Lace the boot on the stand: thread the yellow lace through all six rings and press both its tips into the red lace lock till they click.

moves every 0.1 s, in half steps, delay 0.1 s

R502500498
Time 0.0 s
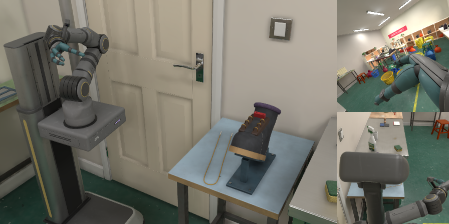C529 R414605540583527451453488413081t513490603i518589604m503590605e412630653

Rm500499500
Ri498500500m500484499
Ri496500500m500463488
Ri496500500m501453468
Ri497500500m502464463
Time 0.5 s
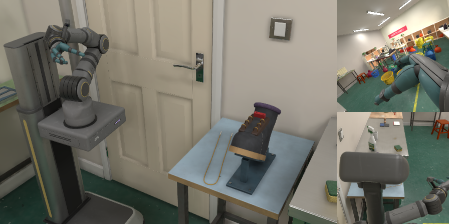C529 R414605540583527451453488413073t513490603i515589604m503563600e412630653

Rm501483473
Rm501496488
Rm500498494
Rm500500495
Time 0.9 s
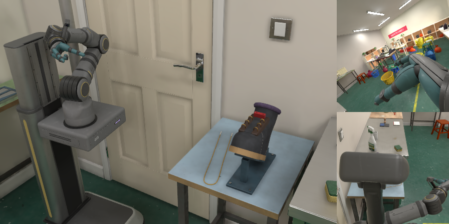C529 R414605540583527451453488413061t513490603i513589604m505537566e412630653

R500500494m500500497
R497504490500504504500
R493510478503510512500e500492496
R488518467503516522500e499486492
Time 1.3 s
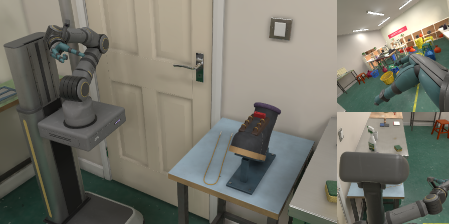C529 R414605540582528451452488413061t513489603i513589604m505537563e412630653

R483524453502522532500e499480488
R478526443501528542500e501476486
R476524433496532554500e501472482
R477518427490534565500e501466478
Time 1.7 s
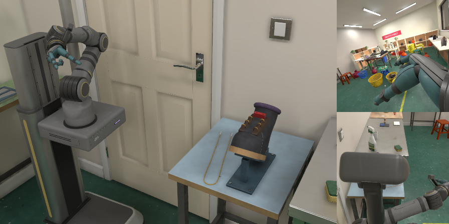C529 R410609532569542442445480419061t513489603i513589604m505537563e412627651

R485508423483532577500e500462474
R501494420476526588500e502458468
R529478420466514596500e502456464
R569464421457500603500e499456460
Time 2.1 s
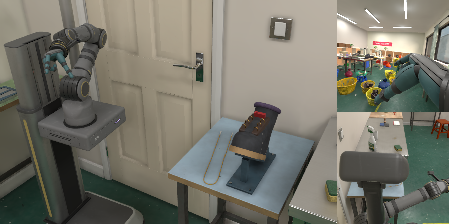C529 R406611520535559428447449432061t513489603i513589604m505537563e412621647

R620458430445480608500e497454456
R681460446437458608500e495454452
R731472477435434604500e487452451
R731470515440428596500e457450455
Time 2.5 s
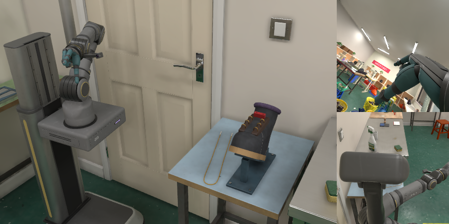C529 R425604508510549414497413450061t513489603i513589604m505537563e412613640

R695462543447432582500e421448459
R609452537471450540500e395450457
R522462507504470496500e384456449
R464486470538484465500e388462441
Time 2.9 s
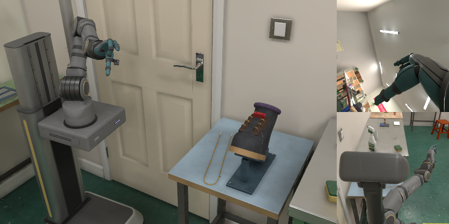C529 R453598513524534409544413480061t513489603i513589604m505537563e403606634

R455522459561488454500e400470438
R483558479577484453500e412482448
R512584507587482454500e423492457
R526596528593484456500
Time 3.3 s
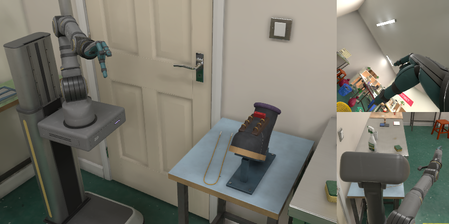C529 R449602509542552426526415454061t513489603i513589604m505537563e386600625

R524596535592492460500e438500464
R518594533588502464500e443502462
R508588526582512469500e449502457
R501580520574520471500e453502455
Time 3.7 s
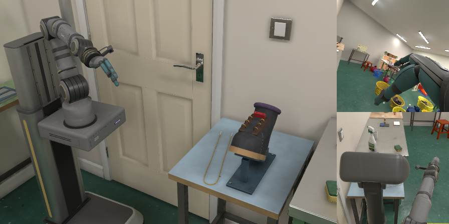C529 R453618516559570459512443419061t513489603i513589604m505537563e375600619

R497574514567524476500e459502455
R495566510557526480500e465502454
R494558504549528483500e473502458
R492550501541528485500e477502459
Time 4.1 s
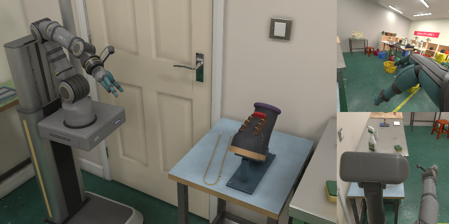C529 R453630519566572477494475403061t513489603i513589604m505537563e368601612

R492544499533528488500e484502465
R492536499525526490500e486502469
R494528498520522493500e490502475
R496520496514516495500e493502480
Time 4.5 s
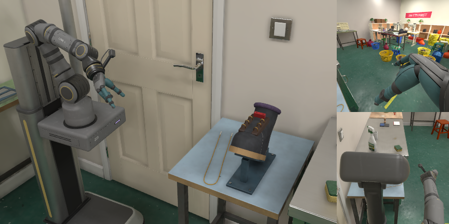C529 R451637519568571480478494403061t513489603i513589604m505537563e365601606

R498514496510512497500e497500486
hold
hold
hold
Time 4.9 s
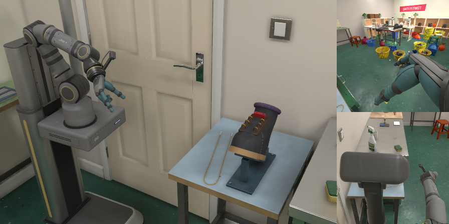C529 R451639519568571480472500404061t513489603i513589604m505537563e364601604

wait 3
R502500498
hold
hold
R502500498
B501497504
B503491510
B504484518
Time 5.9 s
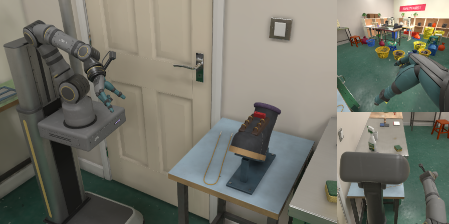C529 R451639519568571480472500404061t513489603i513589604m505537563e364601603

B506478525
B508473532
B510467539
B512461545
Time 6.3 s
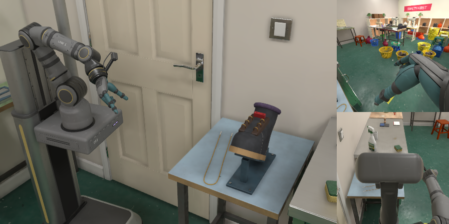C529 R455639515569571485479500402061t513489603i513589604m505537563e363601593

B514456551
B516452557
B518448562
B519444567
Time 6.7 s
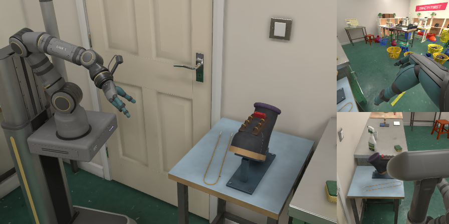C529 R464639509570571495493500400061t513489603i513589604m505537563e362601572

B520440571
B522436575
B523434579
B524432581
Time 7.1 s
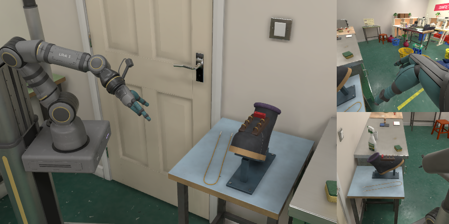C529 R479639502570571509514500401061t513489603i513589604m505537563e366601543

B525430583
B525429585
B525428586
B525428585
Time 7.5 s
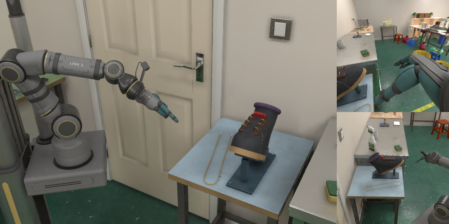C529 R498639498566571526537500407061t513489603i513589604m505537563e378601511

B526429585
B526430584
B525431582
B523433580
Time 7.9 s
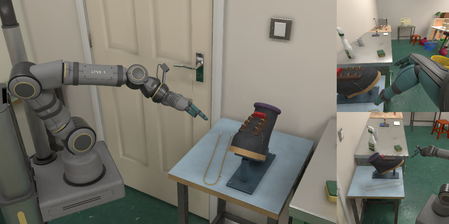C529 R518639499557571541559500419061t513489603i513589604m505537563e398601482

B522435577
B521438574
B520441570
B519445565
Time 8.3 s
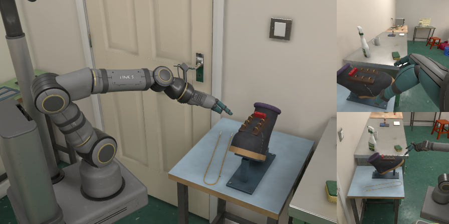C529 R535639504546571553576500435061t513489603i513589604m505537563e422601460

B517449560
B515454555
B513459549
B511464542
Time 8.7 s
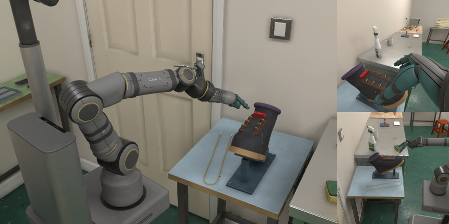C529 R547639511536571561586500449061t513489603i513589604m505537563e444601447

B509469536
B508475529
B506481522
B504487515
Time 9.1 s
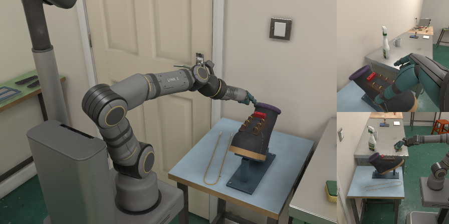C529 R554639516529571564591500459061t513489603i513589604m505537563e459601442

B501494508
hold
hold
hold
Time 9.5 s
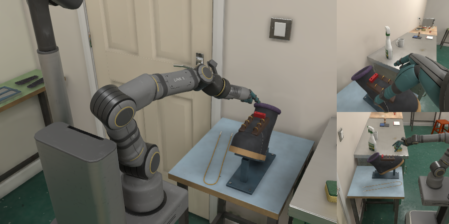C529 R556639517527571565592500462061t513489603i513589604m505537563e462601440

hold
R491516543488500505500t500503501i500497501
R477530584477500510500t500508501i500492501
R468544620467500514500t500511497i500489496
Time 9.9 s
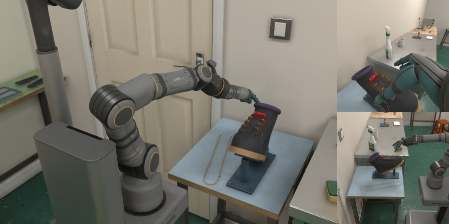C529 R555639518527572564592500462060t513490603i513588604m505537563e463601441

R464550633463500514500t500512493i500487490
R463550635463498514500t500511488i500489487
R463550635463498514500t500510489i500490491
R463550635463498516500t501511492i501490495
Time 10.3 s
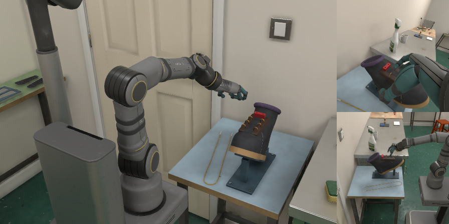C529 R550647537521585549592500461037t513505598i513571596m505537563e471595460

R463552635463500516500t501511496i501490498
R464556633467498514500t501509499i501490500
R466562626471498512500t501510499i501490500
R471574614482494507500i500495500
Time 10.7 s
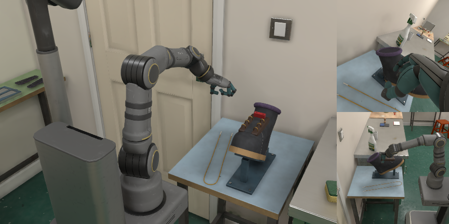C529 R544655559513594531592500462018t514517591i514559591m505537563e477596484

R479586602494492504500t500505500i500496500
R487602583510490497500t500501501i500499500
R496616566524490492500t499500499i501493497m500500499
R507626554531494488500t500498500i500499500m500500499
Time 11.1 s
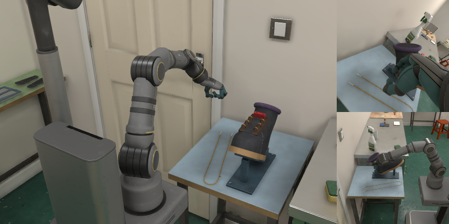C529 R540669576509597524594500465008t514524591i515554592m505537563e481604501

R513632545535498488500t500502499m501500500
R521636539533504488500t501508497i501494497m500500499
R526636534533508490500t501501500i500501500m500500501
R530634532529512490500t500502499i500498499m499500500
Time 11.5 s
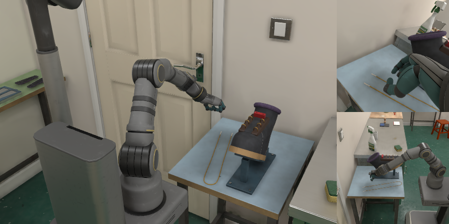C529 R542689585515590540594499467005t514526590i515551591m506536562e480610510

R530626530528512492500t500498502i499504502m500500501
R524610527520510493500
R517588521
R511556513
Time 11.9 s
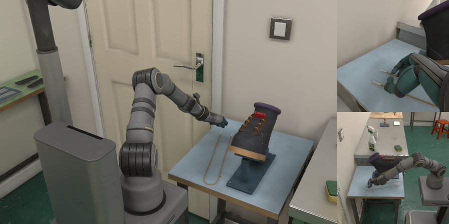C529 R546710590522583552592500461004t515527590i515551591m505536562e478624523

hold
R504510502
R502502500
hold
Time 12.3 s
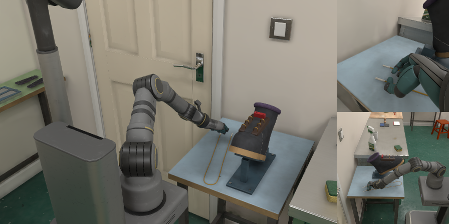C529 R548717592524581553592500460005t515526591i515552592m505536562e477631526

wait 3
R500498498
hold
hold
R502498498
hold
hold
R505510510
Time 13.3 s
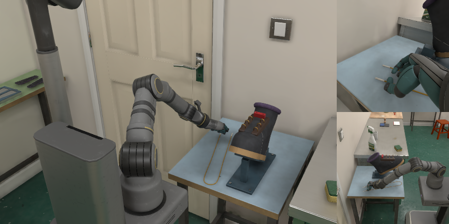C529 R548717592524581553592500460005t515526591i515552592m505536562e477630526

R505522520
R508530524
R505528522
R505524514
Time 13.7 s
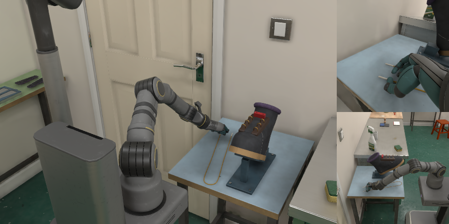C529 R548720595524581553591500460005t515526591i515552592m505536562e478634528

R505520508
R504514502
R502508502
hold
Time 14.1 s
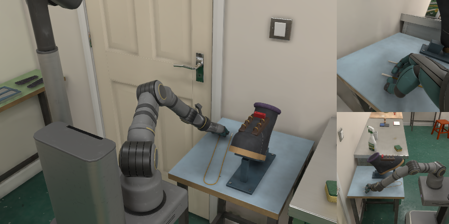C529 R549724596524581553592500460005t515526591i515552592m505536562e480637529

hold
hold
hold
R502502498
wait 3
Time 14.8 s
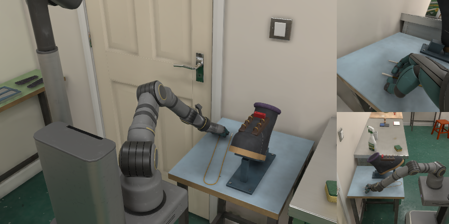C529 R549724596524581553592500460005t515526591i515552592m505536562e480638529

R500500500
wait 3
R502502498
hold
hold
R500502500
hold
hold
R504502500t499504500i500497500
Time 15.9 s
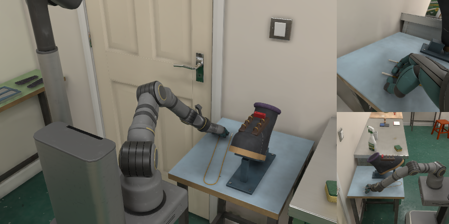C529 R549724596524581553592500460005t515527591i515552591m505536562e479638530

R508502499t500506500i501495500
hold
Ri501495500
Rt499502500i500495500
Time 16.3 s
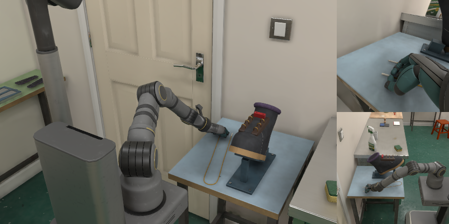C529 R550725596524581553592500460000t516532590i516548591m505536562e480639530

Rt499502500
Rt499500500i500496500
Rt499501499i500499499m500500499
R502498500t500503497i501497497m500500498
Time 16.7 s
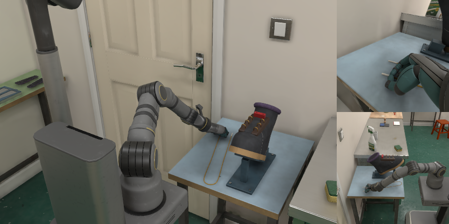C529 R550724596524581553591500460000t515532591i516545592m505536562e480639530

R500492500t500506496i501496496m500500497
R502482500t500505497i501495497
R500472500t500504498i501496498m500500497
R502462500t499502499i500498499
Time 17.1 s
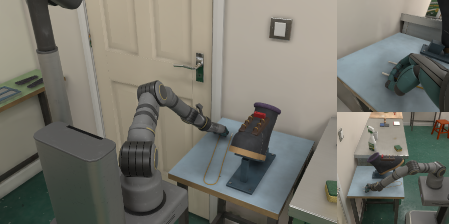C529 R550723596524581553592500460000t515532590i516545591m506536560e480638529

R502458500m500500497
R502466500t500502499
R500480500
hold
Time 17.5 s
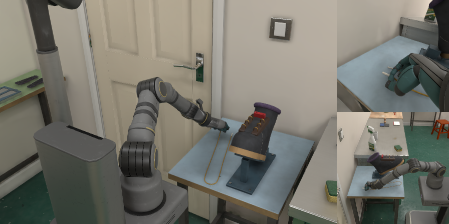C529 R550717596524581553592500460000t515532590i516545591m506537557e480634528

hold
hold
R509458489504502500500
R519416481506504498500
R526380474510506497500
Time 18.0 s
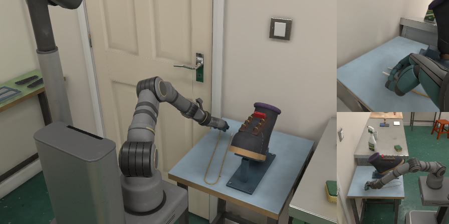C529 R550716596524581554591500460000t515532590i516545591m506536556e480633527

R528370470510506495500
R530366470510506495500
R530368470508506495500
R530368468508506495500
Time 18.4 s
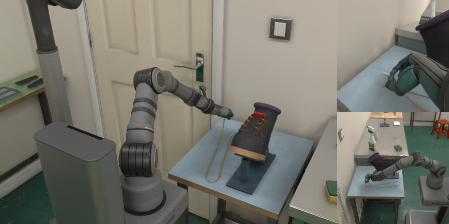C529 R554696592527577557590500457000t515532590i516545591m506536556e479620520

R530372464508506497500
R525382452506506498500
R522392438504506498500
R519410421500506500500
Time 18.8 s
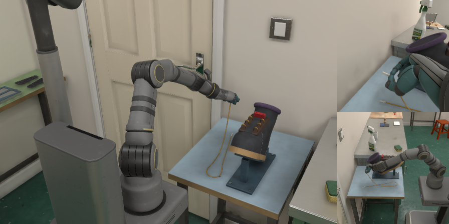C529 R559675587531574559589500454000t515532590i516545591m506536556e479610510

R516424405498506500500
R513438387496506502500
R512450379494506504500
R520458378492506505500t501503499i501497499m500501499
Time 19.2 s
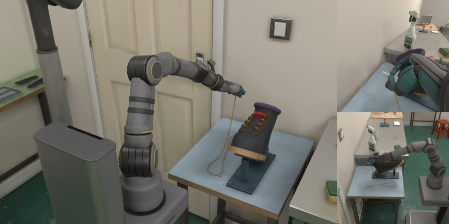C529 R561662572533574558587500451000t515532590i516545591m506536556e478601497

R539466383488506507500t501504498
R565472396485506509500i501496498m500501498
R590480408483506511500t501505497i501495497m500500498
R607490421483506511500t500504498i500496498m500500498
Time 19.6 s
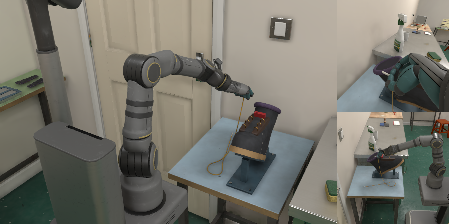C529 R566656553532578553586500448000t515532590i516545592m506537555e478597484

R614502429481506511500t500502499i500498499
R618518436481506511500m500500501
R618534440481506511500
R615546442483506511500m500500502
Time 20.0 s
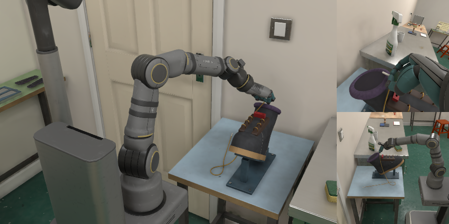C529 R583655540528585544584500445000t515532590i516545592m506537554e484599488

R606554437483504511500
R587562424485502509500t500503498i500497498
R566568410486500507500t500504498i501496498m500500499
R542568399488498507500m500500498
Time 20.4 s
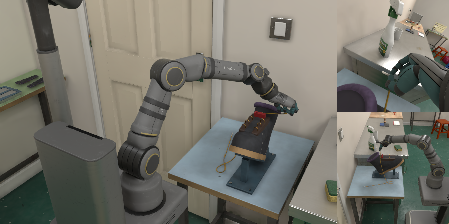C529 R600664530523591534582501443000t515532590i516545592m506537555e497605494

R519560391490498507500t500502499i500497499m500500499
R495546386490498507500m500500501
R470530382490496507500t500503499
R454520379488496505500
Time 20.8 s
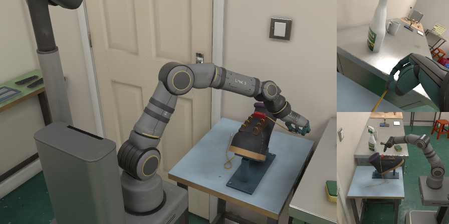C529 R605674513519594529583501444000t515532590i516544592m506537554e501606491

R444514377488496507500i501496498
R440512376488496507500t500505498m500500499
R438512378490496507500i501495497
R438512378490496507500t501506497i501494496m500500498
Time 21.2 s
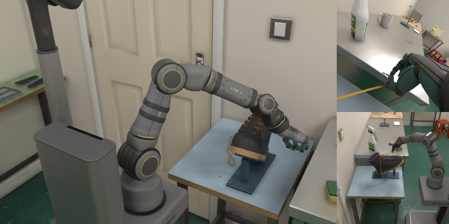C529 R596677493516596524584500446000t515532590i516544592m506537555e495601483

R438512378490496507500t501507497
R440512378490498507500
R440512378488498507500
R440512378488498507500
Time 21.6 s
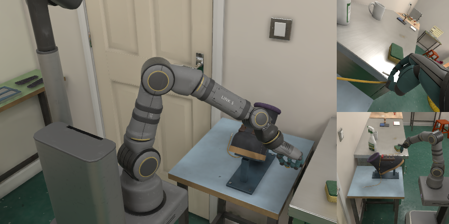C529 R586679473512597519585500448000t515532591i516544592m506537553e488597474

R442512383490496507500
R459508417
R477504453496498504500
hold
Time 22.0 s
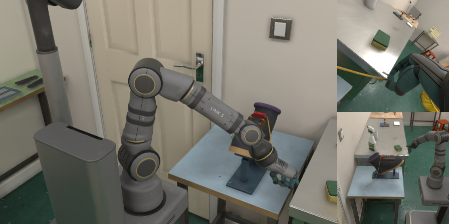C529 R576681454509599514586500449000t515532591i516544592m506537553e482595468

Rt500505497i501495497
Rt500503498i501497498
Rm500500501
Rm500500502
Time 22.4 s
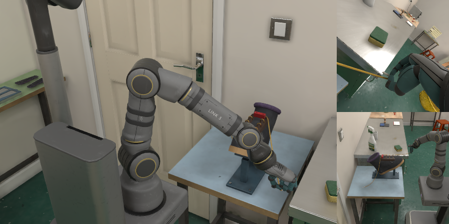C529 R575681452507599514586501449000t515532591i516544592m506537553e481595468

hold
R502500504
hold
hold
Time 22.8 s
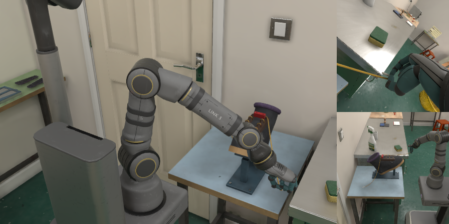C529 R575681452507599514586501449000t515532590i516545592m506537555e481595468

hold
hold
hold
hold
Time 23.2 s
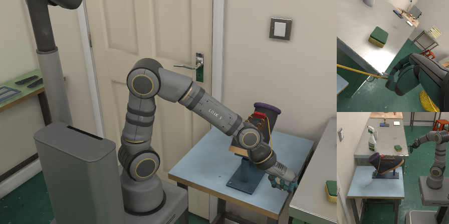C529 R575681452507599514586501449000t515532590i516545592m506537555e481595468

hold
hold
hold
hold
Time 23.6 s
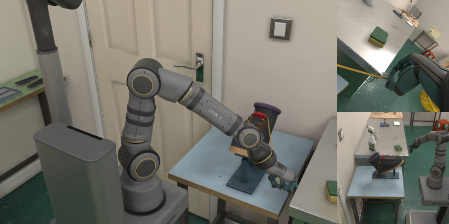C529 R575681452507599514586501449000t515532590i516545592m506537555e481595468

hold
hold
hold
hold
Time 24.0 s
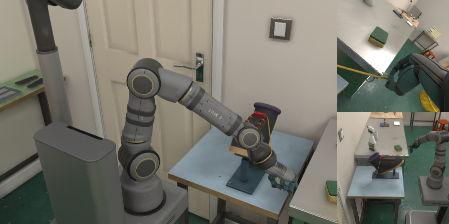C529 R575681452507599514586501449000t515532590i516545592m506537555e481595468

hold
hold
hold
hold
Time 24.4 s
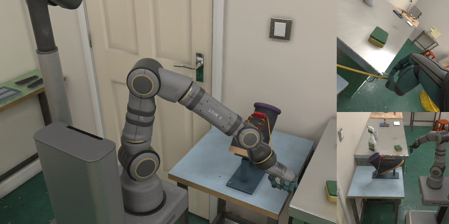C529 R575681452507599514586501449000t515532590i516545592m506537555e481595468

hold
hold
hold
hold
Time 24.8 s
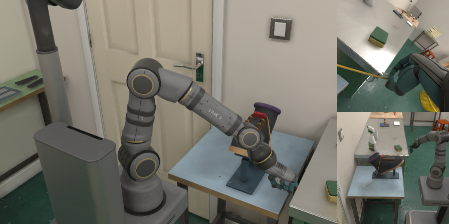C529 R575681452507599514586501449000t515532590i516545592m506537555e481595468

hold
hold
hold
hold
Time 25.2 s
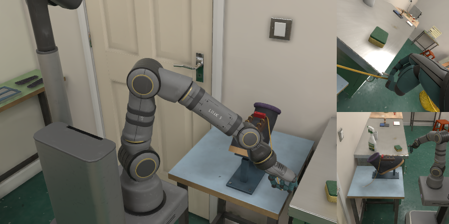C529 R575681452507599514586501449000t515532590i516545592m506537555e481595468

R501498508502500498500
R495482540510502493500
R487466577519506487500
R481452607529508482500
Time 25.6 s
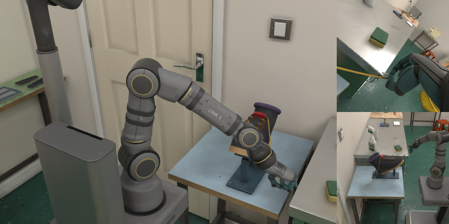C529 R575681454509599515586500449000t515532590i516545592m506537555e480595467

R478448620533508480500
R478446624535508478500
R476446624533508480500m500500501
R474448622533508480500
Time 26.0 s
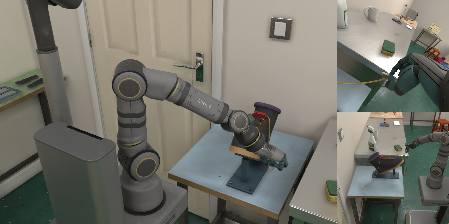C529 R573673472520593530584499446000t515532590i516545592m506537555e470594463

R472454618529508482500i500496498
R463466607521508487500e459504513
R454478597514508493500
R443492584506506500500
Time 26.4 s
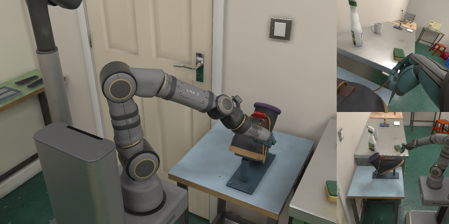C529 R569665491531585543581499442000t515532590i516544592m506537556e463595464

R439500574498506502500
R442508562496504504500
R451512553
R463518546
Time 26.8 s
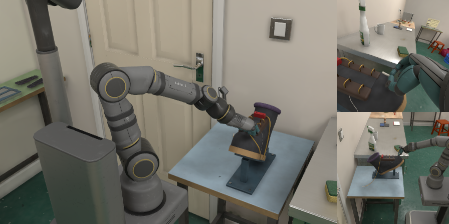C529 R559664504533584542579500439000t515532591i516544592m506537556e458596465

R473518540498500502500
R484514529
hold
hold
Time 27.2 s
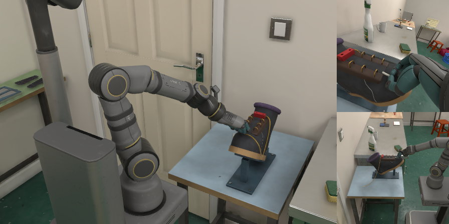C529 R554666511533585541579500438000t515532590i516544592m506537556e458596466

R500502502
hold
hold
hold
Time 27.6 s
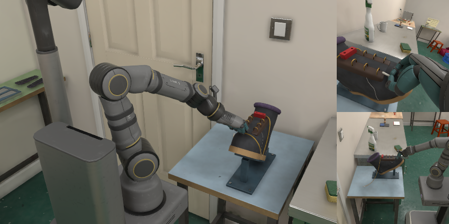C529 R553667512532585541579500438000t515532590i516544592m506537556e458596466

hold
hold
hold
hold
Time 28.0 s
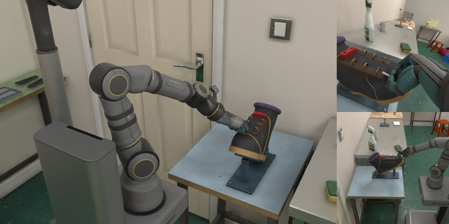C529 R553667512532585541579500438000t515532590i516544592m506537556e458596466

hold
hold
R506502506492496507500
R511502509485494511500
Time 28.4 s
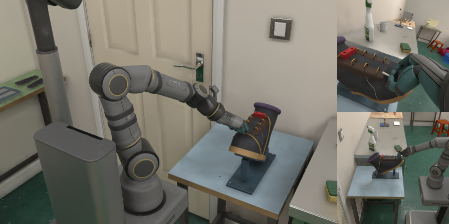C529 R553667512532585541579500438000t515532590i516544592m506537556e458596466

R515504515485494511500
R515502517
R513502517496498504500
R513502519
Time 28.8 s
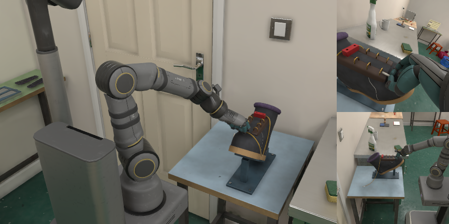C529 R555667513527589536581500441000t515532591i516544592m506537556e463595467

R513504519498500502500
R513504521
R511504515498500502500
hold
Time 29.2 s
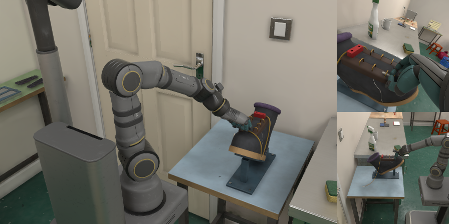C529 R557668516526590535581500441000t515532591i516544592m506537556e466594469

hold
Rt501505498m500500499
Ri501495497m500500498
Rt501506498
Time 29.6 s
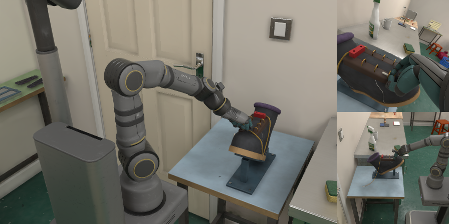C529 R557668517525590535581500441000t514532590i516544592m506537556e468594469

Rt501507497i501494496m500500498
hold
Rt501506497i501495496
Rt501501498i500500498m500500503
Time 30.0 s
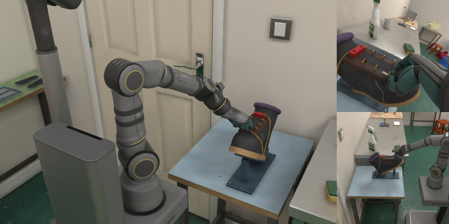C529 R557668517525590535581500441000t514532590i516544592m506537553e468594469

Rt500496500i499506500m500499504
Rt500494500i499508500m500499507
Rt501494501i499508501
Rt501495502i499507501m499500504
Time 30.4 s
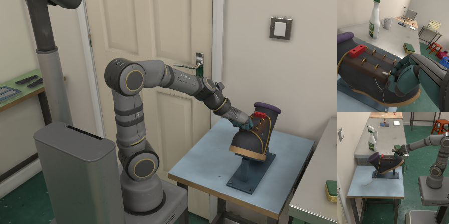C529 R557668517525590535581500441000t514530589i515548591m506536557e468594469

Rt501496502i499505501m499500503
Rt501497501
hold
hold
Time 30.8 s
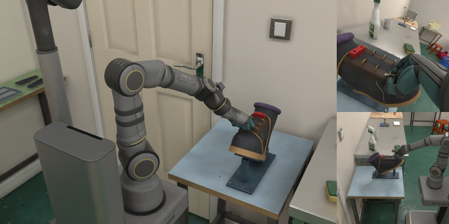C529 R558668517525590535581500441007t515526590i514555592m505536562e468594469

R502494500494500502500t500499501i500499500
R502486500487502509500t499501499i500498499
R502476500477502516500t500504498i501496498m500500498
R502470504473504520500t500507497i501494497m500500497
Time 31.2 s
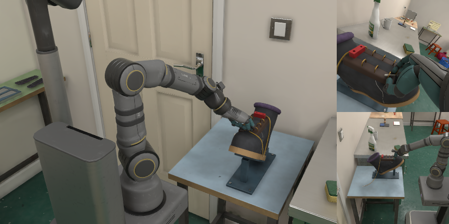C529 R558667517524592532581500441008t515524591i515554592m505536562e468594470

R503474510471502522500t500501501i500499501m500501500
R507484522471504522500t500499501i500500501
R508498526471504522500i500502502
R509512521471504522500m500500501
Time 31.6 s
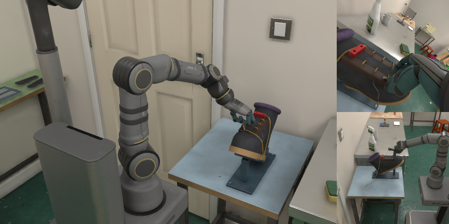C529 R558663518514597518579500439003t515528590i515552591m505537561e474594472

R505522514475502520500
R502526504
R500524500
hold
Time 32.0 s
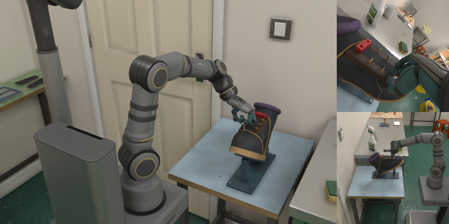C529 R558666520503600504578500438005t515527590i515553592m505537562e483596477

hold
R502502500
hold
Ri499500499
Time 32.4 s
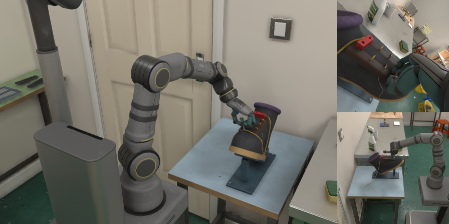C529 R558668520502600503578500438005t515527590i515553592m505537562e484596478

hold
Rt500503501i500497500
Rt500504500i500500501
R502500498t500504500i500501500
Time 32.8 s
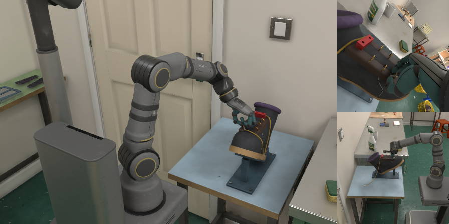C529 R558668520502600503578500438005t515527590i515552591m505537562e484596478

R502502498t500503500
Rt500503500
R504502498
R504502498t500498500
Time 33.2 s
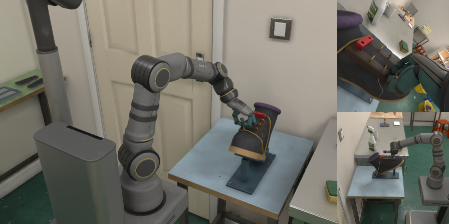C529 R558668519502600503578500438001t515531591i515553591m505536562e484596478

Rt500500499i500498500
R504502500t500503498i501495499m500500498
R506502506t500505497i501494498m500500497
R509500509t500505497
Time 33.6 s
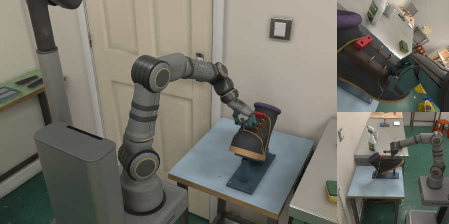C529 R559668519502600503578500438000t515531590i515551591m505536562e484596478

R509500513t500504499i500497499m500500497
R511498517
R511500519t500501500i500500501m500500497
R511500517
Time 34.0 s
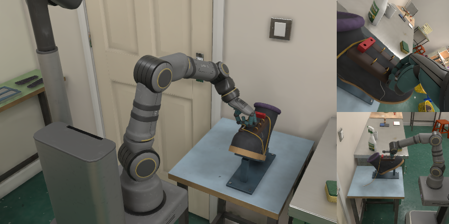C529 R560668521502600503578500438000t515534589i516548590m505537558e486597479

R509500513t500501500i500499500m500501498
hold
hold
Rm500500501
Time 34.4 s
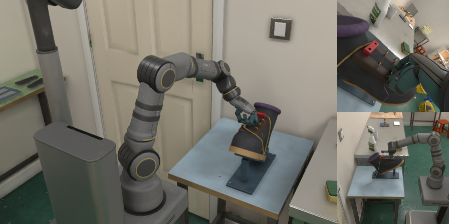C529 R561668523502600503578500438000t515535589i515548591m505537555e488598480

hold
Rt501502499i500498499
Rm500500499
Rt500501500i500499500m500500499
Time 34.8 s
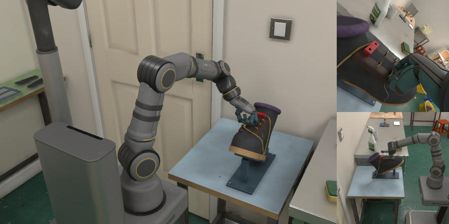C529 R561668523502600503578500438000t514535589i515548591m505537556e488598480

R502502500t500499500i500500501m500501500
Ri500501500m500500501
Rt501498500i500502500
Ri500503500
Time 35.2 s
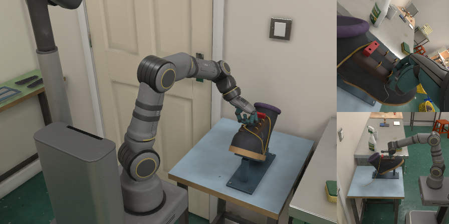C529 R561668523502600503578500438000t514534589i516548591m505538556e488598480

Rt500498500
hold
R502498502
R500498500504500496500i499502501
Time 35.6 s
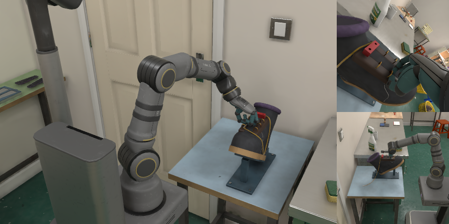C529 R561668523502600503578500438000t514533589i516550590m505537556e488598480

R498496498513500489500t501499501
R493496490523500480500i499501500
R487498481531500478500i500499500
R484500477527500480500t500498500i500498500
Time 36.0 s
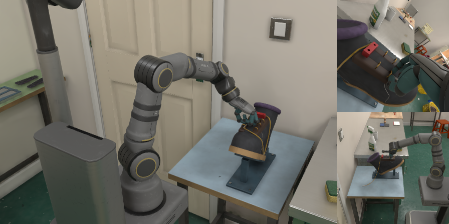C529 R561668523507599509578500438000t514532590i515552591m505537556e485597478

R487504481t500498500m500499503
R493504488t500498500m500500502
R498504494m500500502
Rt500499500m500500502
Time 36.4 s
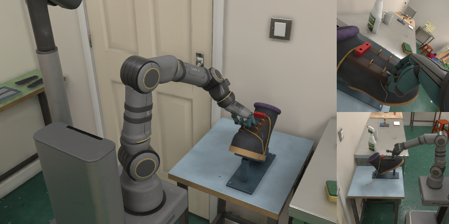C529 R559668520516597520578500438001t514530590i515550591m505537558e477595474

Rt500498501m500500502
Ri500501501m500500502
Rm500500502
Rm500500502
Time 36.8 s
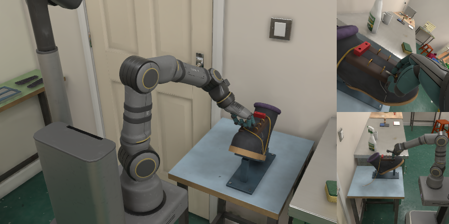C529 R559668520516597520578500438001t515530590i515550591m505537560e477595474

Rt500502501i500497501m500500502
R504502500t500504500i500495500
hold
R504502500t500504500i501495500
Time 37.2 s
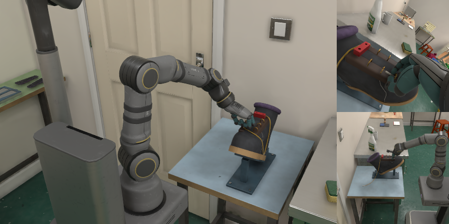C529 R559668520516597520578500438000t515531590i515548592m505536562e477595474

Ri501496500
Rt500499500i500499500
Rt500502498i500498498m500500499
R502504500m500500497
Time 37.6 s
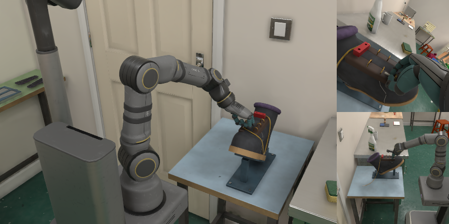C529 R559668520516597520578500438000t515532591i516545592m505536562e477595474

Rt500504498i501496498
R502502500m500500497
Rm500500497
Rt500505498i500496498
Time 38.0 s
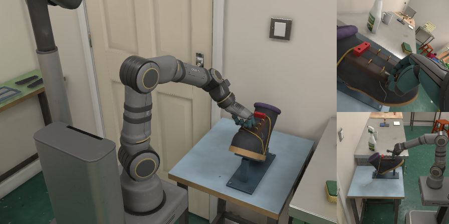C529 R559668520516597520578500438000t515532590i516545591m505537559e477595474

hold
R500500502t500506497i501495497m500500497
R500500506
R505500512
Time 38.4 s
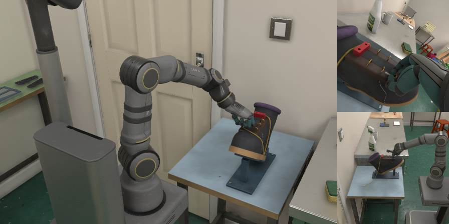C529 R559668520516597520578500438000t515532590i516545591m505537556e477595474

R511500517t500505498i500495498m500501498
R516502523t501503499i500497499
R513502521i500498499m500501500
Ri501497499m500500501
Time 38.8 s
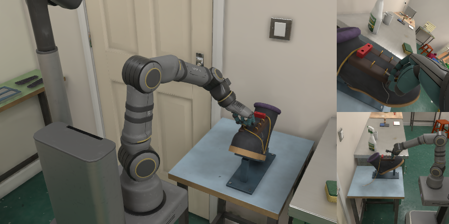C529 R560668522516597520578500438000t515532590i516545592m505537553e479595475

Rt500504498i500497498
Ri500496498
R502502502t501505498m500500499
Rt501506497i501495497
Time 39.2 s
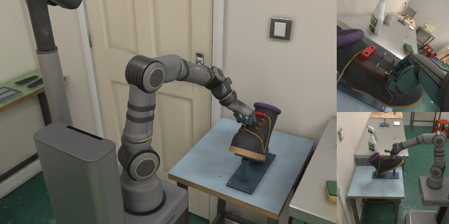C529 R561668523516597520578500438000t515532590i516545591m505537554e481595476

hold
hold
Rt501503499i501497499
R502502502t500501500i500499500
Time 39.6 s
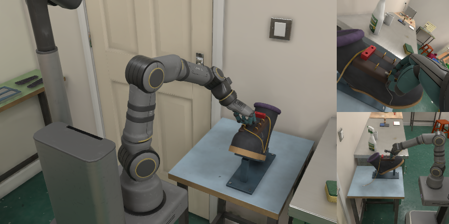C529 R561668523516597520578500438000t515532590i516545591m505537553e481595476

Rt500499500i500501500
Rt500498500i499502500
Rt500497500i499503500
Rt500496500i499503500
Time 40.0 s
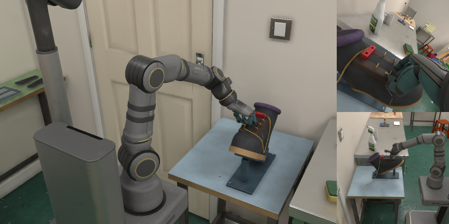C529 R561668523516597520578500438000t514532590i516545591m505537553e481595476

Ri499503500
Rt501497501i500503501
Rt501497501
hold
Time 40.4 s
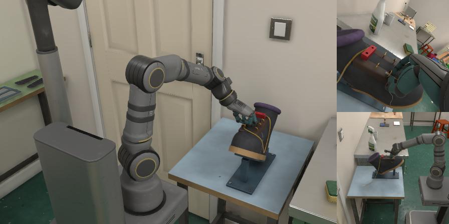C529 R561668523516597520578500438001t514529589i515548591m505537553e481595476

R502498500i499502501
R500498498
R498498496
Rt500502500
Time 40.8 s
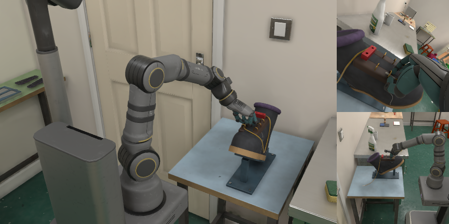C529 R561668523516597520578500438004t515527590i515550592m505537553e480595476

R498500496
R498502496m500500502
R498504494m500499504
Ri500500499
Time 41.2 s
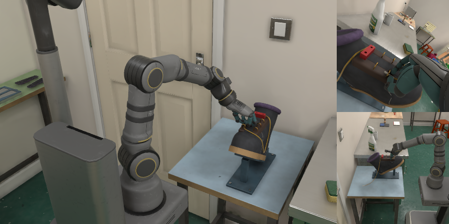C529 R561668523516597520578500438003t515528590i515550592m505537554e480595475

hold
hold
Rm500500502
Rt499502501i500498501m500500506
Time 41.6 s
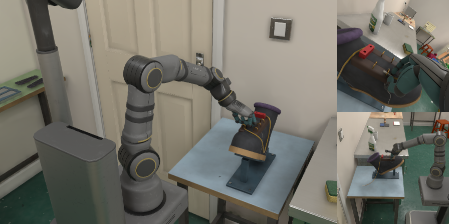C529 R560668522516597520578500438002t515529590i515550591m505536556e479595475

Rt500504501i501496501
Ri501495500
R502504498t500504500i500495500
Rt500504500i500495500
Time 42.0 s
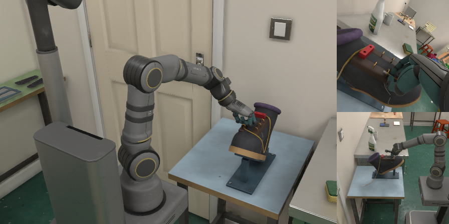C529 R560668522516597520578500438000t515532591i516547592m506536559e479595475

Rt500499500i500499500
Rt500501498i500498498m500501502
Rt500504497i501496496m500501499
Rt501506496i501494496m500500498
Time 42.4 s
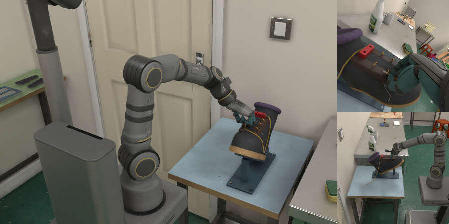C529 R560668522516597520578500438000t515532591i516545592m506536560e479595475

R502504500m500500497
R504502504
R507502508m500500497
R507502510
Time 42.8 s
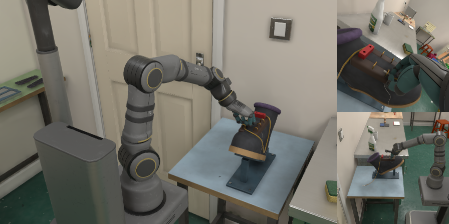C529 R561668522516597520578500438000t515533590i516545592m506536557e480595475

Rm500500497
Rt500505498i501495497
Rt500506498i501494497m500501498
hold
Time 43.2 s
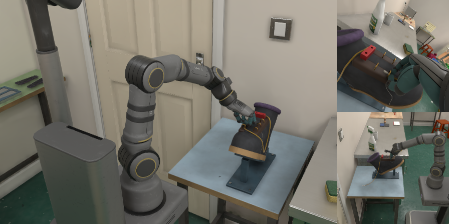C529 R561668523516597520578500438000t515533590i516545592m506536554e480595476

hold
Rt500505498
Rt500502499i500497499
Rt500499500i500501500
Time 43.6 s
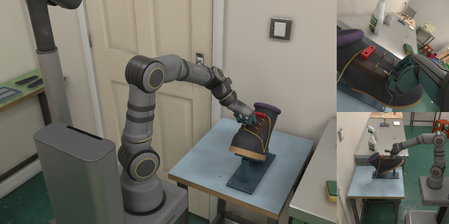C529 R561668523516597520578500438000t515533590i516545592m506537553e480595476

R502504502
Rt500498500i500502500
Rt500497500i499503500
R502502502t500496500i499504500
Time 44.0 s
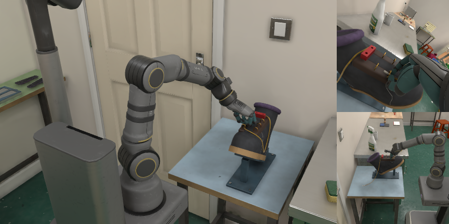C529 R561668523516597520578500438000t515532590i516546591m506537553e480595476

Rt500496501
Rt500496501i499504501
hold
R502500502t501497501
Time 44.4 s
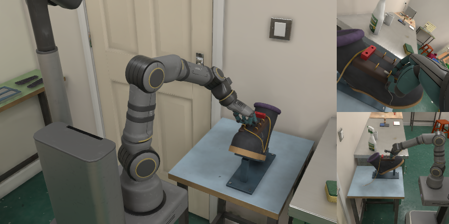C529 R561668523516597520578500438001t514530589i515549591m506537553e481595476

R502492500t501497501
R500484500
R502474500i500500501
R502470502t500502500m500499504
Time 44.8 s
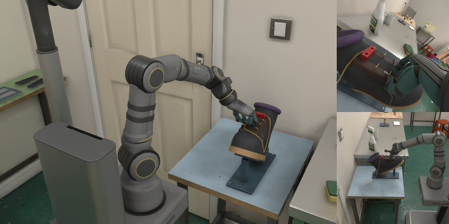C529 R561667523516597520578500438005t515527590i515551592m506537553e480595476

R509476509i500499500m500500505
R515486519m499500506
R515502521m499500505
R513516515m500500504
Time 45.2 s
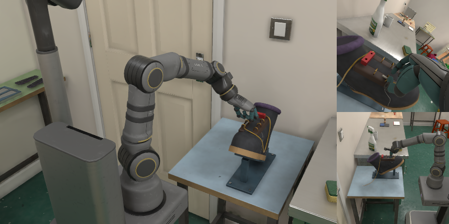C529 R562663524516597520578500438003t515528590i515550592m506537558e480595476

R507526508m500500503
R502530502
R500524500
hold
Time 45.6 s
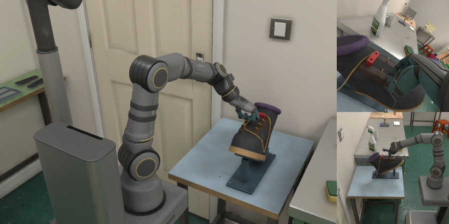C529 R564666526516597520578500438002t515529590i515550592m505537562e483596477

hold
hold
hold
R502502500t499504500i500496500
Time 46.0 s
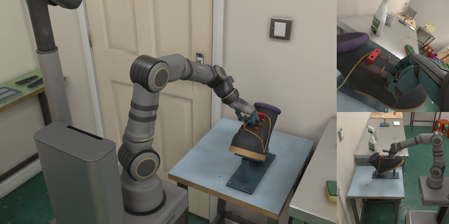C529 R563668526516597520578500438002t515529590i515550592m505537562e483596478

R504502500i501495500
hold
Rt500503500i501495500
Rt500503501
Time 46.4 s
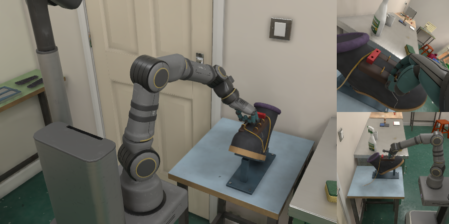C529 R564668526516597520578500438000t515532590i516546592m505536562e484596478

Rt500499500i500499500
R505502508t500501498i500498498m500500499
R507502516t500502498m500500498
R512502523t500504498i500497498m500500497
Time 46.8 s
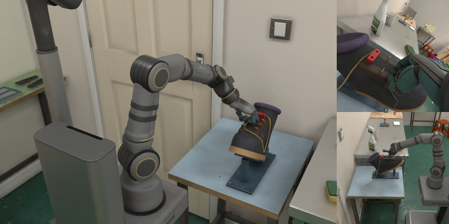C529 R564668526516597520578500438000t515532590i516544592m505537562e484596478

R514502527m500500498
R512504523t501505498i501496498m500500498
Ri501495498m500500498
Rt501506497i501495497
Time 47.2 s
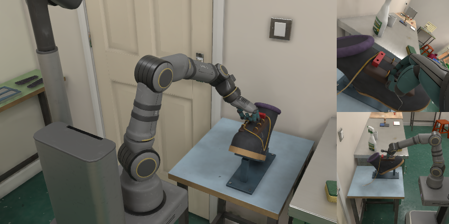C529 R566668530516597520578500438000t515532590i516544591m505537558e486597480

Rm500500498
hold
Rt501506498m500500498
Rt501505498
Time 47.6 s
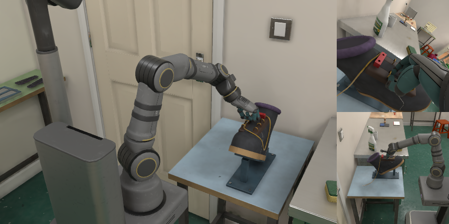C529 R566668530516597520578500438000t514532590i516544591m505537556e487597480

Rt500503499i500497499
Rt500499500i500499500m500500501
Ri500501500
Rt500498500i500502500
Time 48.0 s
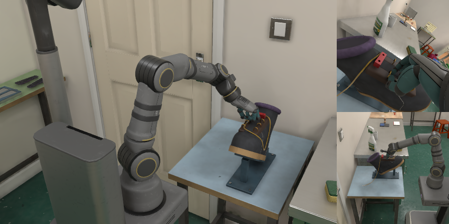C529 R566668530516597520578500438000t514532590i516544592m505537555e487597480

Rt500497500i499503500
Rt500496500i499503500
Ri499503500
Ri500503500
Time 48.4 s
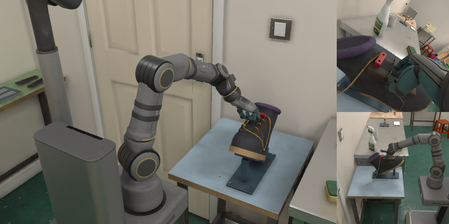C529 R566668530516597520578500438000t514530589i516547591m505537556e487597480

Rt501498501
Rt501498501
R500498500
R498498498
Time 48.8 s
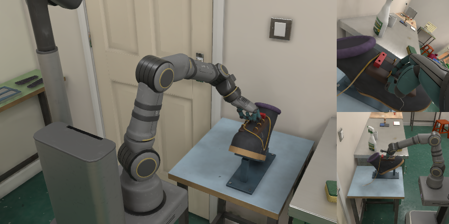C529 R566668530516597520578500438002t514528589i516549591m505537556e487597480

R493498490i500499500
R487498483i499500500m500500501
R487500479t500501500i500501500m500500502
R489502483t500502500
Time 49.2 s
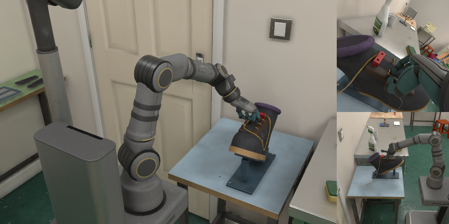C529 R565668529516597520578500438004t515527590i515549591m505537556e486597479

R493504488
Rm500500501
Rt499501500
hold
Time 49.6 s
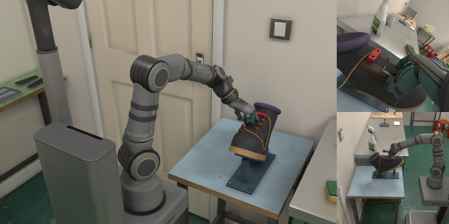C529 R563668527516597520578500438002t515529590i516550591m505537558e483596478

hold
Rt500502501i500498501m500500505
R502502500t500503501i500496501
R504502500t500503501
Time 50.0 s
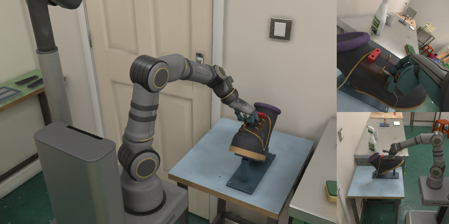C529 R563668527516597520578500438001t515530590i516550591m505537559e483596478

Rt500503500i500495500m500500501
Rt499498500i500495500
Rt500500499i500499499
Rt500503498i501498498m500500499
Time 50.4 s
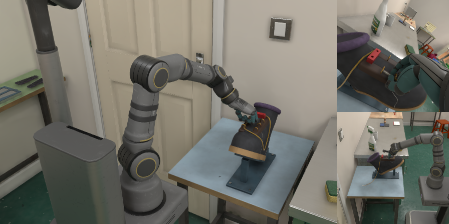C529 R563668526516597520578500438000t515532590i516545592m505537562e483596478

Rm500500497
hold
Rm500500497
Ri500498499m500500497
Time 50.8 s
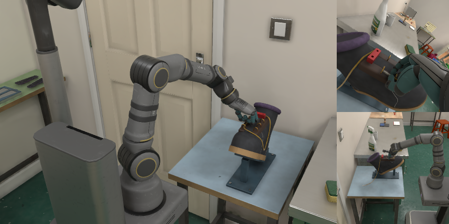C529 R563668526516597520578500438000t515532589i516545591m505537560e483596478

hold
hold
R505500508
R509500515
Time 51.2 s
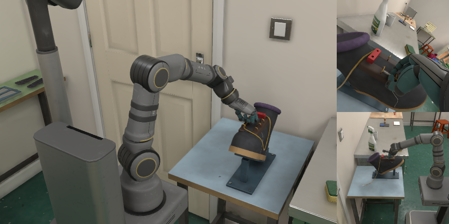C529 R563668526516597520578500438000t515532589i516545591m505537557e484596478

R513500521t500504499i500497499m500500498
R516500523t500503499m500500498
Rt501504498m500500498
Rt501503499
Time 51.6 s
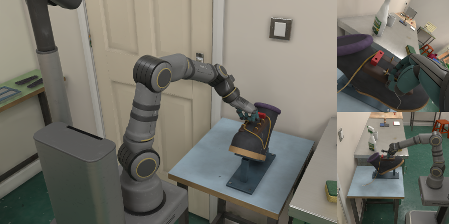C529 R565668529516597520578500438000t515533590i516545591m505537555e486597479

R504502504t500502499m500501498
Ri500498499m500501500
Rm500500501
hold
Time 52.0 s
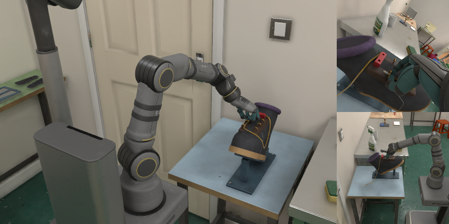C529 R566668530516597520578500438000t515532590i516545591m506538554e487597480

Rt500501500i500499500
Rt501500500i500499500m500500499
Rt500499500i500501500
Rt500498500i500502500
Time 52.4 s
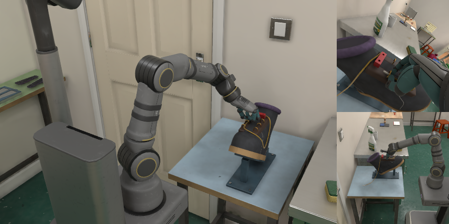C529 R566668530516597520578500438000t515532590i516545591m506537555e487597480

Rt500497500i500503500
hold
Rt500497500i499503500
Rt500497501
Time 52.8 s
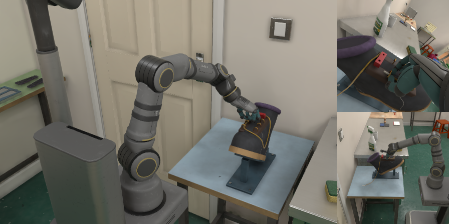C529 R566668530516597520578500438000t514530589i516547591m506537554e487597480

Ri499502501
R500500502t501498501
R500494502
R500486500
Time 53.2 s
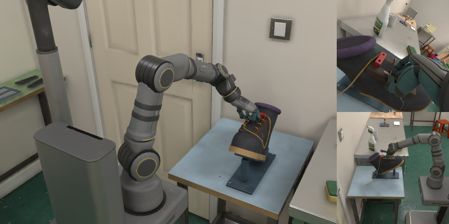C529 R566668530516597520578500438002t514529589i515549591m506537554e487597480

R502476500502498500500
R502470500t500500501m500500501
R507474508500496500500t500501500m500499505
R513482517m500500505
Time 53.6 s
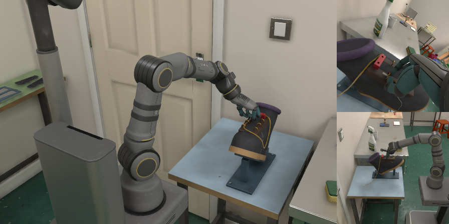C529 R566665530516597521579500439003t515528590i515550592m506537554e486597479

R515498521500496500500t500501500i500501500m500500505
R513512517m500500502
R509524509500498500500m500500502
R504530504m500500502
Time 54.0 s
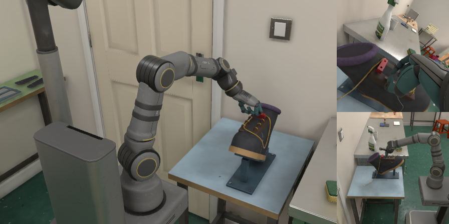C529 R567664533515597521580500440002t515529590i515550592m506537559e488598481

R502526500
R500518498m500500502
hold
hold
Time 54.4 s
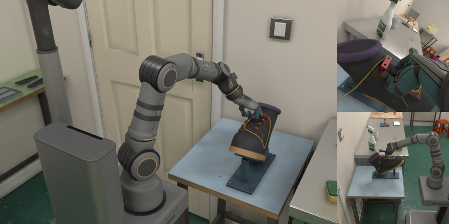C529 R568668533515597521580500440002t515529590i515551592m506537561e489598481

hold
Rt499502500i500498500
Rt499504500i500495500
R502502500
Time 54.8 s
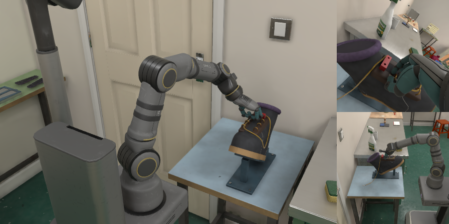C529 R568668533515597521580500440002t515529590i515550591m506537562e489598481

Ri501496501
Rt500503500i501496500
Ri501496500
Rt500500499i500499499
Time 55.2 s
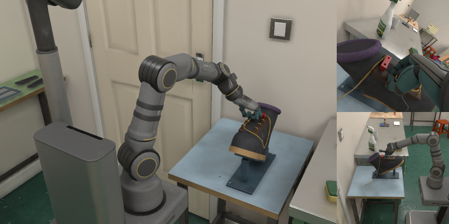C529 R568668533515597521580500440000t515532590i516545592m506537562e489598481

Rt500502498i500497498m500500498
Rt500503498i500498498m500500497
Rt500504499i500497499
Rm500500497
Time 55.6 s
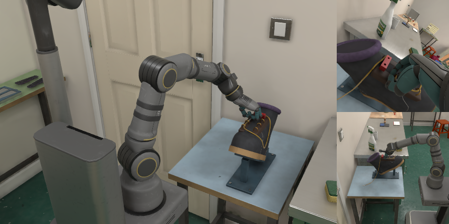C529 R568668533515597521580500440000t515532590i516544591m506537561e489598481

hold
hold
R502502506
R503502514
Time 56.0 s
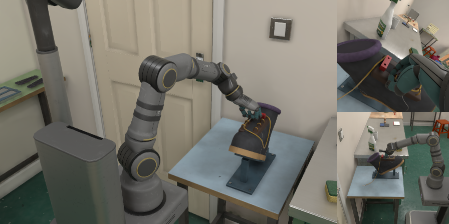C529 R568668533515597521580500440000t515532590i516544592m506537558e489598481

R505502518
R507502520
hold
Rt501505498i501496498m500500499
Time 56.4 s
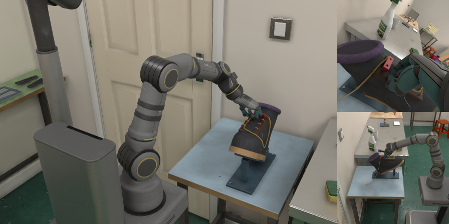C529 R569668535515597521580500440000t515532590i516544592m506537557e490599482

hold
R502502502t501505497i501495497m500500498
hold
Rt501506497i501494496m500500498
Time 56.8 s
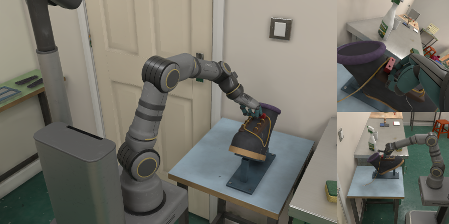C529 R569668536515597521580500440000t515532590i516545592m506537556e491599483

R502500502t500503499i500497499m500500499
R500494500t500500501i501500500m500500501
R498482500t500499500i500501500
R496466500502498498500t500498500i500502500
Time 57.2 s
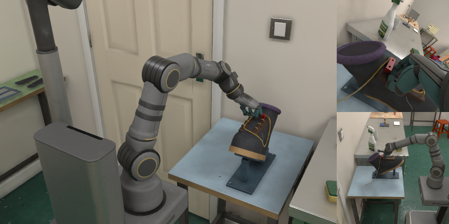C529 R569668536515597521580500440000t515532590i516545592m506537555e491599483

R487464517508496495500t500497500i499503500
R469480542519492489500t500494500i499507500m500500502
R453500571529488482500t500496500m500500504
R442514588537486478500m500500505
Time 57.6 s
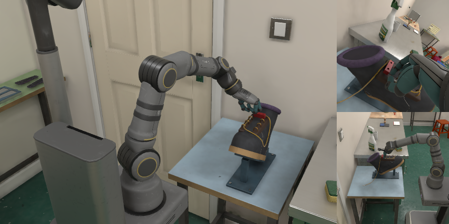C529 R567663538517595525581500442001t515529590i515548592m506537556e488598482

R440524598537484478500
R442532600535484480500m499500503
R450544601529486484500e518512531
R460556601523488488500
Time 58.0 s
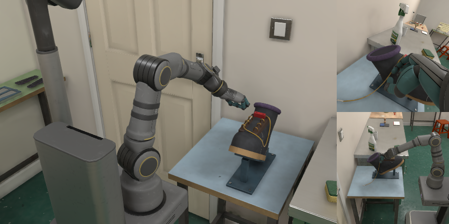C529 R559666554526586544586500449006t515526590i515552592m506537561e485597483

R474572600516492493500
R488586597506496498500
R502600592498498500500
R513608581494498502500
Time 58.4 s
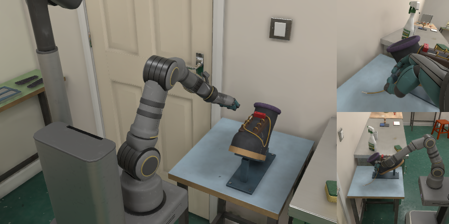C529 R554676570528580553588500453006t515526590i515552592m505537562e492602492

R524616567490496505500
R537620550488494505500
R546624533488492505500
R551624521488490505500e549586545
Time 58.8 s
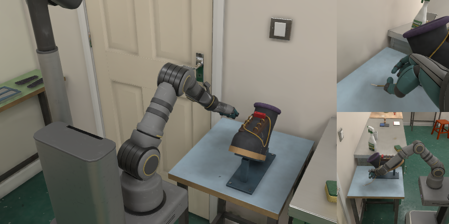C529 R557694582525583550589500455006t515526590i515552592m505537562e500615506

R547614515490490505500
R537598512
R523572513
R512542507
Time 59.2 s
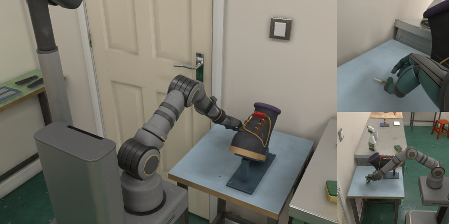C529 R564713586521586546591500459006t515526590i515552592m505537562e507628513

hold
hold
hold
hold
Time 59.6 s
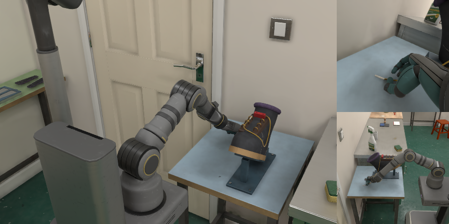C529 R565719587520586546591500460006t515526590i515552592m505537562e508633515

hold
hold
R498498498
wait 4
R507510510500498500500
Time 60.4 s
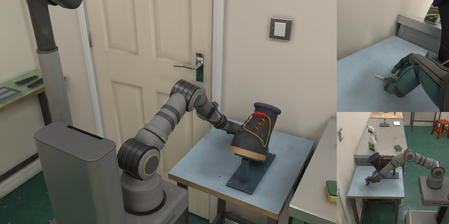C529 R565719586520586546591500460006t515526590i515552592m505537562e508632515

R511520519
R513528521
R513526519500498500500
R509524513
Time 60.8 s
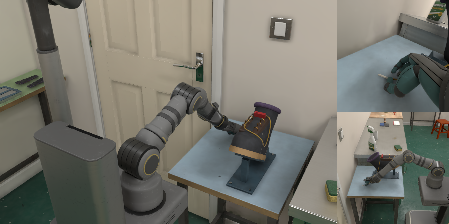C529 R566722589520587546592500460006t515526590i515552592m505537562e509636516

R505520508
R502514504
hold
hold
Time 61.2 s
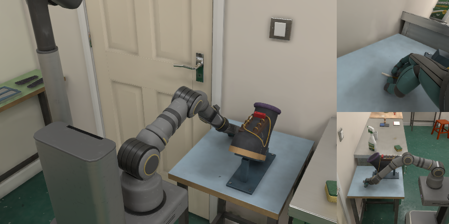C529 R567725590520586546592500461006t515526590i515552592m505537562e509640518

hold
Rt500505500i500495500
hold
hold
Rt500503500i501495500
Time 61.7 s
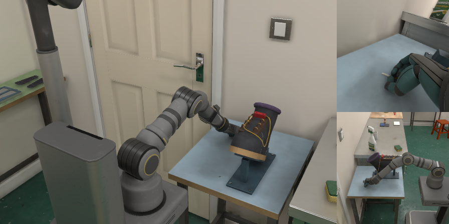C529 R567725590520586546592500461000t515530590i515549592m505537562e509640518

Ri501495500
Rt499502500
R502502498t499503501i500496500
Rt500500499i500499499
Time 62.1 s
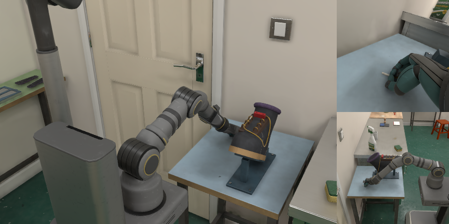C529 R567725590520586546592500461000t515532590i516545592m505537562e509640518

Rt500502498i500497498m500500498
Rt500503497i501496497m500500497
Rt500505497i501495497
Rt500506497m500500497
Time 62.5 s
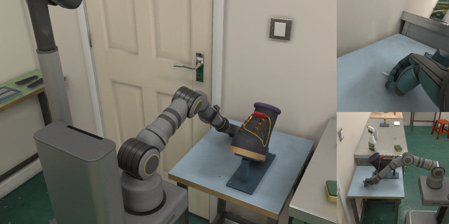C529 R567725590520586546592500461000t515531590i516544591m505537560e509640518

Ri501495497
hold
Rm500500497
hold
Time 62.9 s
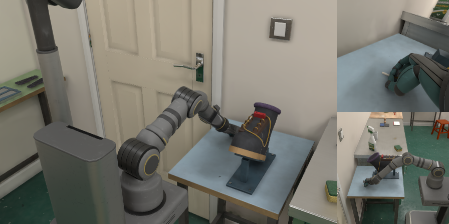C529 R567725590520586546592500461000t515532590i516544591m505537558e509640518

R500500500
R500494500m500500498
R500486500
R500476500t500505498i500495498m500501498
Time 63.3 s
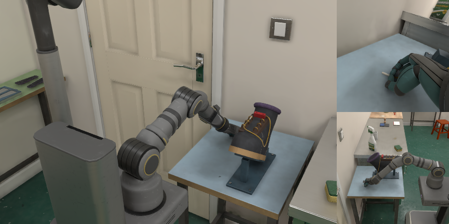C529 R567725590520587546592500461000t515532590i516544591m505537554e509640518

R502466498t500503499i500497499
R502458498i500498499m500500501
R502462498
R500474500m500499502
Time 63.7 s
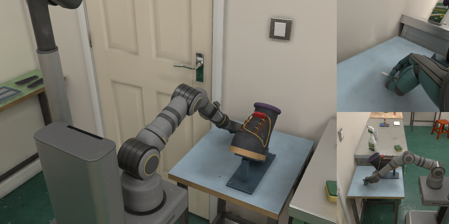C529 R567719590520586546592500461000t515532590i516544592m505537554e509637516

hold
hold
hold
R490458493508500497500
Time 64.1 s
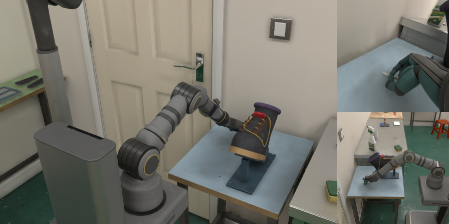C529 R567717590520587546592500461000t515532590i516544592m505537555e509635516

R477418485516500495500e482428467
R467384478522500493500e471402452
R462374472521500491500e464400444
R464376464520502493500i501497498
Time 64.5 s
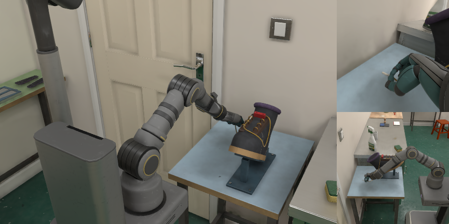C529 R564705589522582553592500461000t515532590i516544592m505537555e506626512

R467382452516504493500t500504498i501496498
R470392436512508495500m500501499
R471398422506510498500t500505497i500495497
R474406409502512500500m500501498
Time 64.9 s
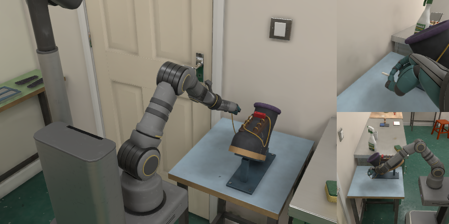C529 R558685581527576560591500459000t515532590i516544592m505537555e499611502

R477410399500514500500t500506497i501494497
R477416393498514500500
R477420391496514502500
R477432387494512504500
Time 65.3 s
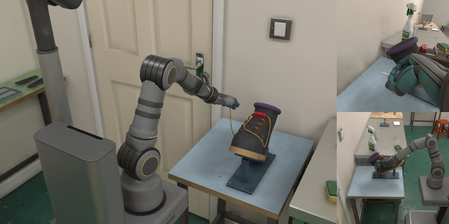C529 R554671565531575558588500452000t515532590i516544592m505538553e488600488

R476444383490512505500
R476462379488510507500
R476476375485508509500
R476488371483506511500
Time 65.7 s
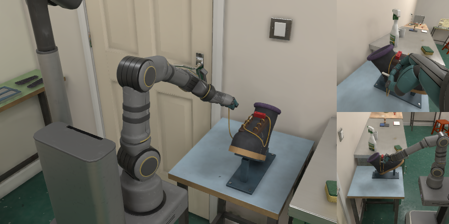C529 R550662546533578553585500447000t515532590i516544592m505538553e475595475

R475496367481504513500
R478502369481504513500
R484504377481504513500
R503508392485506511500
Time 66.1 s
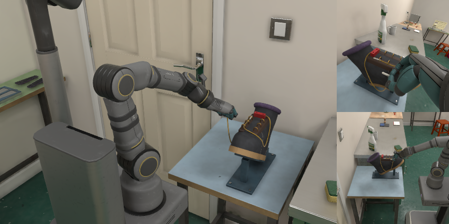C529 R545661525529585544584500445000t515532590i516544592m505538553e461595463

R524508410489506509500
R550510431494508504500
R569512447498508502500t500505498i501495497
R574514463498508500500t500503499i500497498
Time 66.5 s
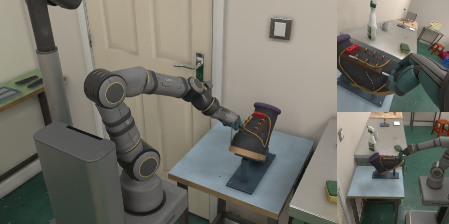C529 R549663510527588538582500442000t515532590i516544592m505538553e456597458

R571516475500506500500t500502499m500500501
R561516484m500499502
R551516489
R534512494t500503499m500500502
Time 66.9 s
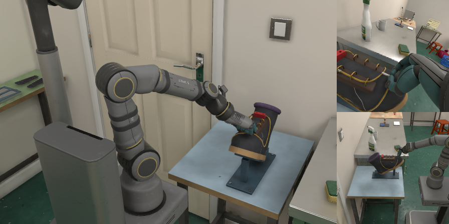C529 R560665505528589538580501440000t515532590i516544592m505537554e463595463

R520506499
hold
hold
hold
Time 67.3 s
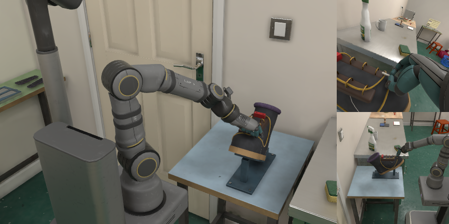C529 R563667505528588538580501440000t515532591i516544592m505537555e466595465

hold
hold
hold
R502500502
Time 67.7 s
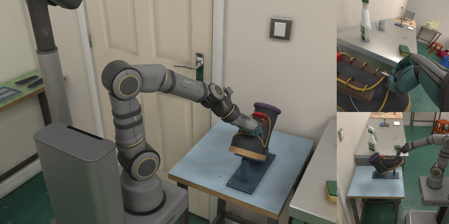C529 R563667505528588538580501440000t515532591i516544592m505537555e466595465

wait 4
R505498508492500505500
R509498513487498509500
R511498517
R513500517492498507500
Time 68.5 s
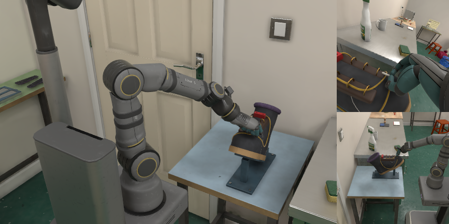C529 R564666506526590535580500440000t515532591i516544592m505537555e467594466

R511502517492500505500
R513502519489500509500
R513502521481500513500
R513504521477500516500
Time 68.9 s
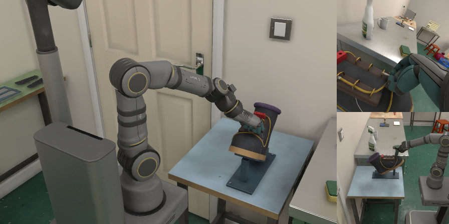C529 R565667508523593530580500440000t515532591i516544592m505537555e471594468

R509504517483500513500
hold
R502500504
Rt501503498i501496498
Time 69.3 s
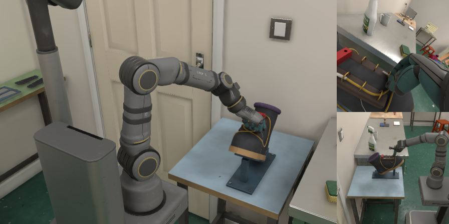C529 R567667511516597521580500440000t514532590i516544592m505537556e477595472

Rt501504498
Rt501505498i501495497m500500499
Ri501494497m500500498
Rt501506497i501494496
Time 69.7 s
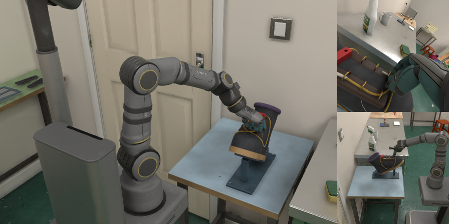C529 R567667511515597521580500440000t514532590i516545592m505537555e477595472

Ri501493496m500500498
hold
hold
hold
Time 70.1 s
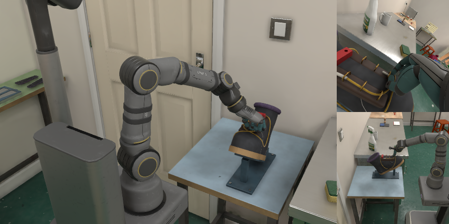C529 R567667511515597521580500440000t514532590i516544592m505537553e477595472

hold
R502500502498500500500
Rt501503498i501497497m500500502
Rt501498500i500503499m500499506
R502502502t500495500i499507499
Rt501494501i499508500m500500507
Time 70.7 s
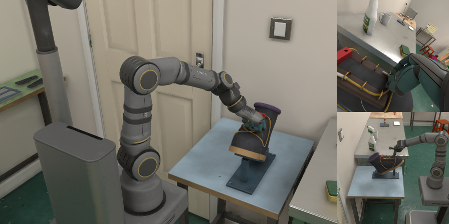C529 R567667511515597520580500440000t514532590i516545592m505537555e477595472

Rt501494501
Rt501495501m500500503
hold
Rt501499500m500500501
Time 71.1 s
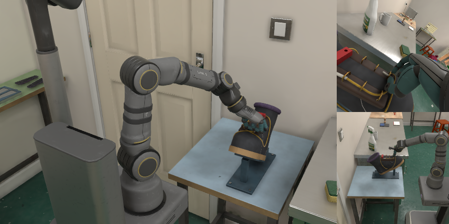C529 R567667511515597520580500440006t514526590i515553592m505537562e477595472

R502498500t500501500i500499500
R502496500
R502490500496500504500
R500484498490502507500t500501500
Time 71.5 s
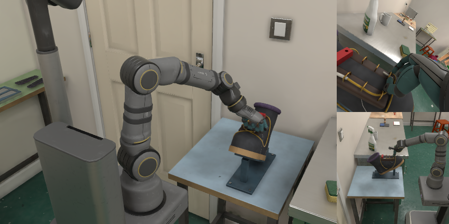C529 R567667511515597520580500440006t515526591i515552592m505536562e477595473

R502478500487502511500
R504476504485502511500
R511480513483502513500
R515490519483502513500
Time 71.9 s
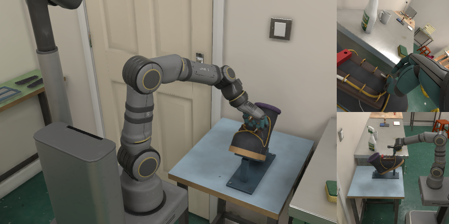C529 R567664511510599513579500439005t515526591i515552592m505536562e479595474

R513506519485504513500
R509518513485504511500
R505526508
R502526502
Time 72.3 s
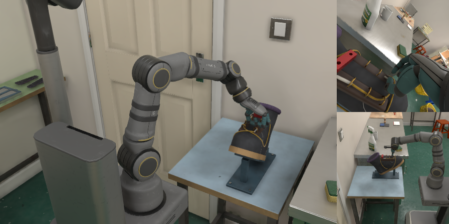C529 R568665513503600504578500438005t515526591i515552592m505536562e485596478

R502520500
hold
hold
hold
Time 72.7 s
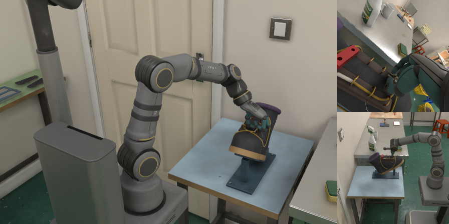C529 R569668513502600503578500438005t515526591i515552592m505536562e487597480

hold
Rt500502500i500497500
R500500500t500504500i501495500
hold
Rt500504500i501495500
R500500502t500503500i500495500
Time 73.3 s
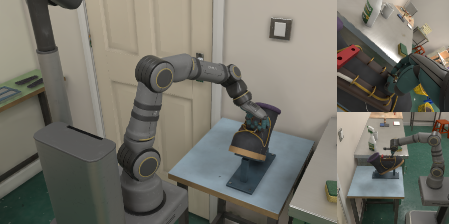C529 R569668513502600503578500438001t515529591i516548592m505537562e487597480

Rt500503500i500495500
Rt500504500
R500500500t500500499i500499499
Rt500502498i501497498m500500499
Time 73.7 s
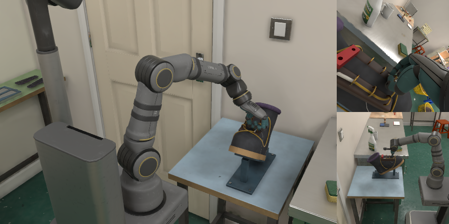C529 R569668513503600503578500438000t515532591i516544592m505537562e487597480

Rt500503497i501496497m500500497
Rt500504498i501495498
R500500500i501495497m500500497
Rt500505498m500500497
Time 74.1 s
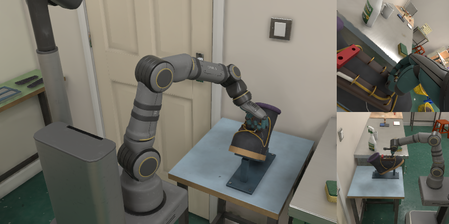C529 R568668513502600503578500438000t515532590i516544592m505537560e486597480

R498502502t501506497i501494496
Rm500500497
hold
R500502504
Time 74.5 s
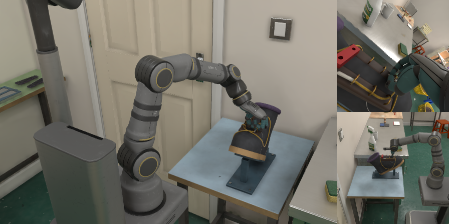C529 R568668513503600503578500437000t515532590i516544592m505537557e486597480

R503502508i501493496m500500498
R505500512
R509500515
R511500515m500501498
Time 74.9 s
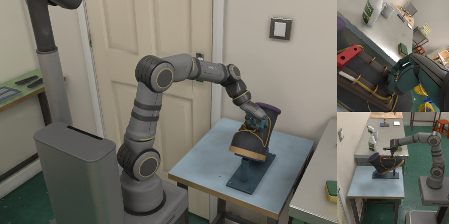C529 R568668514502600503578500438000t515532590i517544592m505537555e487597480

R513500517
R511502515
R509502511
hold
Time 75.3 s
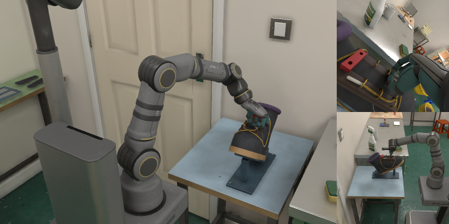C529 R570668517502600503578500438000t515532590i517544592m505538553e489598482

hold
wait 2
Rt500503499i500497498
R502502504t500499500i500501500
hold
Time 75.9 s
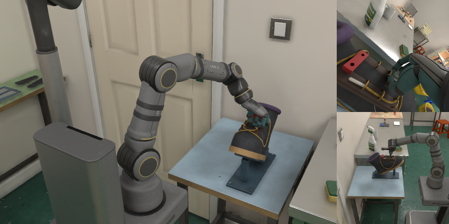C529 R570668517503600503578500438000t515532590i517544592m505538553e489598482

Rt500498500i500502500
Rt500497500i500503500
Rt500496500i500504500
Rt500496500i500504501
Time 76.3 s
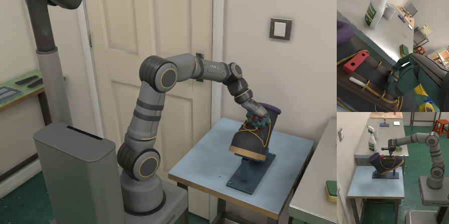C529 R570668517503600503578500437000t515530590i517545591m505538553e489598482

Rt501496500i501504501
hold
Rt501500500i500503501
hold
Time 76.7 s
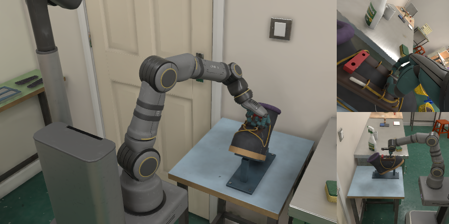C529 R570668517503600503578500437004t515526590i518548591m505538553e489598482

R502498502t500502501i498501501m500499510
R502498500506500496500t499501500i498499500
R500496496517500489500t500503499i499496498m500500506
R493498488525500480500m500500498
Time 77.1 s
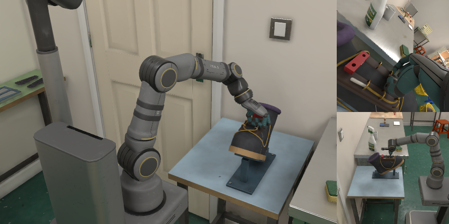C529 R570668518504600504578500438003t515527590i516549592m505536561e489598482

R487498483531500476500i500497499m500500497
R487500483525500480500t500500501i499504501m500499500
R489504487m500499503
R493504490
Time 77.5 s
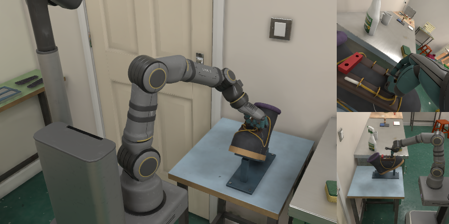C529 R569667516515597519578500438000t515529590i515548591m505536559e482596477

hold
Rm500501503
hold
Rm499501503
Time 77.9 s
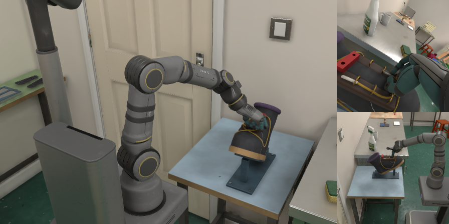C529 R568668515516597520578500438002t515528591i515551592m506536561e480595475

Rm499501503
Rt500504499i501496500
R504504498t500505499i501495500m500501502
R504504496t500505500m500501501
Ri500495500
Rt500503500i500495500
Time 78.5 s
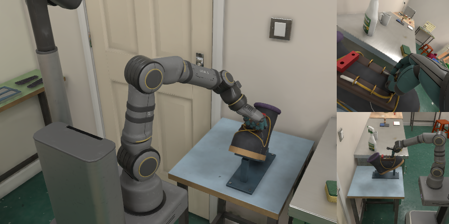C529 R568668514516597520578500438000t515532590i516547592m505536561e480595475

Rt500499499i500499499
Rt500502498i501498498m500500499
Rt500503497i501497497m500500497
Rt500504498
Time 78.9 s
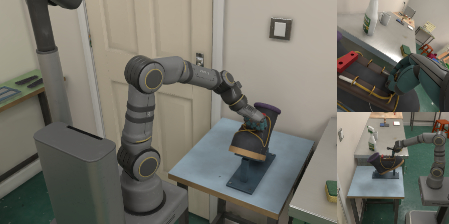C529 R568668514516597520578500438000t515532590i516545592m505537561e480595475

Rm500500497
Rt500502499i500498499m500500497
R504500506
R509500513
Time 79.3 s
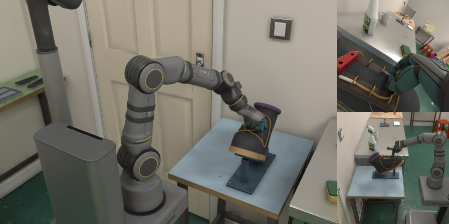C529 R568668514516597520578500438000t515532590i516545591m505537558e480595475

R513500519
R516500523
R513500519t500503499i500497499
Rm500500499
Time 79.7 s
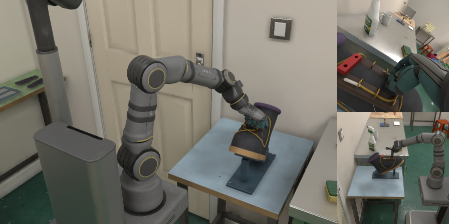C529 R570668516516597520578500438000t515532590i516545591m505537556e482596476

R504500506t500502499i500498499
hold
Rt501503499i501497498
Rt501504499i501496498
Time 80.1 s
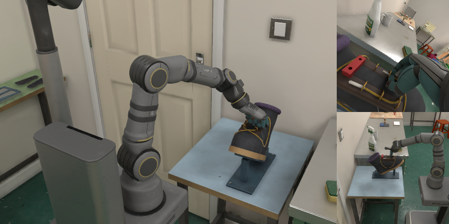C529 R571668517516597520578500438000t514533590i516545592m505537555e483596477

Rt501502499i501497499
Rt500501500i500499500
R502502502t500499500i499501500
Rt500498500i499502500
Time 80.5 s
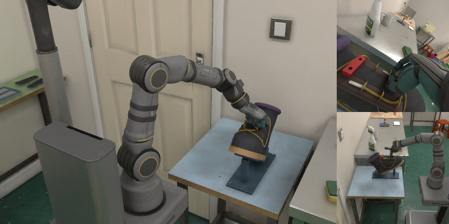C529 R571668518516597520578500438000t514533590i516545592m505537555e483596477

Rt500497500i499503500
Rt501497500i500503500
Rt501497500
Rt501497500i500502500
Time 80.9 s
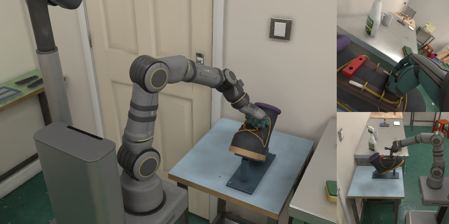C529 R571668518516597520578500438000t514531589i515548591m505537555e483596477

hold
R502498502t501498501i499502501
R502494502t501498501
R500486500
R500478500
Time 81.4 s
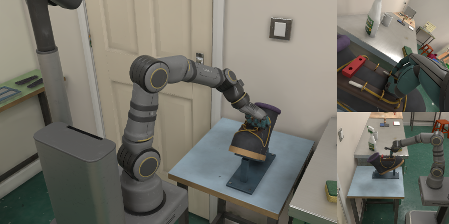C529 R571668518516597520578500438003t513528590i515550592m505537555e483596477

R502472502i500499500
R504474506t500501500i500500499m500500503
R511482513m500500505
R513494521m500500502
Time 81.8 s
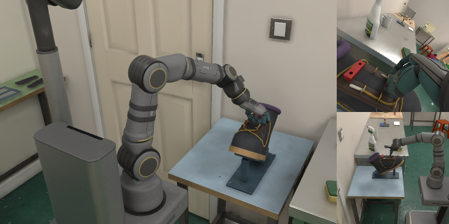C529 R571664518516597520578500438003t514528590i515550592m505537557e482596477

R513508519m500500502
R509520513m500500502
R504528506m500500502
R502528500m500500502
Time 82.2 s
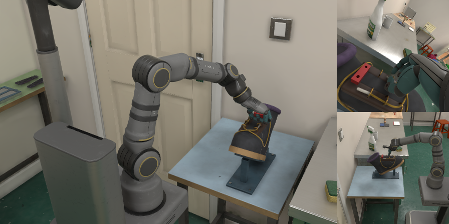C529 R573665521516597520578500438003t514528590i515551591m505536560e485597479

R500520498m500500502
hold
hold
hold
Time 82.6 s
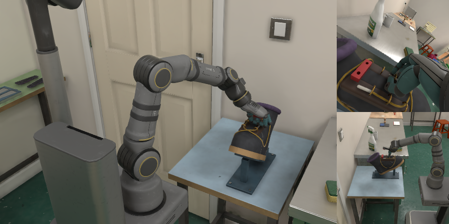C529 R573668521516597520578500438002t514528590i515551591m505536561e485597479

R502502500
R504502500t500504501i500496501
hold
Rt500504500i500495500
Rt500504500i501495500
Ri501495499
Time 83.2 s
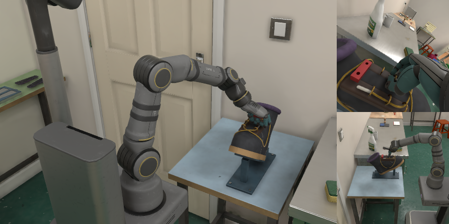C529 R573668520516597520578500438000t515532590i515547592m505536562e486597479

R505500508t500499500i500499500
R509500515t500501498i500498498
R514502523t500502498i500497498m500500498
R514502527t501504498i501496498m500500497
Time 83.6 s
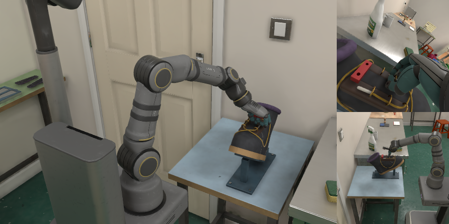C529 R573668521516597520578500437000t515532590i516545592m505536561e486597480

R512506523
Rt501505498i501495498m500500497
Ri501495497
Rt501506497m500500497
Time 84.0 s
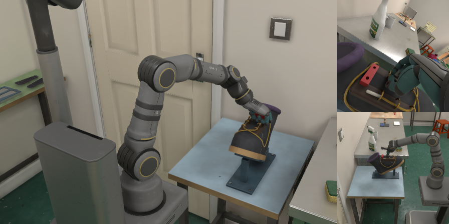C529 R575668524516597520578500438000t515532590i516544592m505537558e488598482

hold
Rm500500498
Rt501505498m500500498
Rt500502499i500498499m500500499
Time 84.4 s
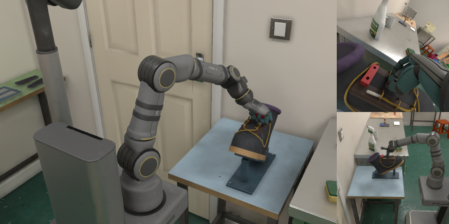C529 R575668524516597520578500438000t514532590i516544592m505537555e488598482

Rt500499500i500501500m500500501
hold
Rt500498500i500502500
Rt500497500i500503500
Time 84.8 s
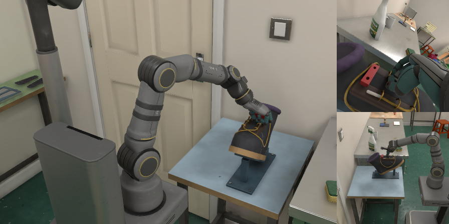C529 R575668524516597520578500438000t514532590i516545591m505537555e488598482

Rt501496500i500503500
Ri500503501
Rt501497501i500503501
Rt501497501
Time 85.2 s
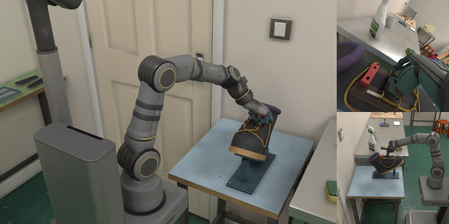C529 R575668524516597520578500438001t514528589i516548591m505537555e488598482

R502498502
R500498500
R498496498
R493496492t501499501
R489498483t500501501m500500502
R487500481t500502500i499501500m500500504
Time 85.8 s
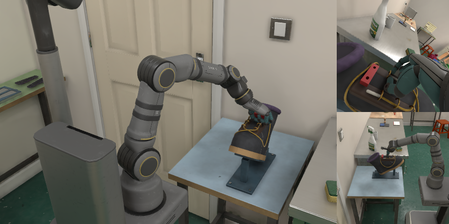C529 R575668524516597520578500438004t515526590i516550592m505537555e488598481

R489504483m500500505
Ri499500500m500500504
hold
Rm500500503
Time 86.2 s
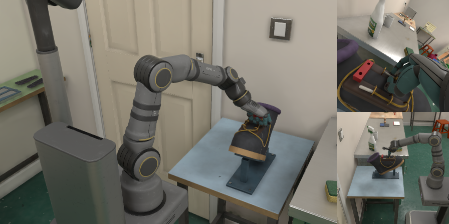C529 R573668521516597520578500438003t515528590i515551592m505536560e486597480

hold
hold
Rt500503500i500496500
R504502502t500504500i501495500
Rt500504500i501495500
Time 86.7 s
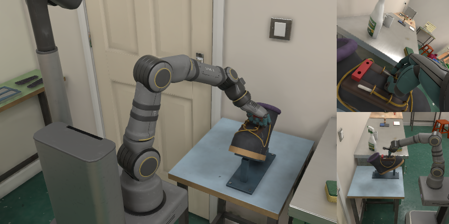C529 R573668521516597520578500438000t515529590i515548592m505536561e485597479

Rt500504500i501495499
Rt500503500
Rt500499499i500499499
Rt500502498i500497498m500501500
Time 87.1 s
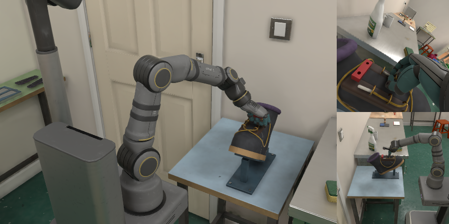C529 R573668521516597520578500438000t515532591i516545592m505536561e486597479

Rm500501498
Rt500504498i500496498m500500498
Rt501504498i501496498m500500497
R504502506t501505498i501495498
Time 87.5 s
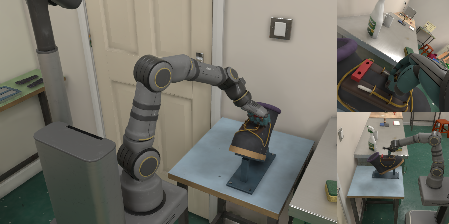C529 R573668521516597520578500438000t515532590i516544591m505537559e486597479

R507500512m500500497
R511500517t500503499i500498499
R513500521i500497498m500500498
R511500517t501504498m500501498
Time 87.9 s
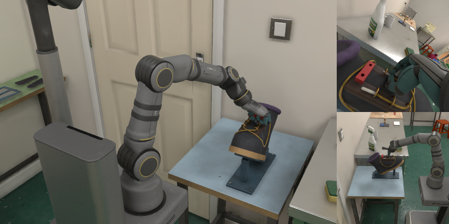C529 R574668523516597520578500438000t515532590i516544592m505537556e487597480

R509500511t501503498
Rt500502499i500498499
Rm500500501
Rt501503499i501497499
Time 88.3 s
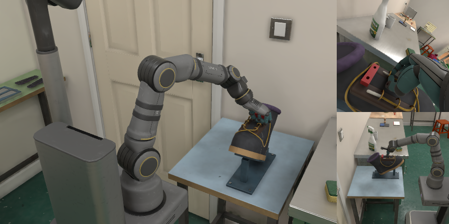C529 R575668524516597520578500438000t514532590i516544592m505538554e488598482

Rt501504498i501497498
Rt501503499m500500499
R502502502t500501500i500499500m500500499
Rt500499500i500501500
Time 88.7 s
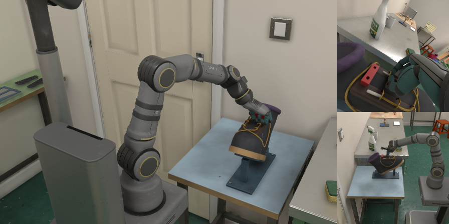C529 R575668524516597520578500438000t514532590i516544592m505538555e488598482

Rt500498500
Rt500497500i499503500
Rt500497500i499503500
Rt500496500i499504500
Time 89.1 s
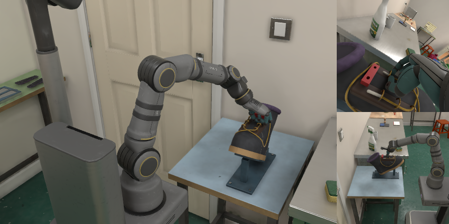C529 R575668524516597520578500438000t514530590i516546591m505538554e488598482

hold
Rt501497501i500503501
Rt501498501
R502496500i500502501
R500490500
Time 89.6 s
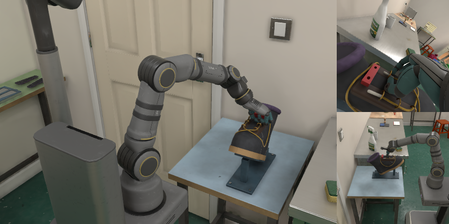C529 R575668524516597520578500438004t514527590i516549591m505538554e488598482

R500480498i499501500
R500474500t500502500i499501500m500500502
R504472504m500500505
R509478513m500500505
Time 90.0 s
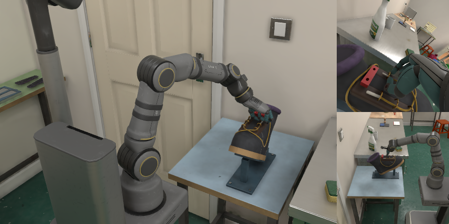C529 R575666524516597520578500438005t514526590i515550592m505537555e488598481

R513490521m500500505
R511506521i500499499m500500502
R509518515m500500502
R504526506
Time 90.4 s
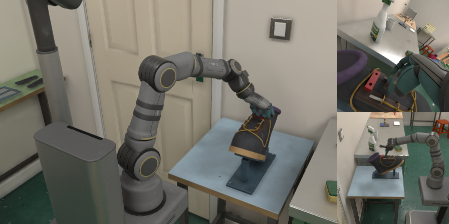C529 R576663527516597520578500438003t514528590i515551592m505537560e489598483

R502530500
R500522498m500500501
hold
hold
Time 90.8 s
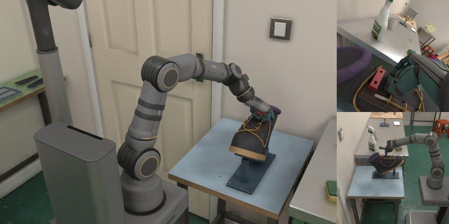C529 R577668527516597520578500438003t514528590i515550591m506537561e490599484

hold
Rm500499501
Rt500500501
Rt500504500i500496500
R502502500
R504502500t500504500i501495500
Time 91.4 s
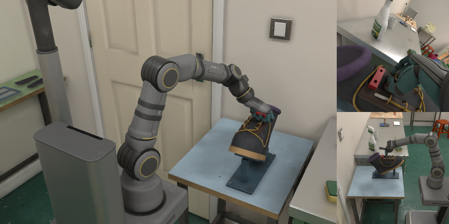C529 R577668527516597520578500438000t515530590i515549592m506536562e490599484

Rt500498500i501495500
Ri501495500
Rt500501499i500499499
R504502504t500504499i500498498m500501499
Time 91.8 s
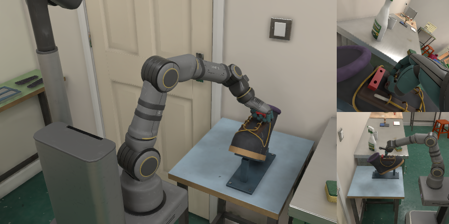C529 R577668527516597520578500438000t515530590i516544592m506536562e490599484

R509500507m500500498
R513500511t500504499m500500497
R513500517i500497498
R511502517t501505498i501496498m500500497
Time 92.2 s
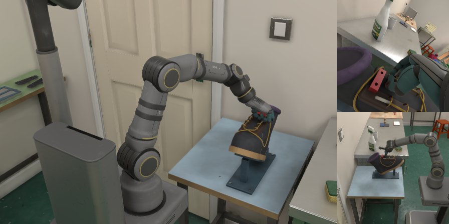C529 R578668528516597520578500437000t515532590i516545591m506537559e491600484

Ri501495498
R504502506
Rt500505498i501494497m500500497
hold
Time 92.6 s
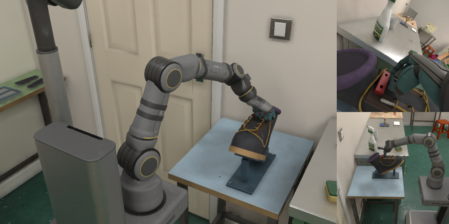C529 R579668530516597520578500438000t515532590i516544592m506537557e492600486

hold
hold
Ri501495497m500501499
hold
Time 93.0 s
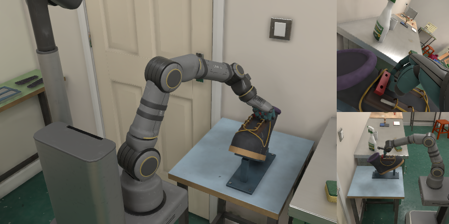C529 R579668530516597520578500438000t515532590i516544592m506537554e493600486

hold
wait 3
Rt500503499i500497499
Rt501500500i500499500
Rt500499500i500501500
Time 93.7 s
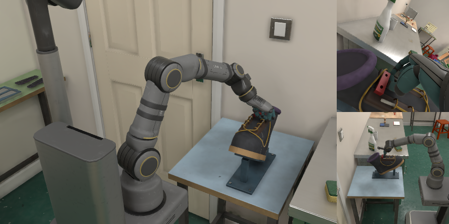C529 R579668530516597520578500438000t515532590i516544592m506538553e493600486

Rt500498500i500502500
Rt500497500i500503500
Rt500496500i500504500
hold
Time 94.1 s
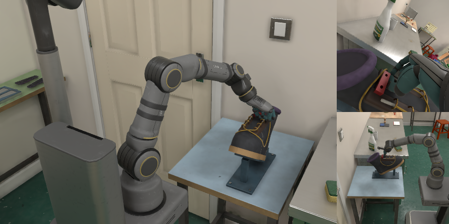C529 R579668530516597520578500438000t515531590i516546591m506538553e493600486

Rt500497500i500503500
hold
Rt500498501
R500498500i499501501
R498496496
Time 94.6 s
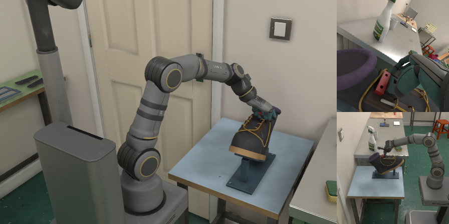C529 R579668530516597520578500438004t515527590i516549591m506538553e493600486

R495496492i500499500
R491498489t500501500
R491500487t500502500i500501500m500499504
R491502489m500499506
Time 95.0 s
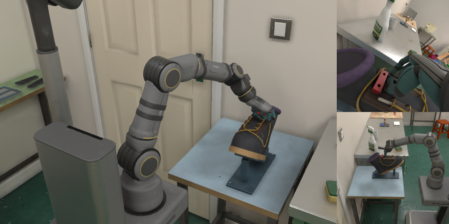C529 R578668528516597520578500438004t515527590i516549592m506538554e492600485

R495504492m500499506
Rm500500505
R500502498
hold
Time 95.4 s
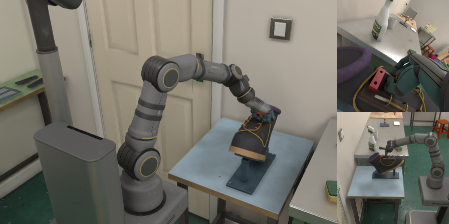C529 R577668527516597520578500438002t515528590i515550592m506536561e490599484

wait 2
Rt500504500i500495500m499500501
hold
R502502500t500504500
Rt500503500i501495500
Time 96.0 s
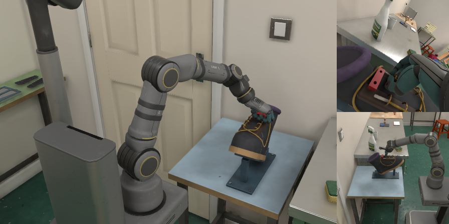C529 R577668527516597520578500438000t515531590i515547592m505536562e490599484

Rt500503500
Rt500501499i501497499
R502502500t500502498i500498498m500500499
Rt500504498i500496498m500500498
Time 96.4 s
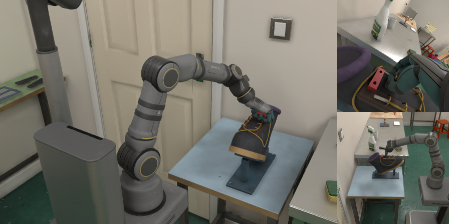C529 R577668527516597520578500438000t515532590i516544592m505536562e490599484

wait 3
Rt500506497i501495497m500500498
hold
Rt500507496i501494496
hold
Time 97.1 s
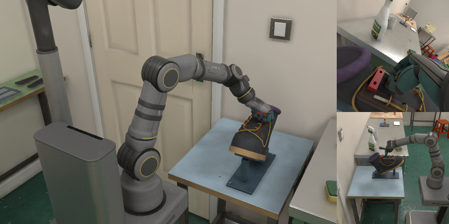C529 R577668527516597520578500438000t515532590i516544592m505537559e490599484

Rt501508496i502493496m500500499
hold
Rt501509495i501492495m500500499
hold
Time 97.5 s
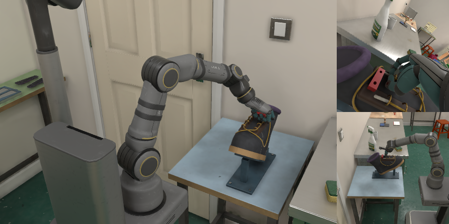C529 R577668527516597520578500438000t515532590i520544592m505537558e490599484

Rt502511494i498490493m500500499
hold
hold
Rt502512493m500501499
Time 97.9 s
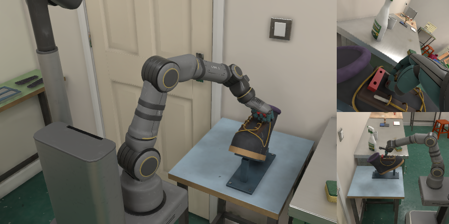C529 R577668527516597520578500438000t515532590i516544592m505536557e491599484

Rt502513493i503489493
R504496504
R509490507500498500500t502514492i503488492m500500499
R511484511494494498500i503487491
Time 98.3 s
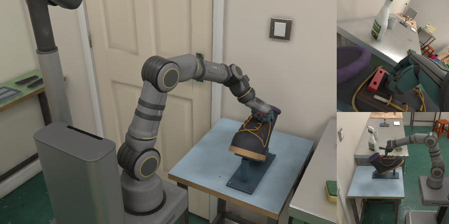C529 R578668527516597520578500438000t515533590i516544592m505537556e491599484

R511478515486488495500t501512493i502489493m500500498
R509474519477480491500t501509495i502492495m500500498
R509472519471474488500
R507474520469470486500m500500499
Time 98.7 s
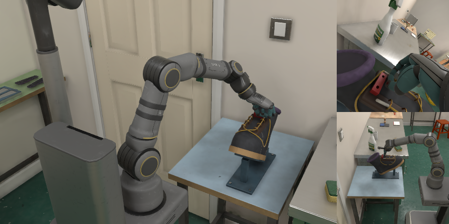C529 R579664529518598513582493444000t515533591i516544592m505537554e491600485

R505480516467468486500
R503486514465468486500
R501490510465468486500
R501492508465468484500
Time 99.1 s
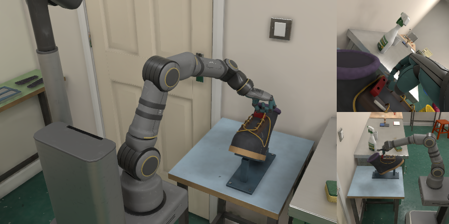C529 R580661531524597499590478462000t515533591i516544592m505537553e491600487

R499494508465468484500
R498496506465468484500
R498498506465470486500
R498498506465470486500
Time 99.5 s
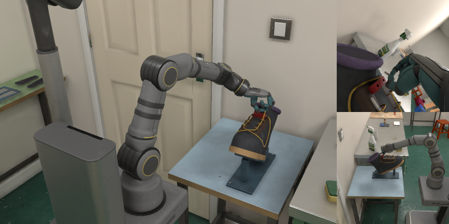C529 R580660532533593485592464484000t515533591i516544592m505537553e489600487

R498498506465470486500
R498498506467468486500
R498498504465468486500
R498498504465468486500
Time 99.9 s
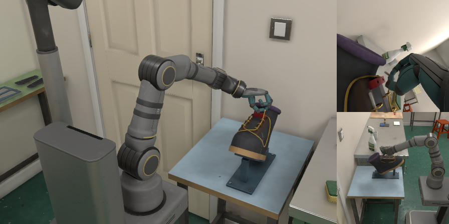C529 R580660533544586474590457507000t515533591i516544592m505537553e488599487

R498500504465468486500
R498498504465468486500
R498498504467470486500
R498500504467470486500
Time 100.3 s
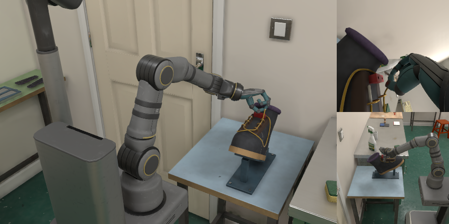C529 R580659533555576466583454532000t515533591i516544592m505537553e487599486

R496500502465468486500
R498500502465468486500
R498498502465468486500
R498500502465468486500
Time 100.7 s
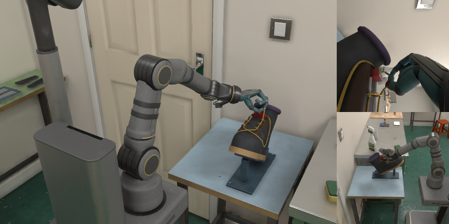C529 R580659534567565463572456554000t515533591i516544592m505537553e485598484

R498500502465468486500
R498500502465468486500
R498500502465470486500
R498500502465470486500
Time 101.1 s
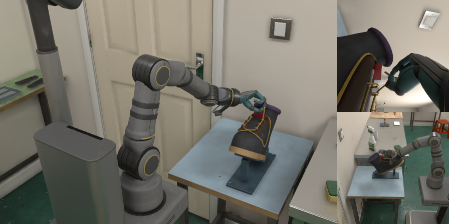C529 R580658534578552465557464574000t515533591i516544592m505537553e484597483

R498500500465470486500
R498500500465468486500
R498500500465468486500
R500500500467468486500
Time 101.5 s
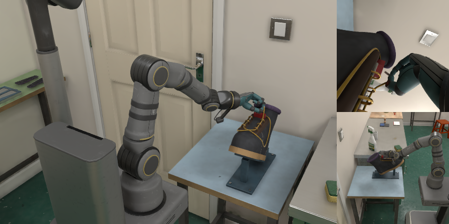C529 R580658534587539470541477588000t515533591i516544592m505537553e483597481

R500500500467470488500
R500500500477478491500
hold
hold
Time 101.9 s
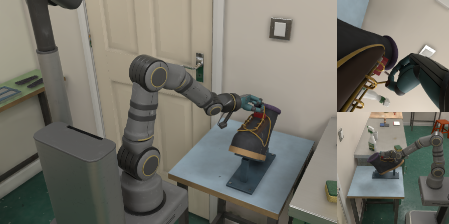C529 R580657535593529478526490596000t515533591i516544592m505537553e483596479

hold
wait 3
R502502498
R502504496
R502508496
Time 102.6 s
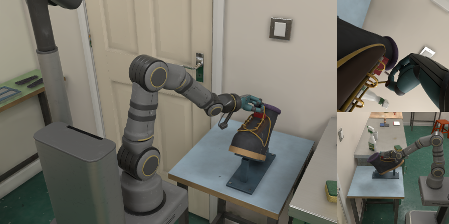C529 R580657535593529479525490596000t515533591i516544592m505537553e483596479

R502508498
R502508500498500500500
R502508500
R500508500
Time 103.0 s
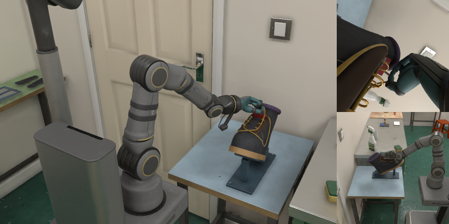C529 R580659534593528479525491596000t515533591i516544592m505537553e483596479

R500508500
R500510500
R502510500
Rt501510494i502490494
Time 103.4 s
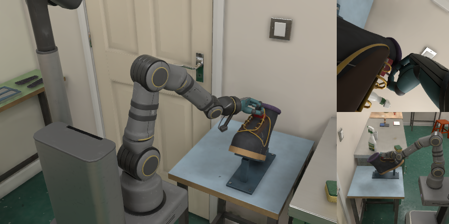C529 R580660534593528479525491596000t515533591i516544592m505537553e484596480

R502506500t501512493i502489493
Rt502514492i503487491
Rt502515491i503486490
Rt502517489i503484488
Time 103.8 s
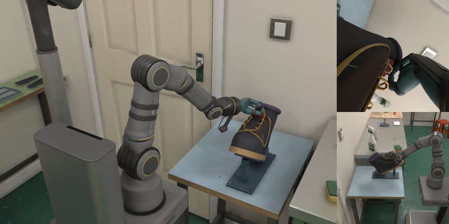C529 R580660534594528479525491596000t515533591i516544592m505537553e484597480

Rt503518487i504483486
hold
R502506502
R502510502
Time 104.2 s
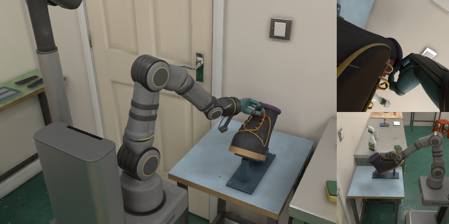C529 R580660534594528479525491596000t515533590i516544592m505537553e484597480

R502514500
R502516500
R502518500
R502520500
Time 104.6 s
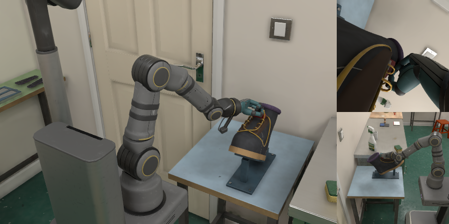C529 R580661534594528479525491596000t515533590i516545592m505537553e484597480

R502520500
R502520500
hold
hold
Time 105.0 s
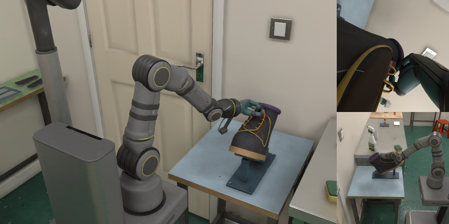C529 R580662534594528479525490596000t513533590i516545592m505537553e485597481

hold
R504508500t505516489i504484488
R504502500t503508495i502492494m500500503
R504500500t502499499i500502498m500499504
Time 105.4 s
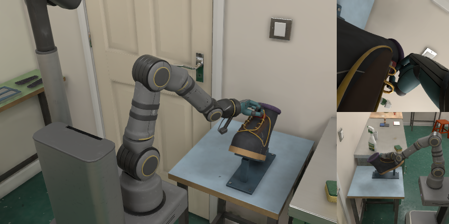C529 R580662534594528479525491596000t513533590i516545592m505537553e485597481

R502500500t502495501i499505500m500499505
R494498502t502494501i499506500
R486496505i499506501m500500502
R476490508t500498501m500500502
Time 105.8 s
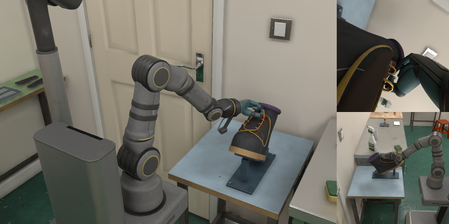C529 R579662534593529479525491596001t515529590i515549591m505536558e484597480

R472486508m500500502
R474478506t500501500i500499500m500500502
R480476505m500500502
R488480503m500500502
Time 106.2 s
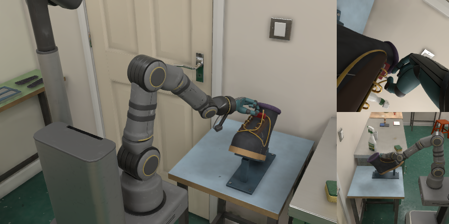C529 R575659535593528478525491596003t515528591i515552592m505536561e482596478

hold
hold
hold
hold
R500500502512510505500t500501499i500498499
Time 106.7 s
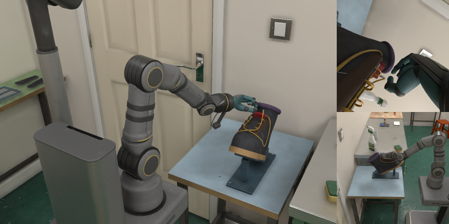C529 R574657535593528479525491596002t515529591i515551592m505536562e480595477

R498498502523520509500t501503498i501496498m500501499
R496498502531528512500t500501499i500499499m500501500
R494496502535532514500t500499501i500500501
R494498500535532516500m500500501
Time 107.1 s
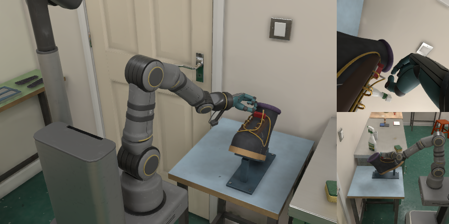C529 R573657535590535473535481592000t515531589i515549590m505537562e480596478

R494496500535532516500
R494498500535532516500
R494496500535532516500
R496498500535532516500
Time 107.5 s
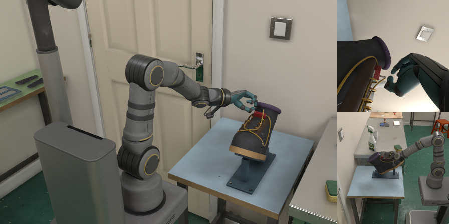C529 R572657535580549466553468579001t515529591i515550592m505537562e480596479

R496496500535532516500
R496498500535532516500
R496498500535532516500
R496498498537532514500
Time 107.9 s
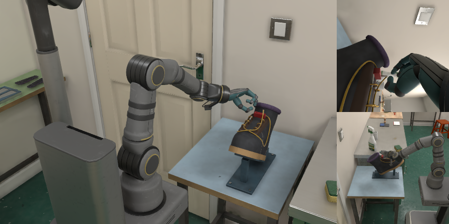C529 R571657535569562464569459560001t515529591i515550592m505537562e480596480

R496498498537532514500
R498498498535532514500
R498500498535532516500
R500500498535532516500
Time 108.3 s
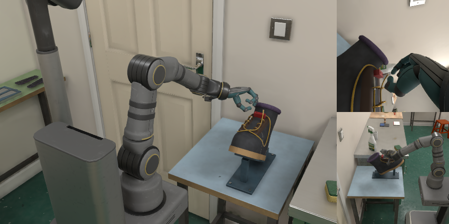C529 R569657535558574466581455538001t515529591i515550592m505537562e481596482

R500500496535532516500
R500502496535532516500
R500504496535532516500
R500504496535532516500
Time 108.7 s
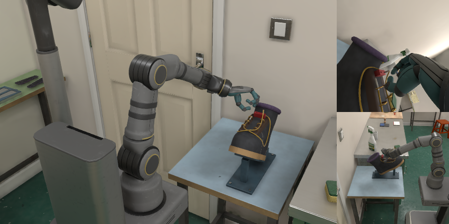C529 R569658535545585473589457514001t515529591i515550592m505537562e482597483

R500504496535532516500
R500504496535532516500
R500504496535532516500
R502506496537532516500
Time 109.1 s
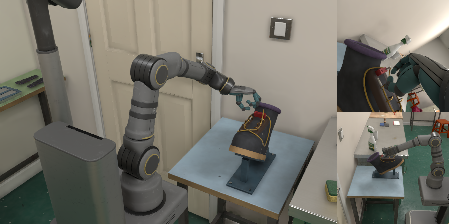C529 R568659534534593484593464489001t515529591i515550592m505537562e483597483

R502508494535532516500
R502508494535532514500
R500508494535532514500
R500508494535532516500
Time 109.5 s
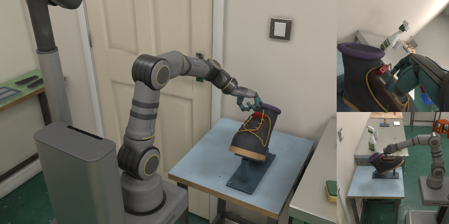C529 R568660534524597498591476467001t515529591i515550592m505537562e484597483

R502508494535532516500
R502508494535532516500
R502508494535530514500
R502506496525522510500
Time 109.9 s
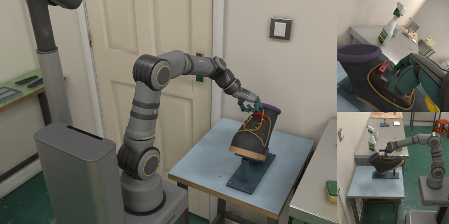C529 R567662533517598514585492447001t515529591i515550592m505537562e485597483

hold
hold
R500500500
hold
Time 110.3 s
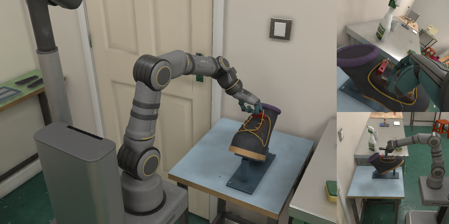C529 R567662533515597521581500441001t515529591i515550592m505537562e485597482

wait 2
R500512502i500501500
R500524504
R500532502
R500532500
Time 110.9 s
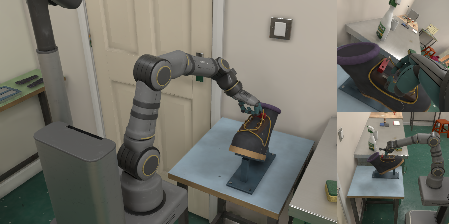C529 R567665534515597520581500441002t515529591i515550592m505537562e485597483

R500522498
hold
hold
hold
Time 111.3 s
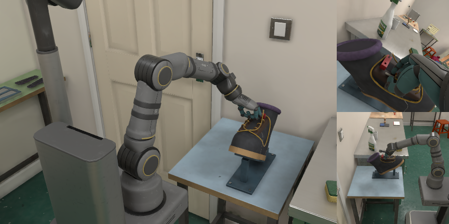C529 R567668533515597521581500441002t515529591i515551592m505537562e486598484

R502502500t500503500i500497500
Rt500505500i501495500
hold
Rt500504500i501495500
Rt500499500i500499500
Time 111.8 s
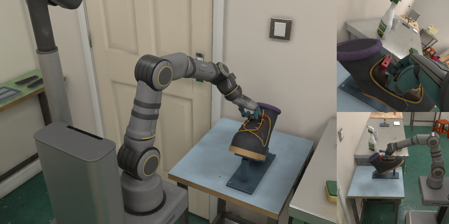C529 R567668533515597520581500441000t515533591i516547592m505537562e486598484

Rt500501498i500497498m500500499
R504500502t500502498m500500497
R506500504t500504498i500496498
R506498506m500500497
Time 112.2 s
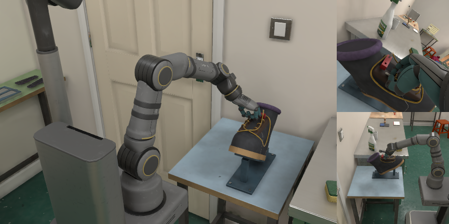C529 R567668534515597520581500441000t515533590i516545591m505537560e486598484

R506500506m500500497
hold
Rt500502499i501498499m500500497
Rt500503499
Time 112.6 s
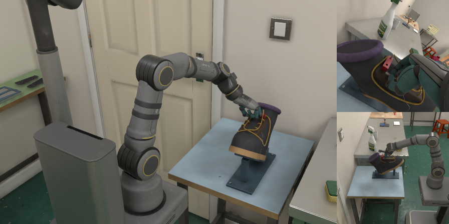C529 R568668534515597520581500441000t515533590i516545592m505537557e487598484

Rt500502499
Ri500498499
hold
Rt500501499i500499499
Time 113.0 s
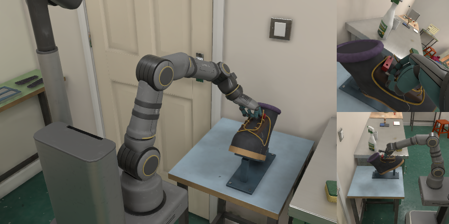C529 R568668534515597520581500441000t515533590i516545592m505537555e487598484

Rt500501500i501500500
Rt500499500i500501500
Rt500498500i500502500
Rt500497500i500503500
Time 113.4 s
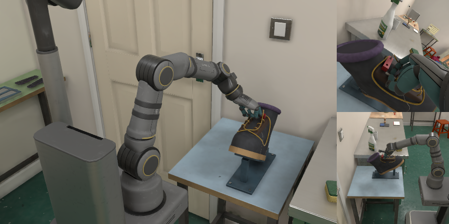C529 R568668534515597520581500441000t515532590i516546592m505537555e487598484

Rt500497500i500503500
Rt500497500
hold
Rt500498500
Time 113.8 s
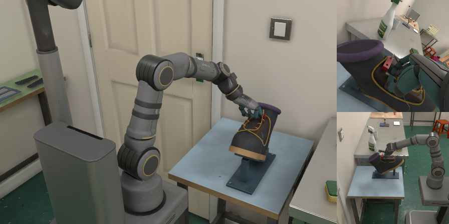C529 R568668534515597520581500441001t515529590i516549592m505537555e487598484

Rt500499500
R500498500
R498496496
Rt500501500i500501500m500500501
Ri499501500m500500504
Rt500501501m500500505
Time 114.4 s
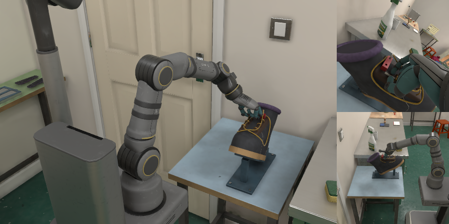C529 R568668534515597521581500441002t515528590i516549592m505537556e486598484

R500502498t500500501m500500505
R500504496
Rm500500502
R500502498
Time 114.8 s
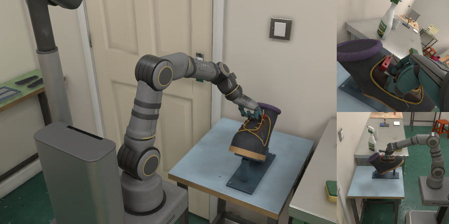C529 R568668533515597521581500441002t515529591i515550592m505537561e486598484

hold
Rt499500500
hold
Rt499502500i500497500
Rt499504500i500495500
Rt500504500
Rt500501500i501495500
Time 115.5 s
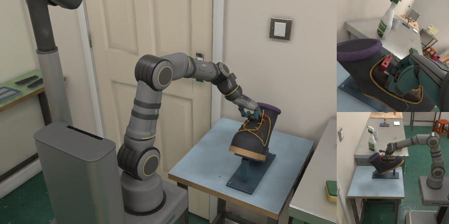C529 R567668533515597520581500441000t515531590i515547592m505536562e486598484

Rt500502499i500497499
Rt501504498i501496497m500500499
Rt500503498i500497498m500500498
Rt500504498
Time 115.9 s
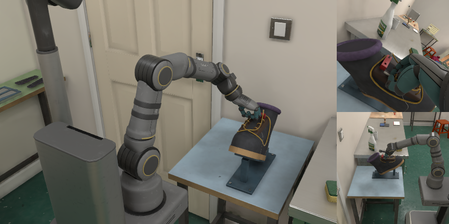C529 R567668533515597520581500441000t515532590i516545591m505537561e486598484

Ri501496498m500500498
Rt500505498m500500498
Ri501495497m500500497
Rt501506497i501494497
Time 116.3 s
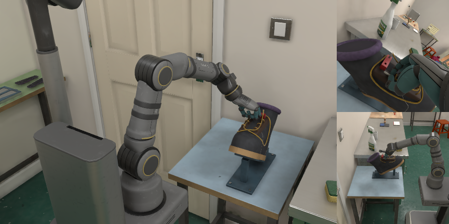C529 R567668533515597520581500441000t515532590i516545591m506537559e486598484

Rt501507497m500500497
Ri501493496
Rt500508496i501492495m500500498
hold
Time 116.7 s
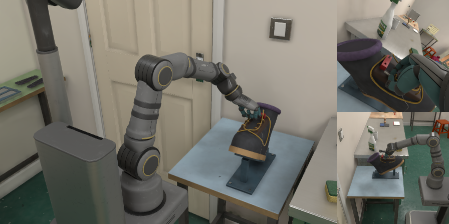C529 R567668533515597520581500441000t515532590i516545592m506537556e486598484

Rt501508496m500501498
Rt502510495i498491494
Rt502511494
R502500500i498490493
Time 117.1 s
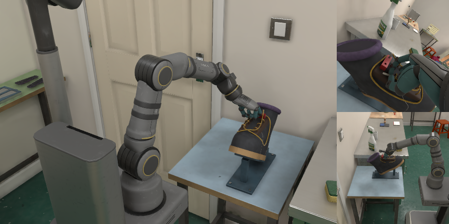C529 R567668533515597520581500441000t514533590i518544592m506538554e486598484

R502496504t503512493i502489492
R505492508i503488492m500500501
R505488510
R505490510t503509496i502492495m500500499
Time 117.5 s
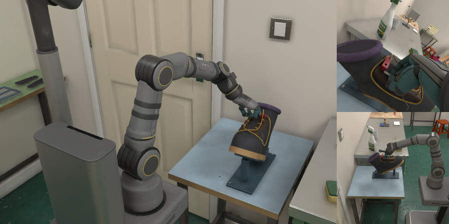C529 R568667534515597520581500441000t514533590i516545592m506538554e486598484

R502492506
hold
hold
hold
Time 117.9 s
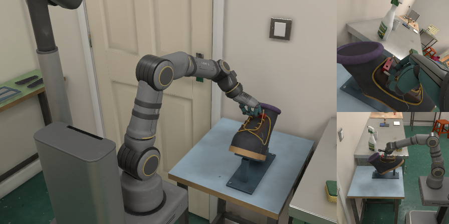C529 R568666535515597520581500441000t514533590i516545592m506538553e486598484

hold
R506490504490492497500
R512482507477482491500
R517476509467472486500
R519474511463468484500
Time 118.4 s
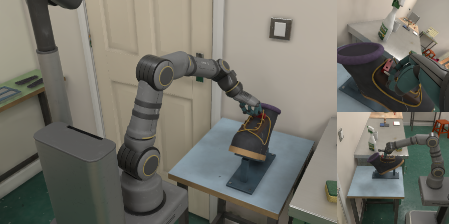C529 R569665535516597517583496444000t514533590i516545592m506538553e487598485

R515480509463468484500
R510484507463468484500
R507490508463468486500
R504492506463468484500
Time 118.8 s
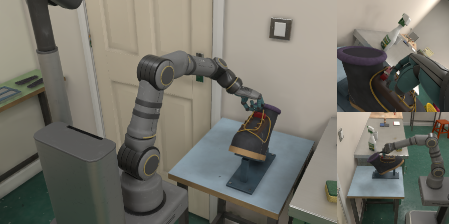C529 R571662536523597500590479462000t514533590i516545592m506538553e487599487

R502494506463468484500
R502494506463468484500
R502496504463468484500
R502496504461468486500
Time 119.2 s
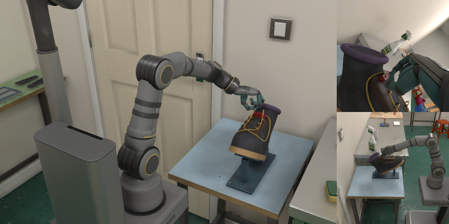C529 R572660537532593485593466484000t514533590i516545592m506538553e486599487

R500498504463468486500
R500498504463468486500
R500498504463468484500
R500498504463468484500
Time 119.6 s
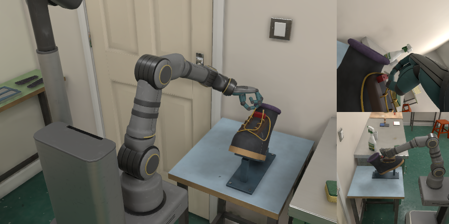C529 R572660537543586472590458509000t514533590i516545592m506538553e485599487

R500498504463468484500
R502498504463468486500
R502498502463468484500
R502498502461468484500
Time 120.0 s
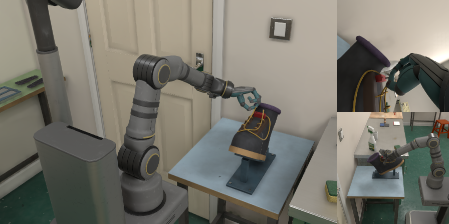C529 R573659537555575464583455534000t514533590i516545592m506538553e484598486

R500500502463468484500t502509495i502491494
R500500502463468486500
R500500502463468486500
R502498502463468486500
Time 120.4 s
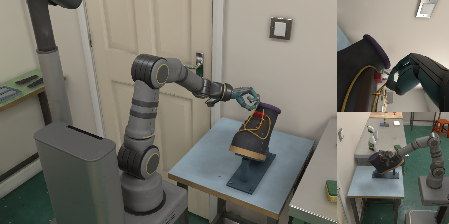C529 R573658537568562460571459557000t514533590i516545592m506538553e483598485

R502498500463468484500
R502498500463468484500
R502500500463468484500
R502500500461468486500
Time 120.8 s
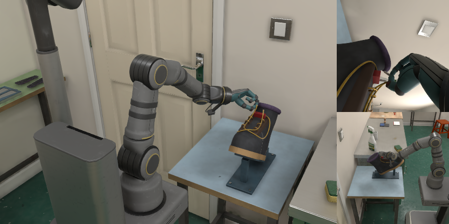C529 R574657538580547462556468576000t514533590i516545592m506538553e482597483

R502500500461468486500
R502498500463468486500
R502498498463468484500
R502498498465470486500
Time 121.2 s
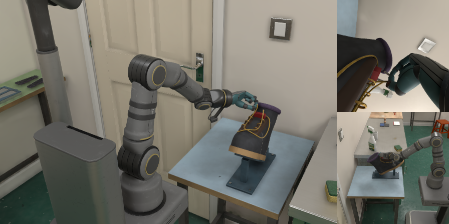C529 R574657538589533469539482590000t514533590i516545592m506538553e481596481

R502500498473478490500
hold
hold
hold
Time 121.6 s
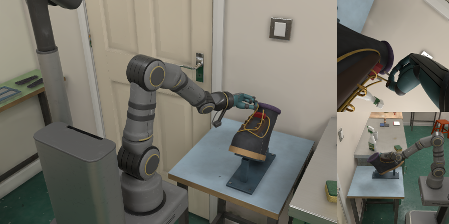C529 R575656538594523476525495597000t514533590i516545592m506538553e481596479

hold
R502504500
R502506498
R502510498
hold
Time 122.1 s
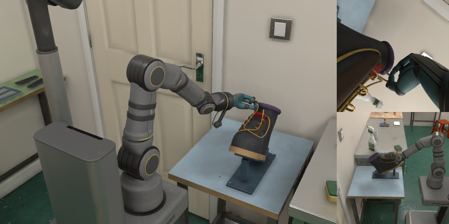C529 R575657538595523477525496597000t514533590i516545592m506538553e481596479

R500508500
R500508500
R500510500
R502510500
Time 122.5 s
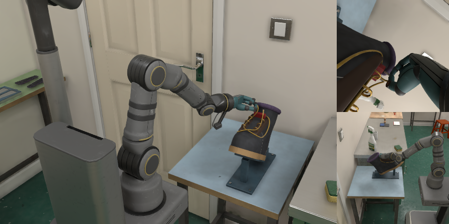C529 R575658538595523477525496597000t514533590i516545592m506538553e481596480

R502510500
R502510500
hold
Rt502511494i502489493
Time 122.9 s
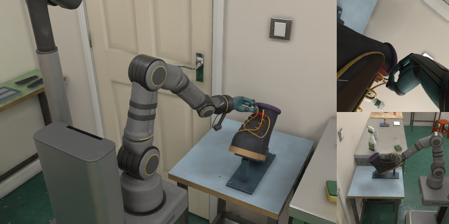C529 R574659537595522477525496597000t514533590i516545592m506538553e482596481

Rt503512493i503488492
Rt503514491i503486490
Rt503516490i503484489
Rt504517489i504483487
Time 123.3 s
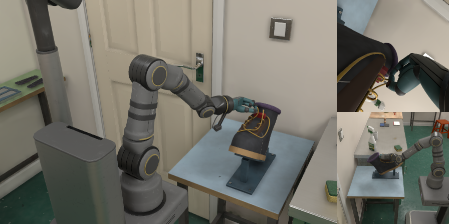C529 R574660538595522477525496597000t514533590i516545592m506538553e482596481

R502506502t504518488i504482486
R502510500
R502512500
R502514500t504517489i504484487
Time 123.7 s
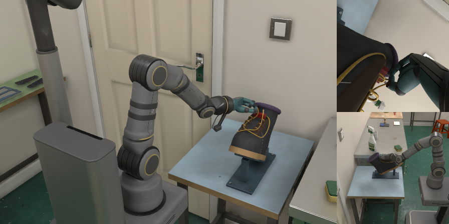C529 R575660538595522477525496597000t514533590i516545592m506538553e483597481

R502514500t503516490i503484488
R502518500t504517489i504484487
R502518500t504518488i504482486
Rt505518488
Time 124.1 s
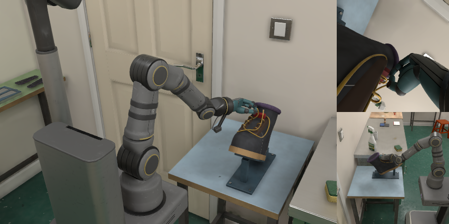C529 R574661538595522477525495597000t512534590i516545592m506538553e483597482

hold
hold
Rt506516490i504483487
hold
Rt506517489i504483486
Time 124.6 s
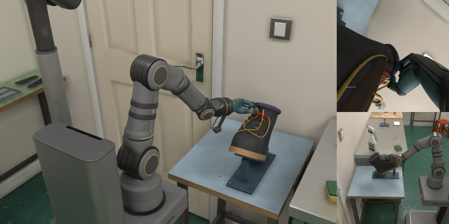C529 R574662538595522477525495597000t511534590i516545593m506538553e483597482

R502508500t506512492i503487490m500500502
R502502500t504502498i501497496m500500505
R502500500t504495501i500504499m500499509
Rt504494501i500506499
R494498502t503494501i499506500
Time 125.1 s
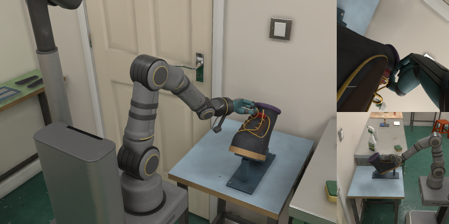C529 R574662538595523477525496597000t514532590i516547591m506537559e483597482

R484494503t500497500i499503500
R476490506
R472484508t499500500i500499500
R474478508
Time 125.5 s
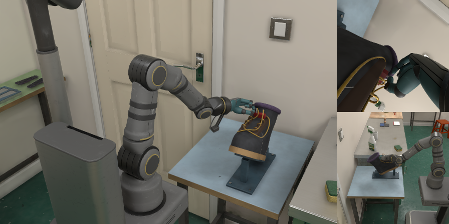C529 R572661538595523477525496597003t515528590i515551591m506537562e482596481

R480476505
R488482503
hold
hold
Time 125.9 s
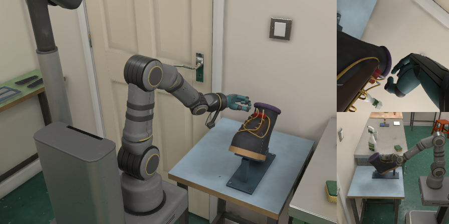C529 R569657539595523477525496597003t514528590i515550591m506537562e479596478

hold
hold
R482486497512506505500t500494500i499506500
R464474496525512510500t500490500i499510500
R447464493533516514500
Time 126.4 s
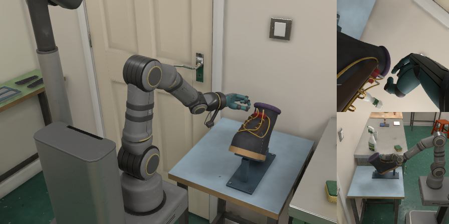C529 R567656539594524476526493596007t514525590i515553592m506537562e479595477

R443460492537518516500
R443460492537518516500
R443460490537518516500
R443462490537518516500
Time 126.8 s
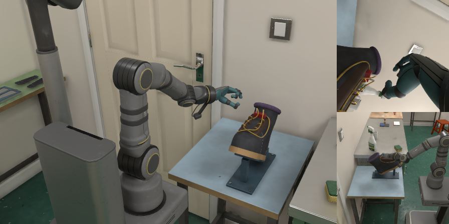C529 R558651538589537474536477590017t514518590i514560592m506537562e473594470

R445464492535518516500e465502460
R462474494527514512500
hold
hold
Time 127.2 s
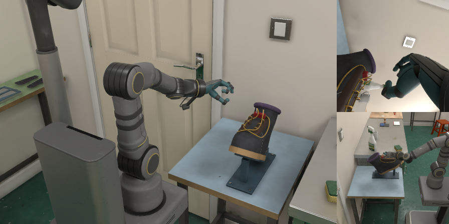C529 R549646536584548474546464581018t514518590i514560592m506537562e468595464

R500498500
hold
hold
hold
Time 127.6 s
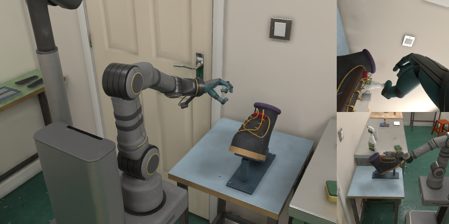C529 R549645536583549474547463580018t514518590i514560592m506537562e467595463

hold
hold
hold
hold
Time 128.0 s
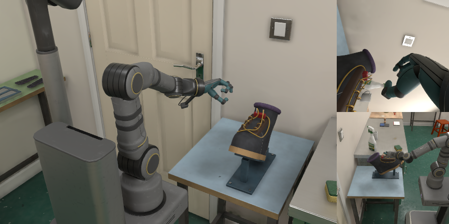C529 R549645536583549474547463580018t514518590i514560592m506537562e467595463

done
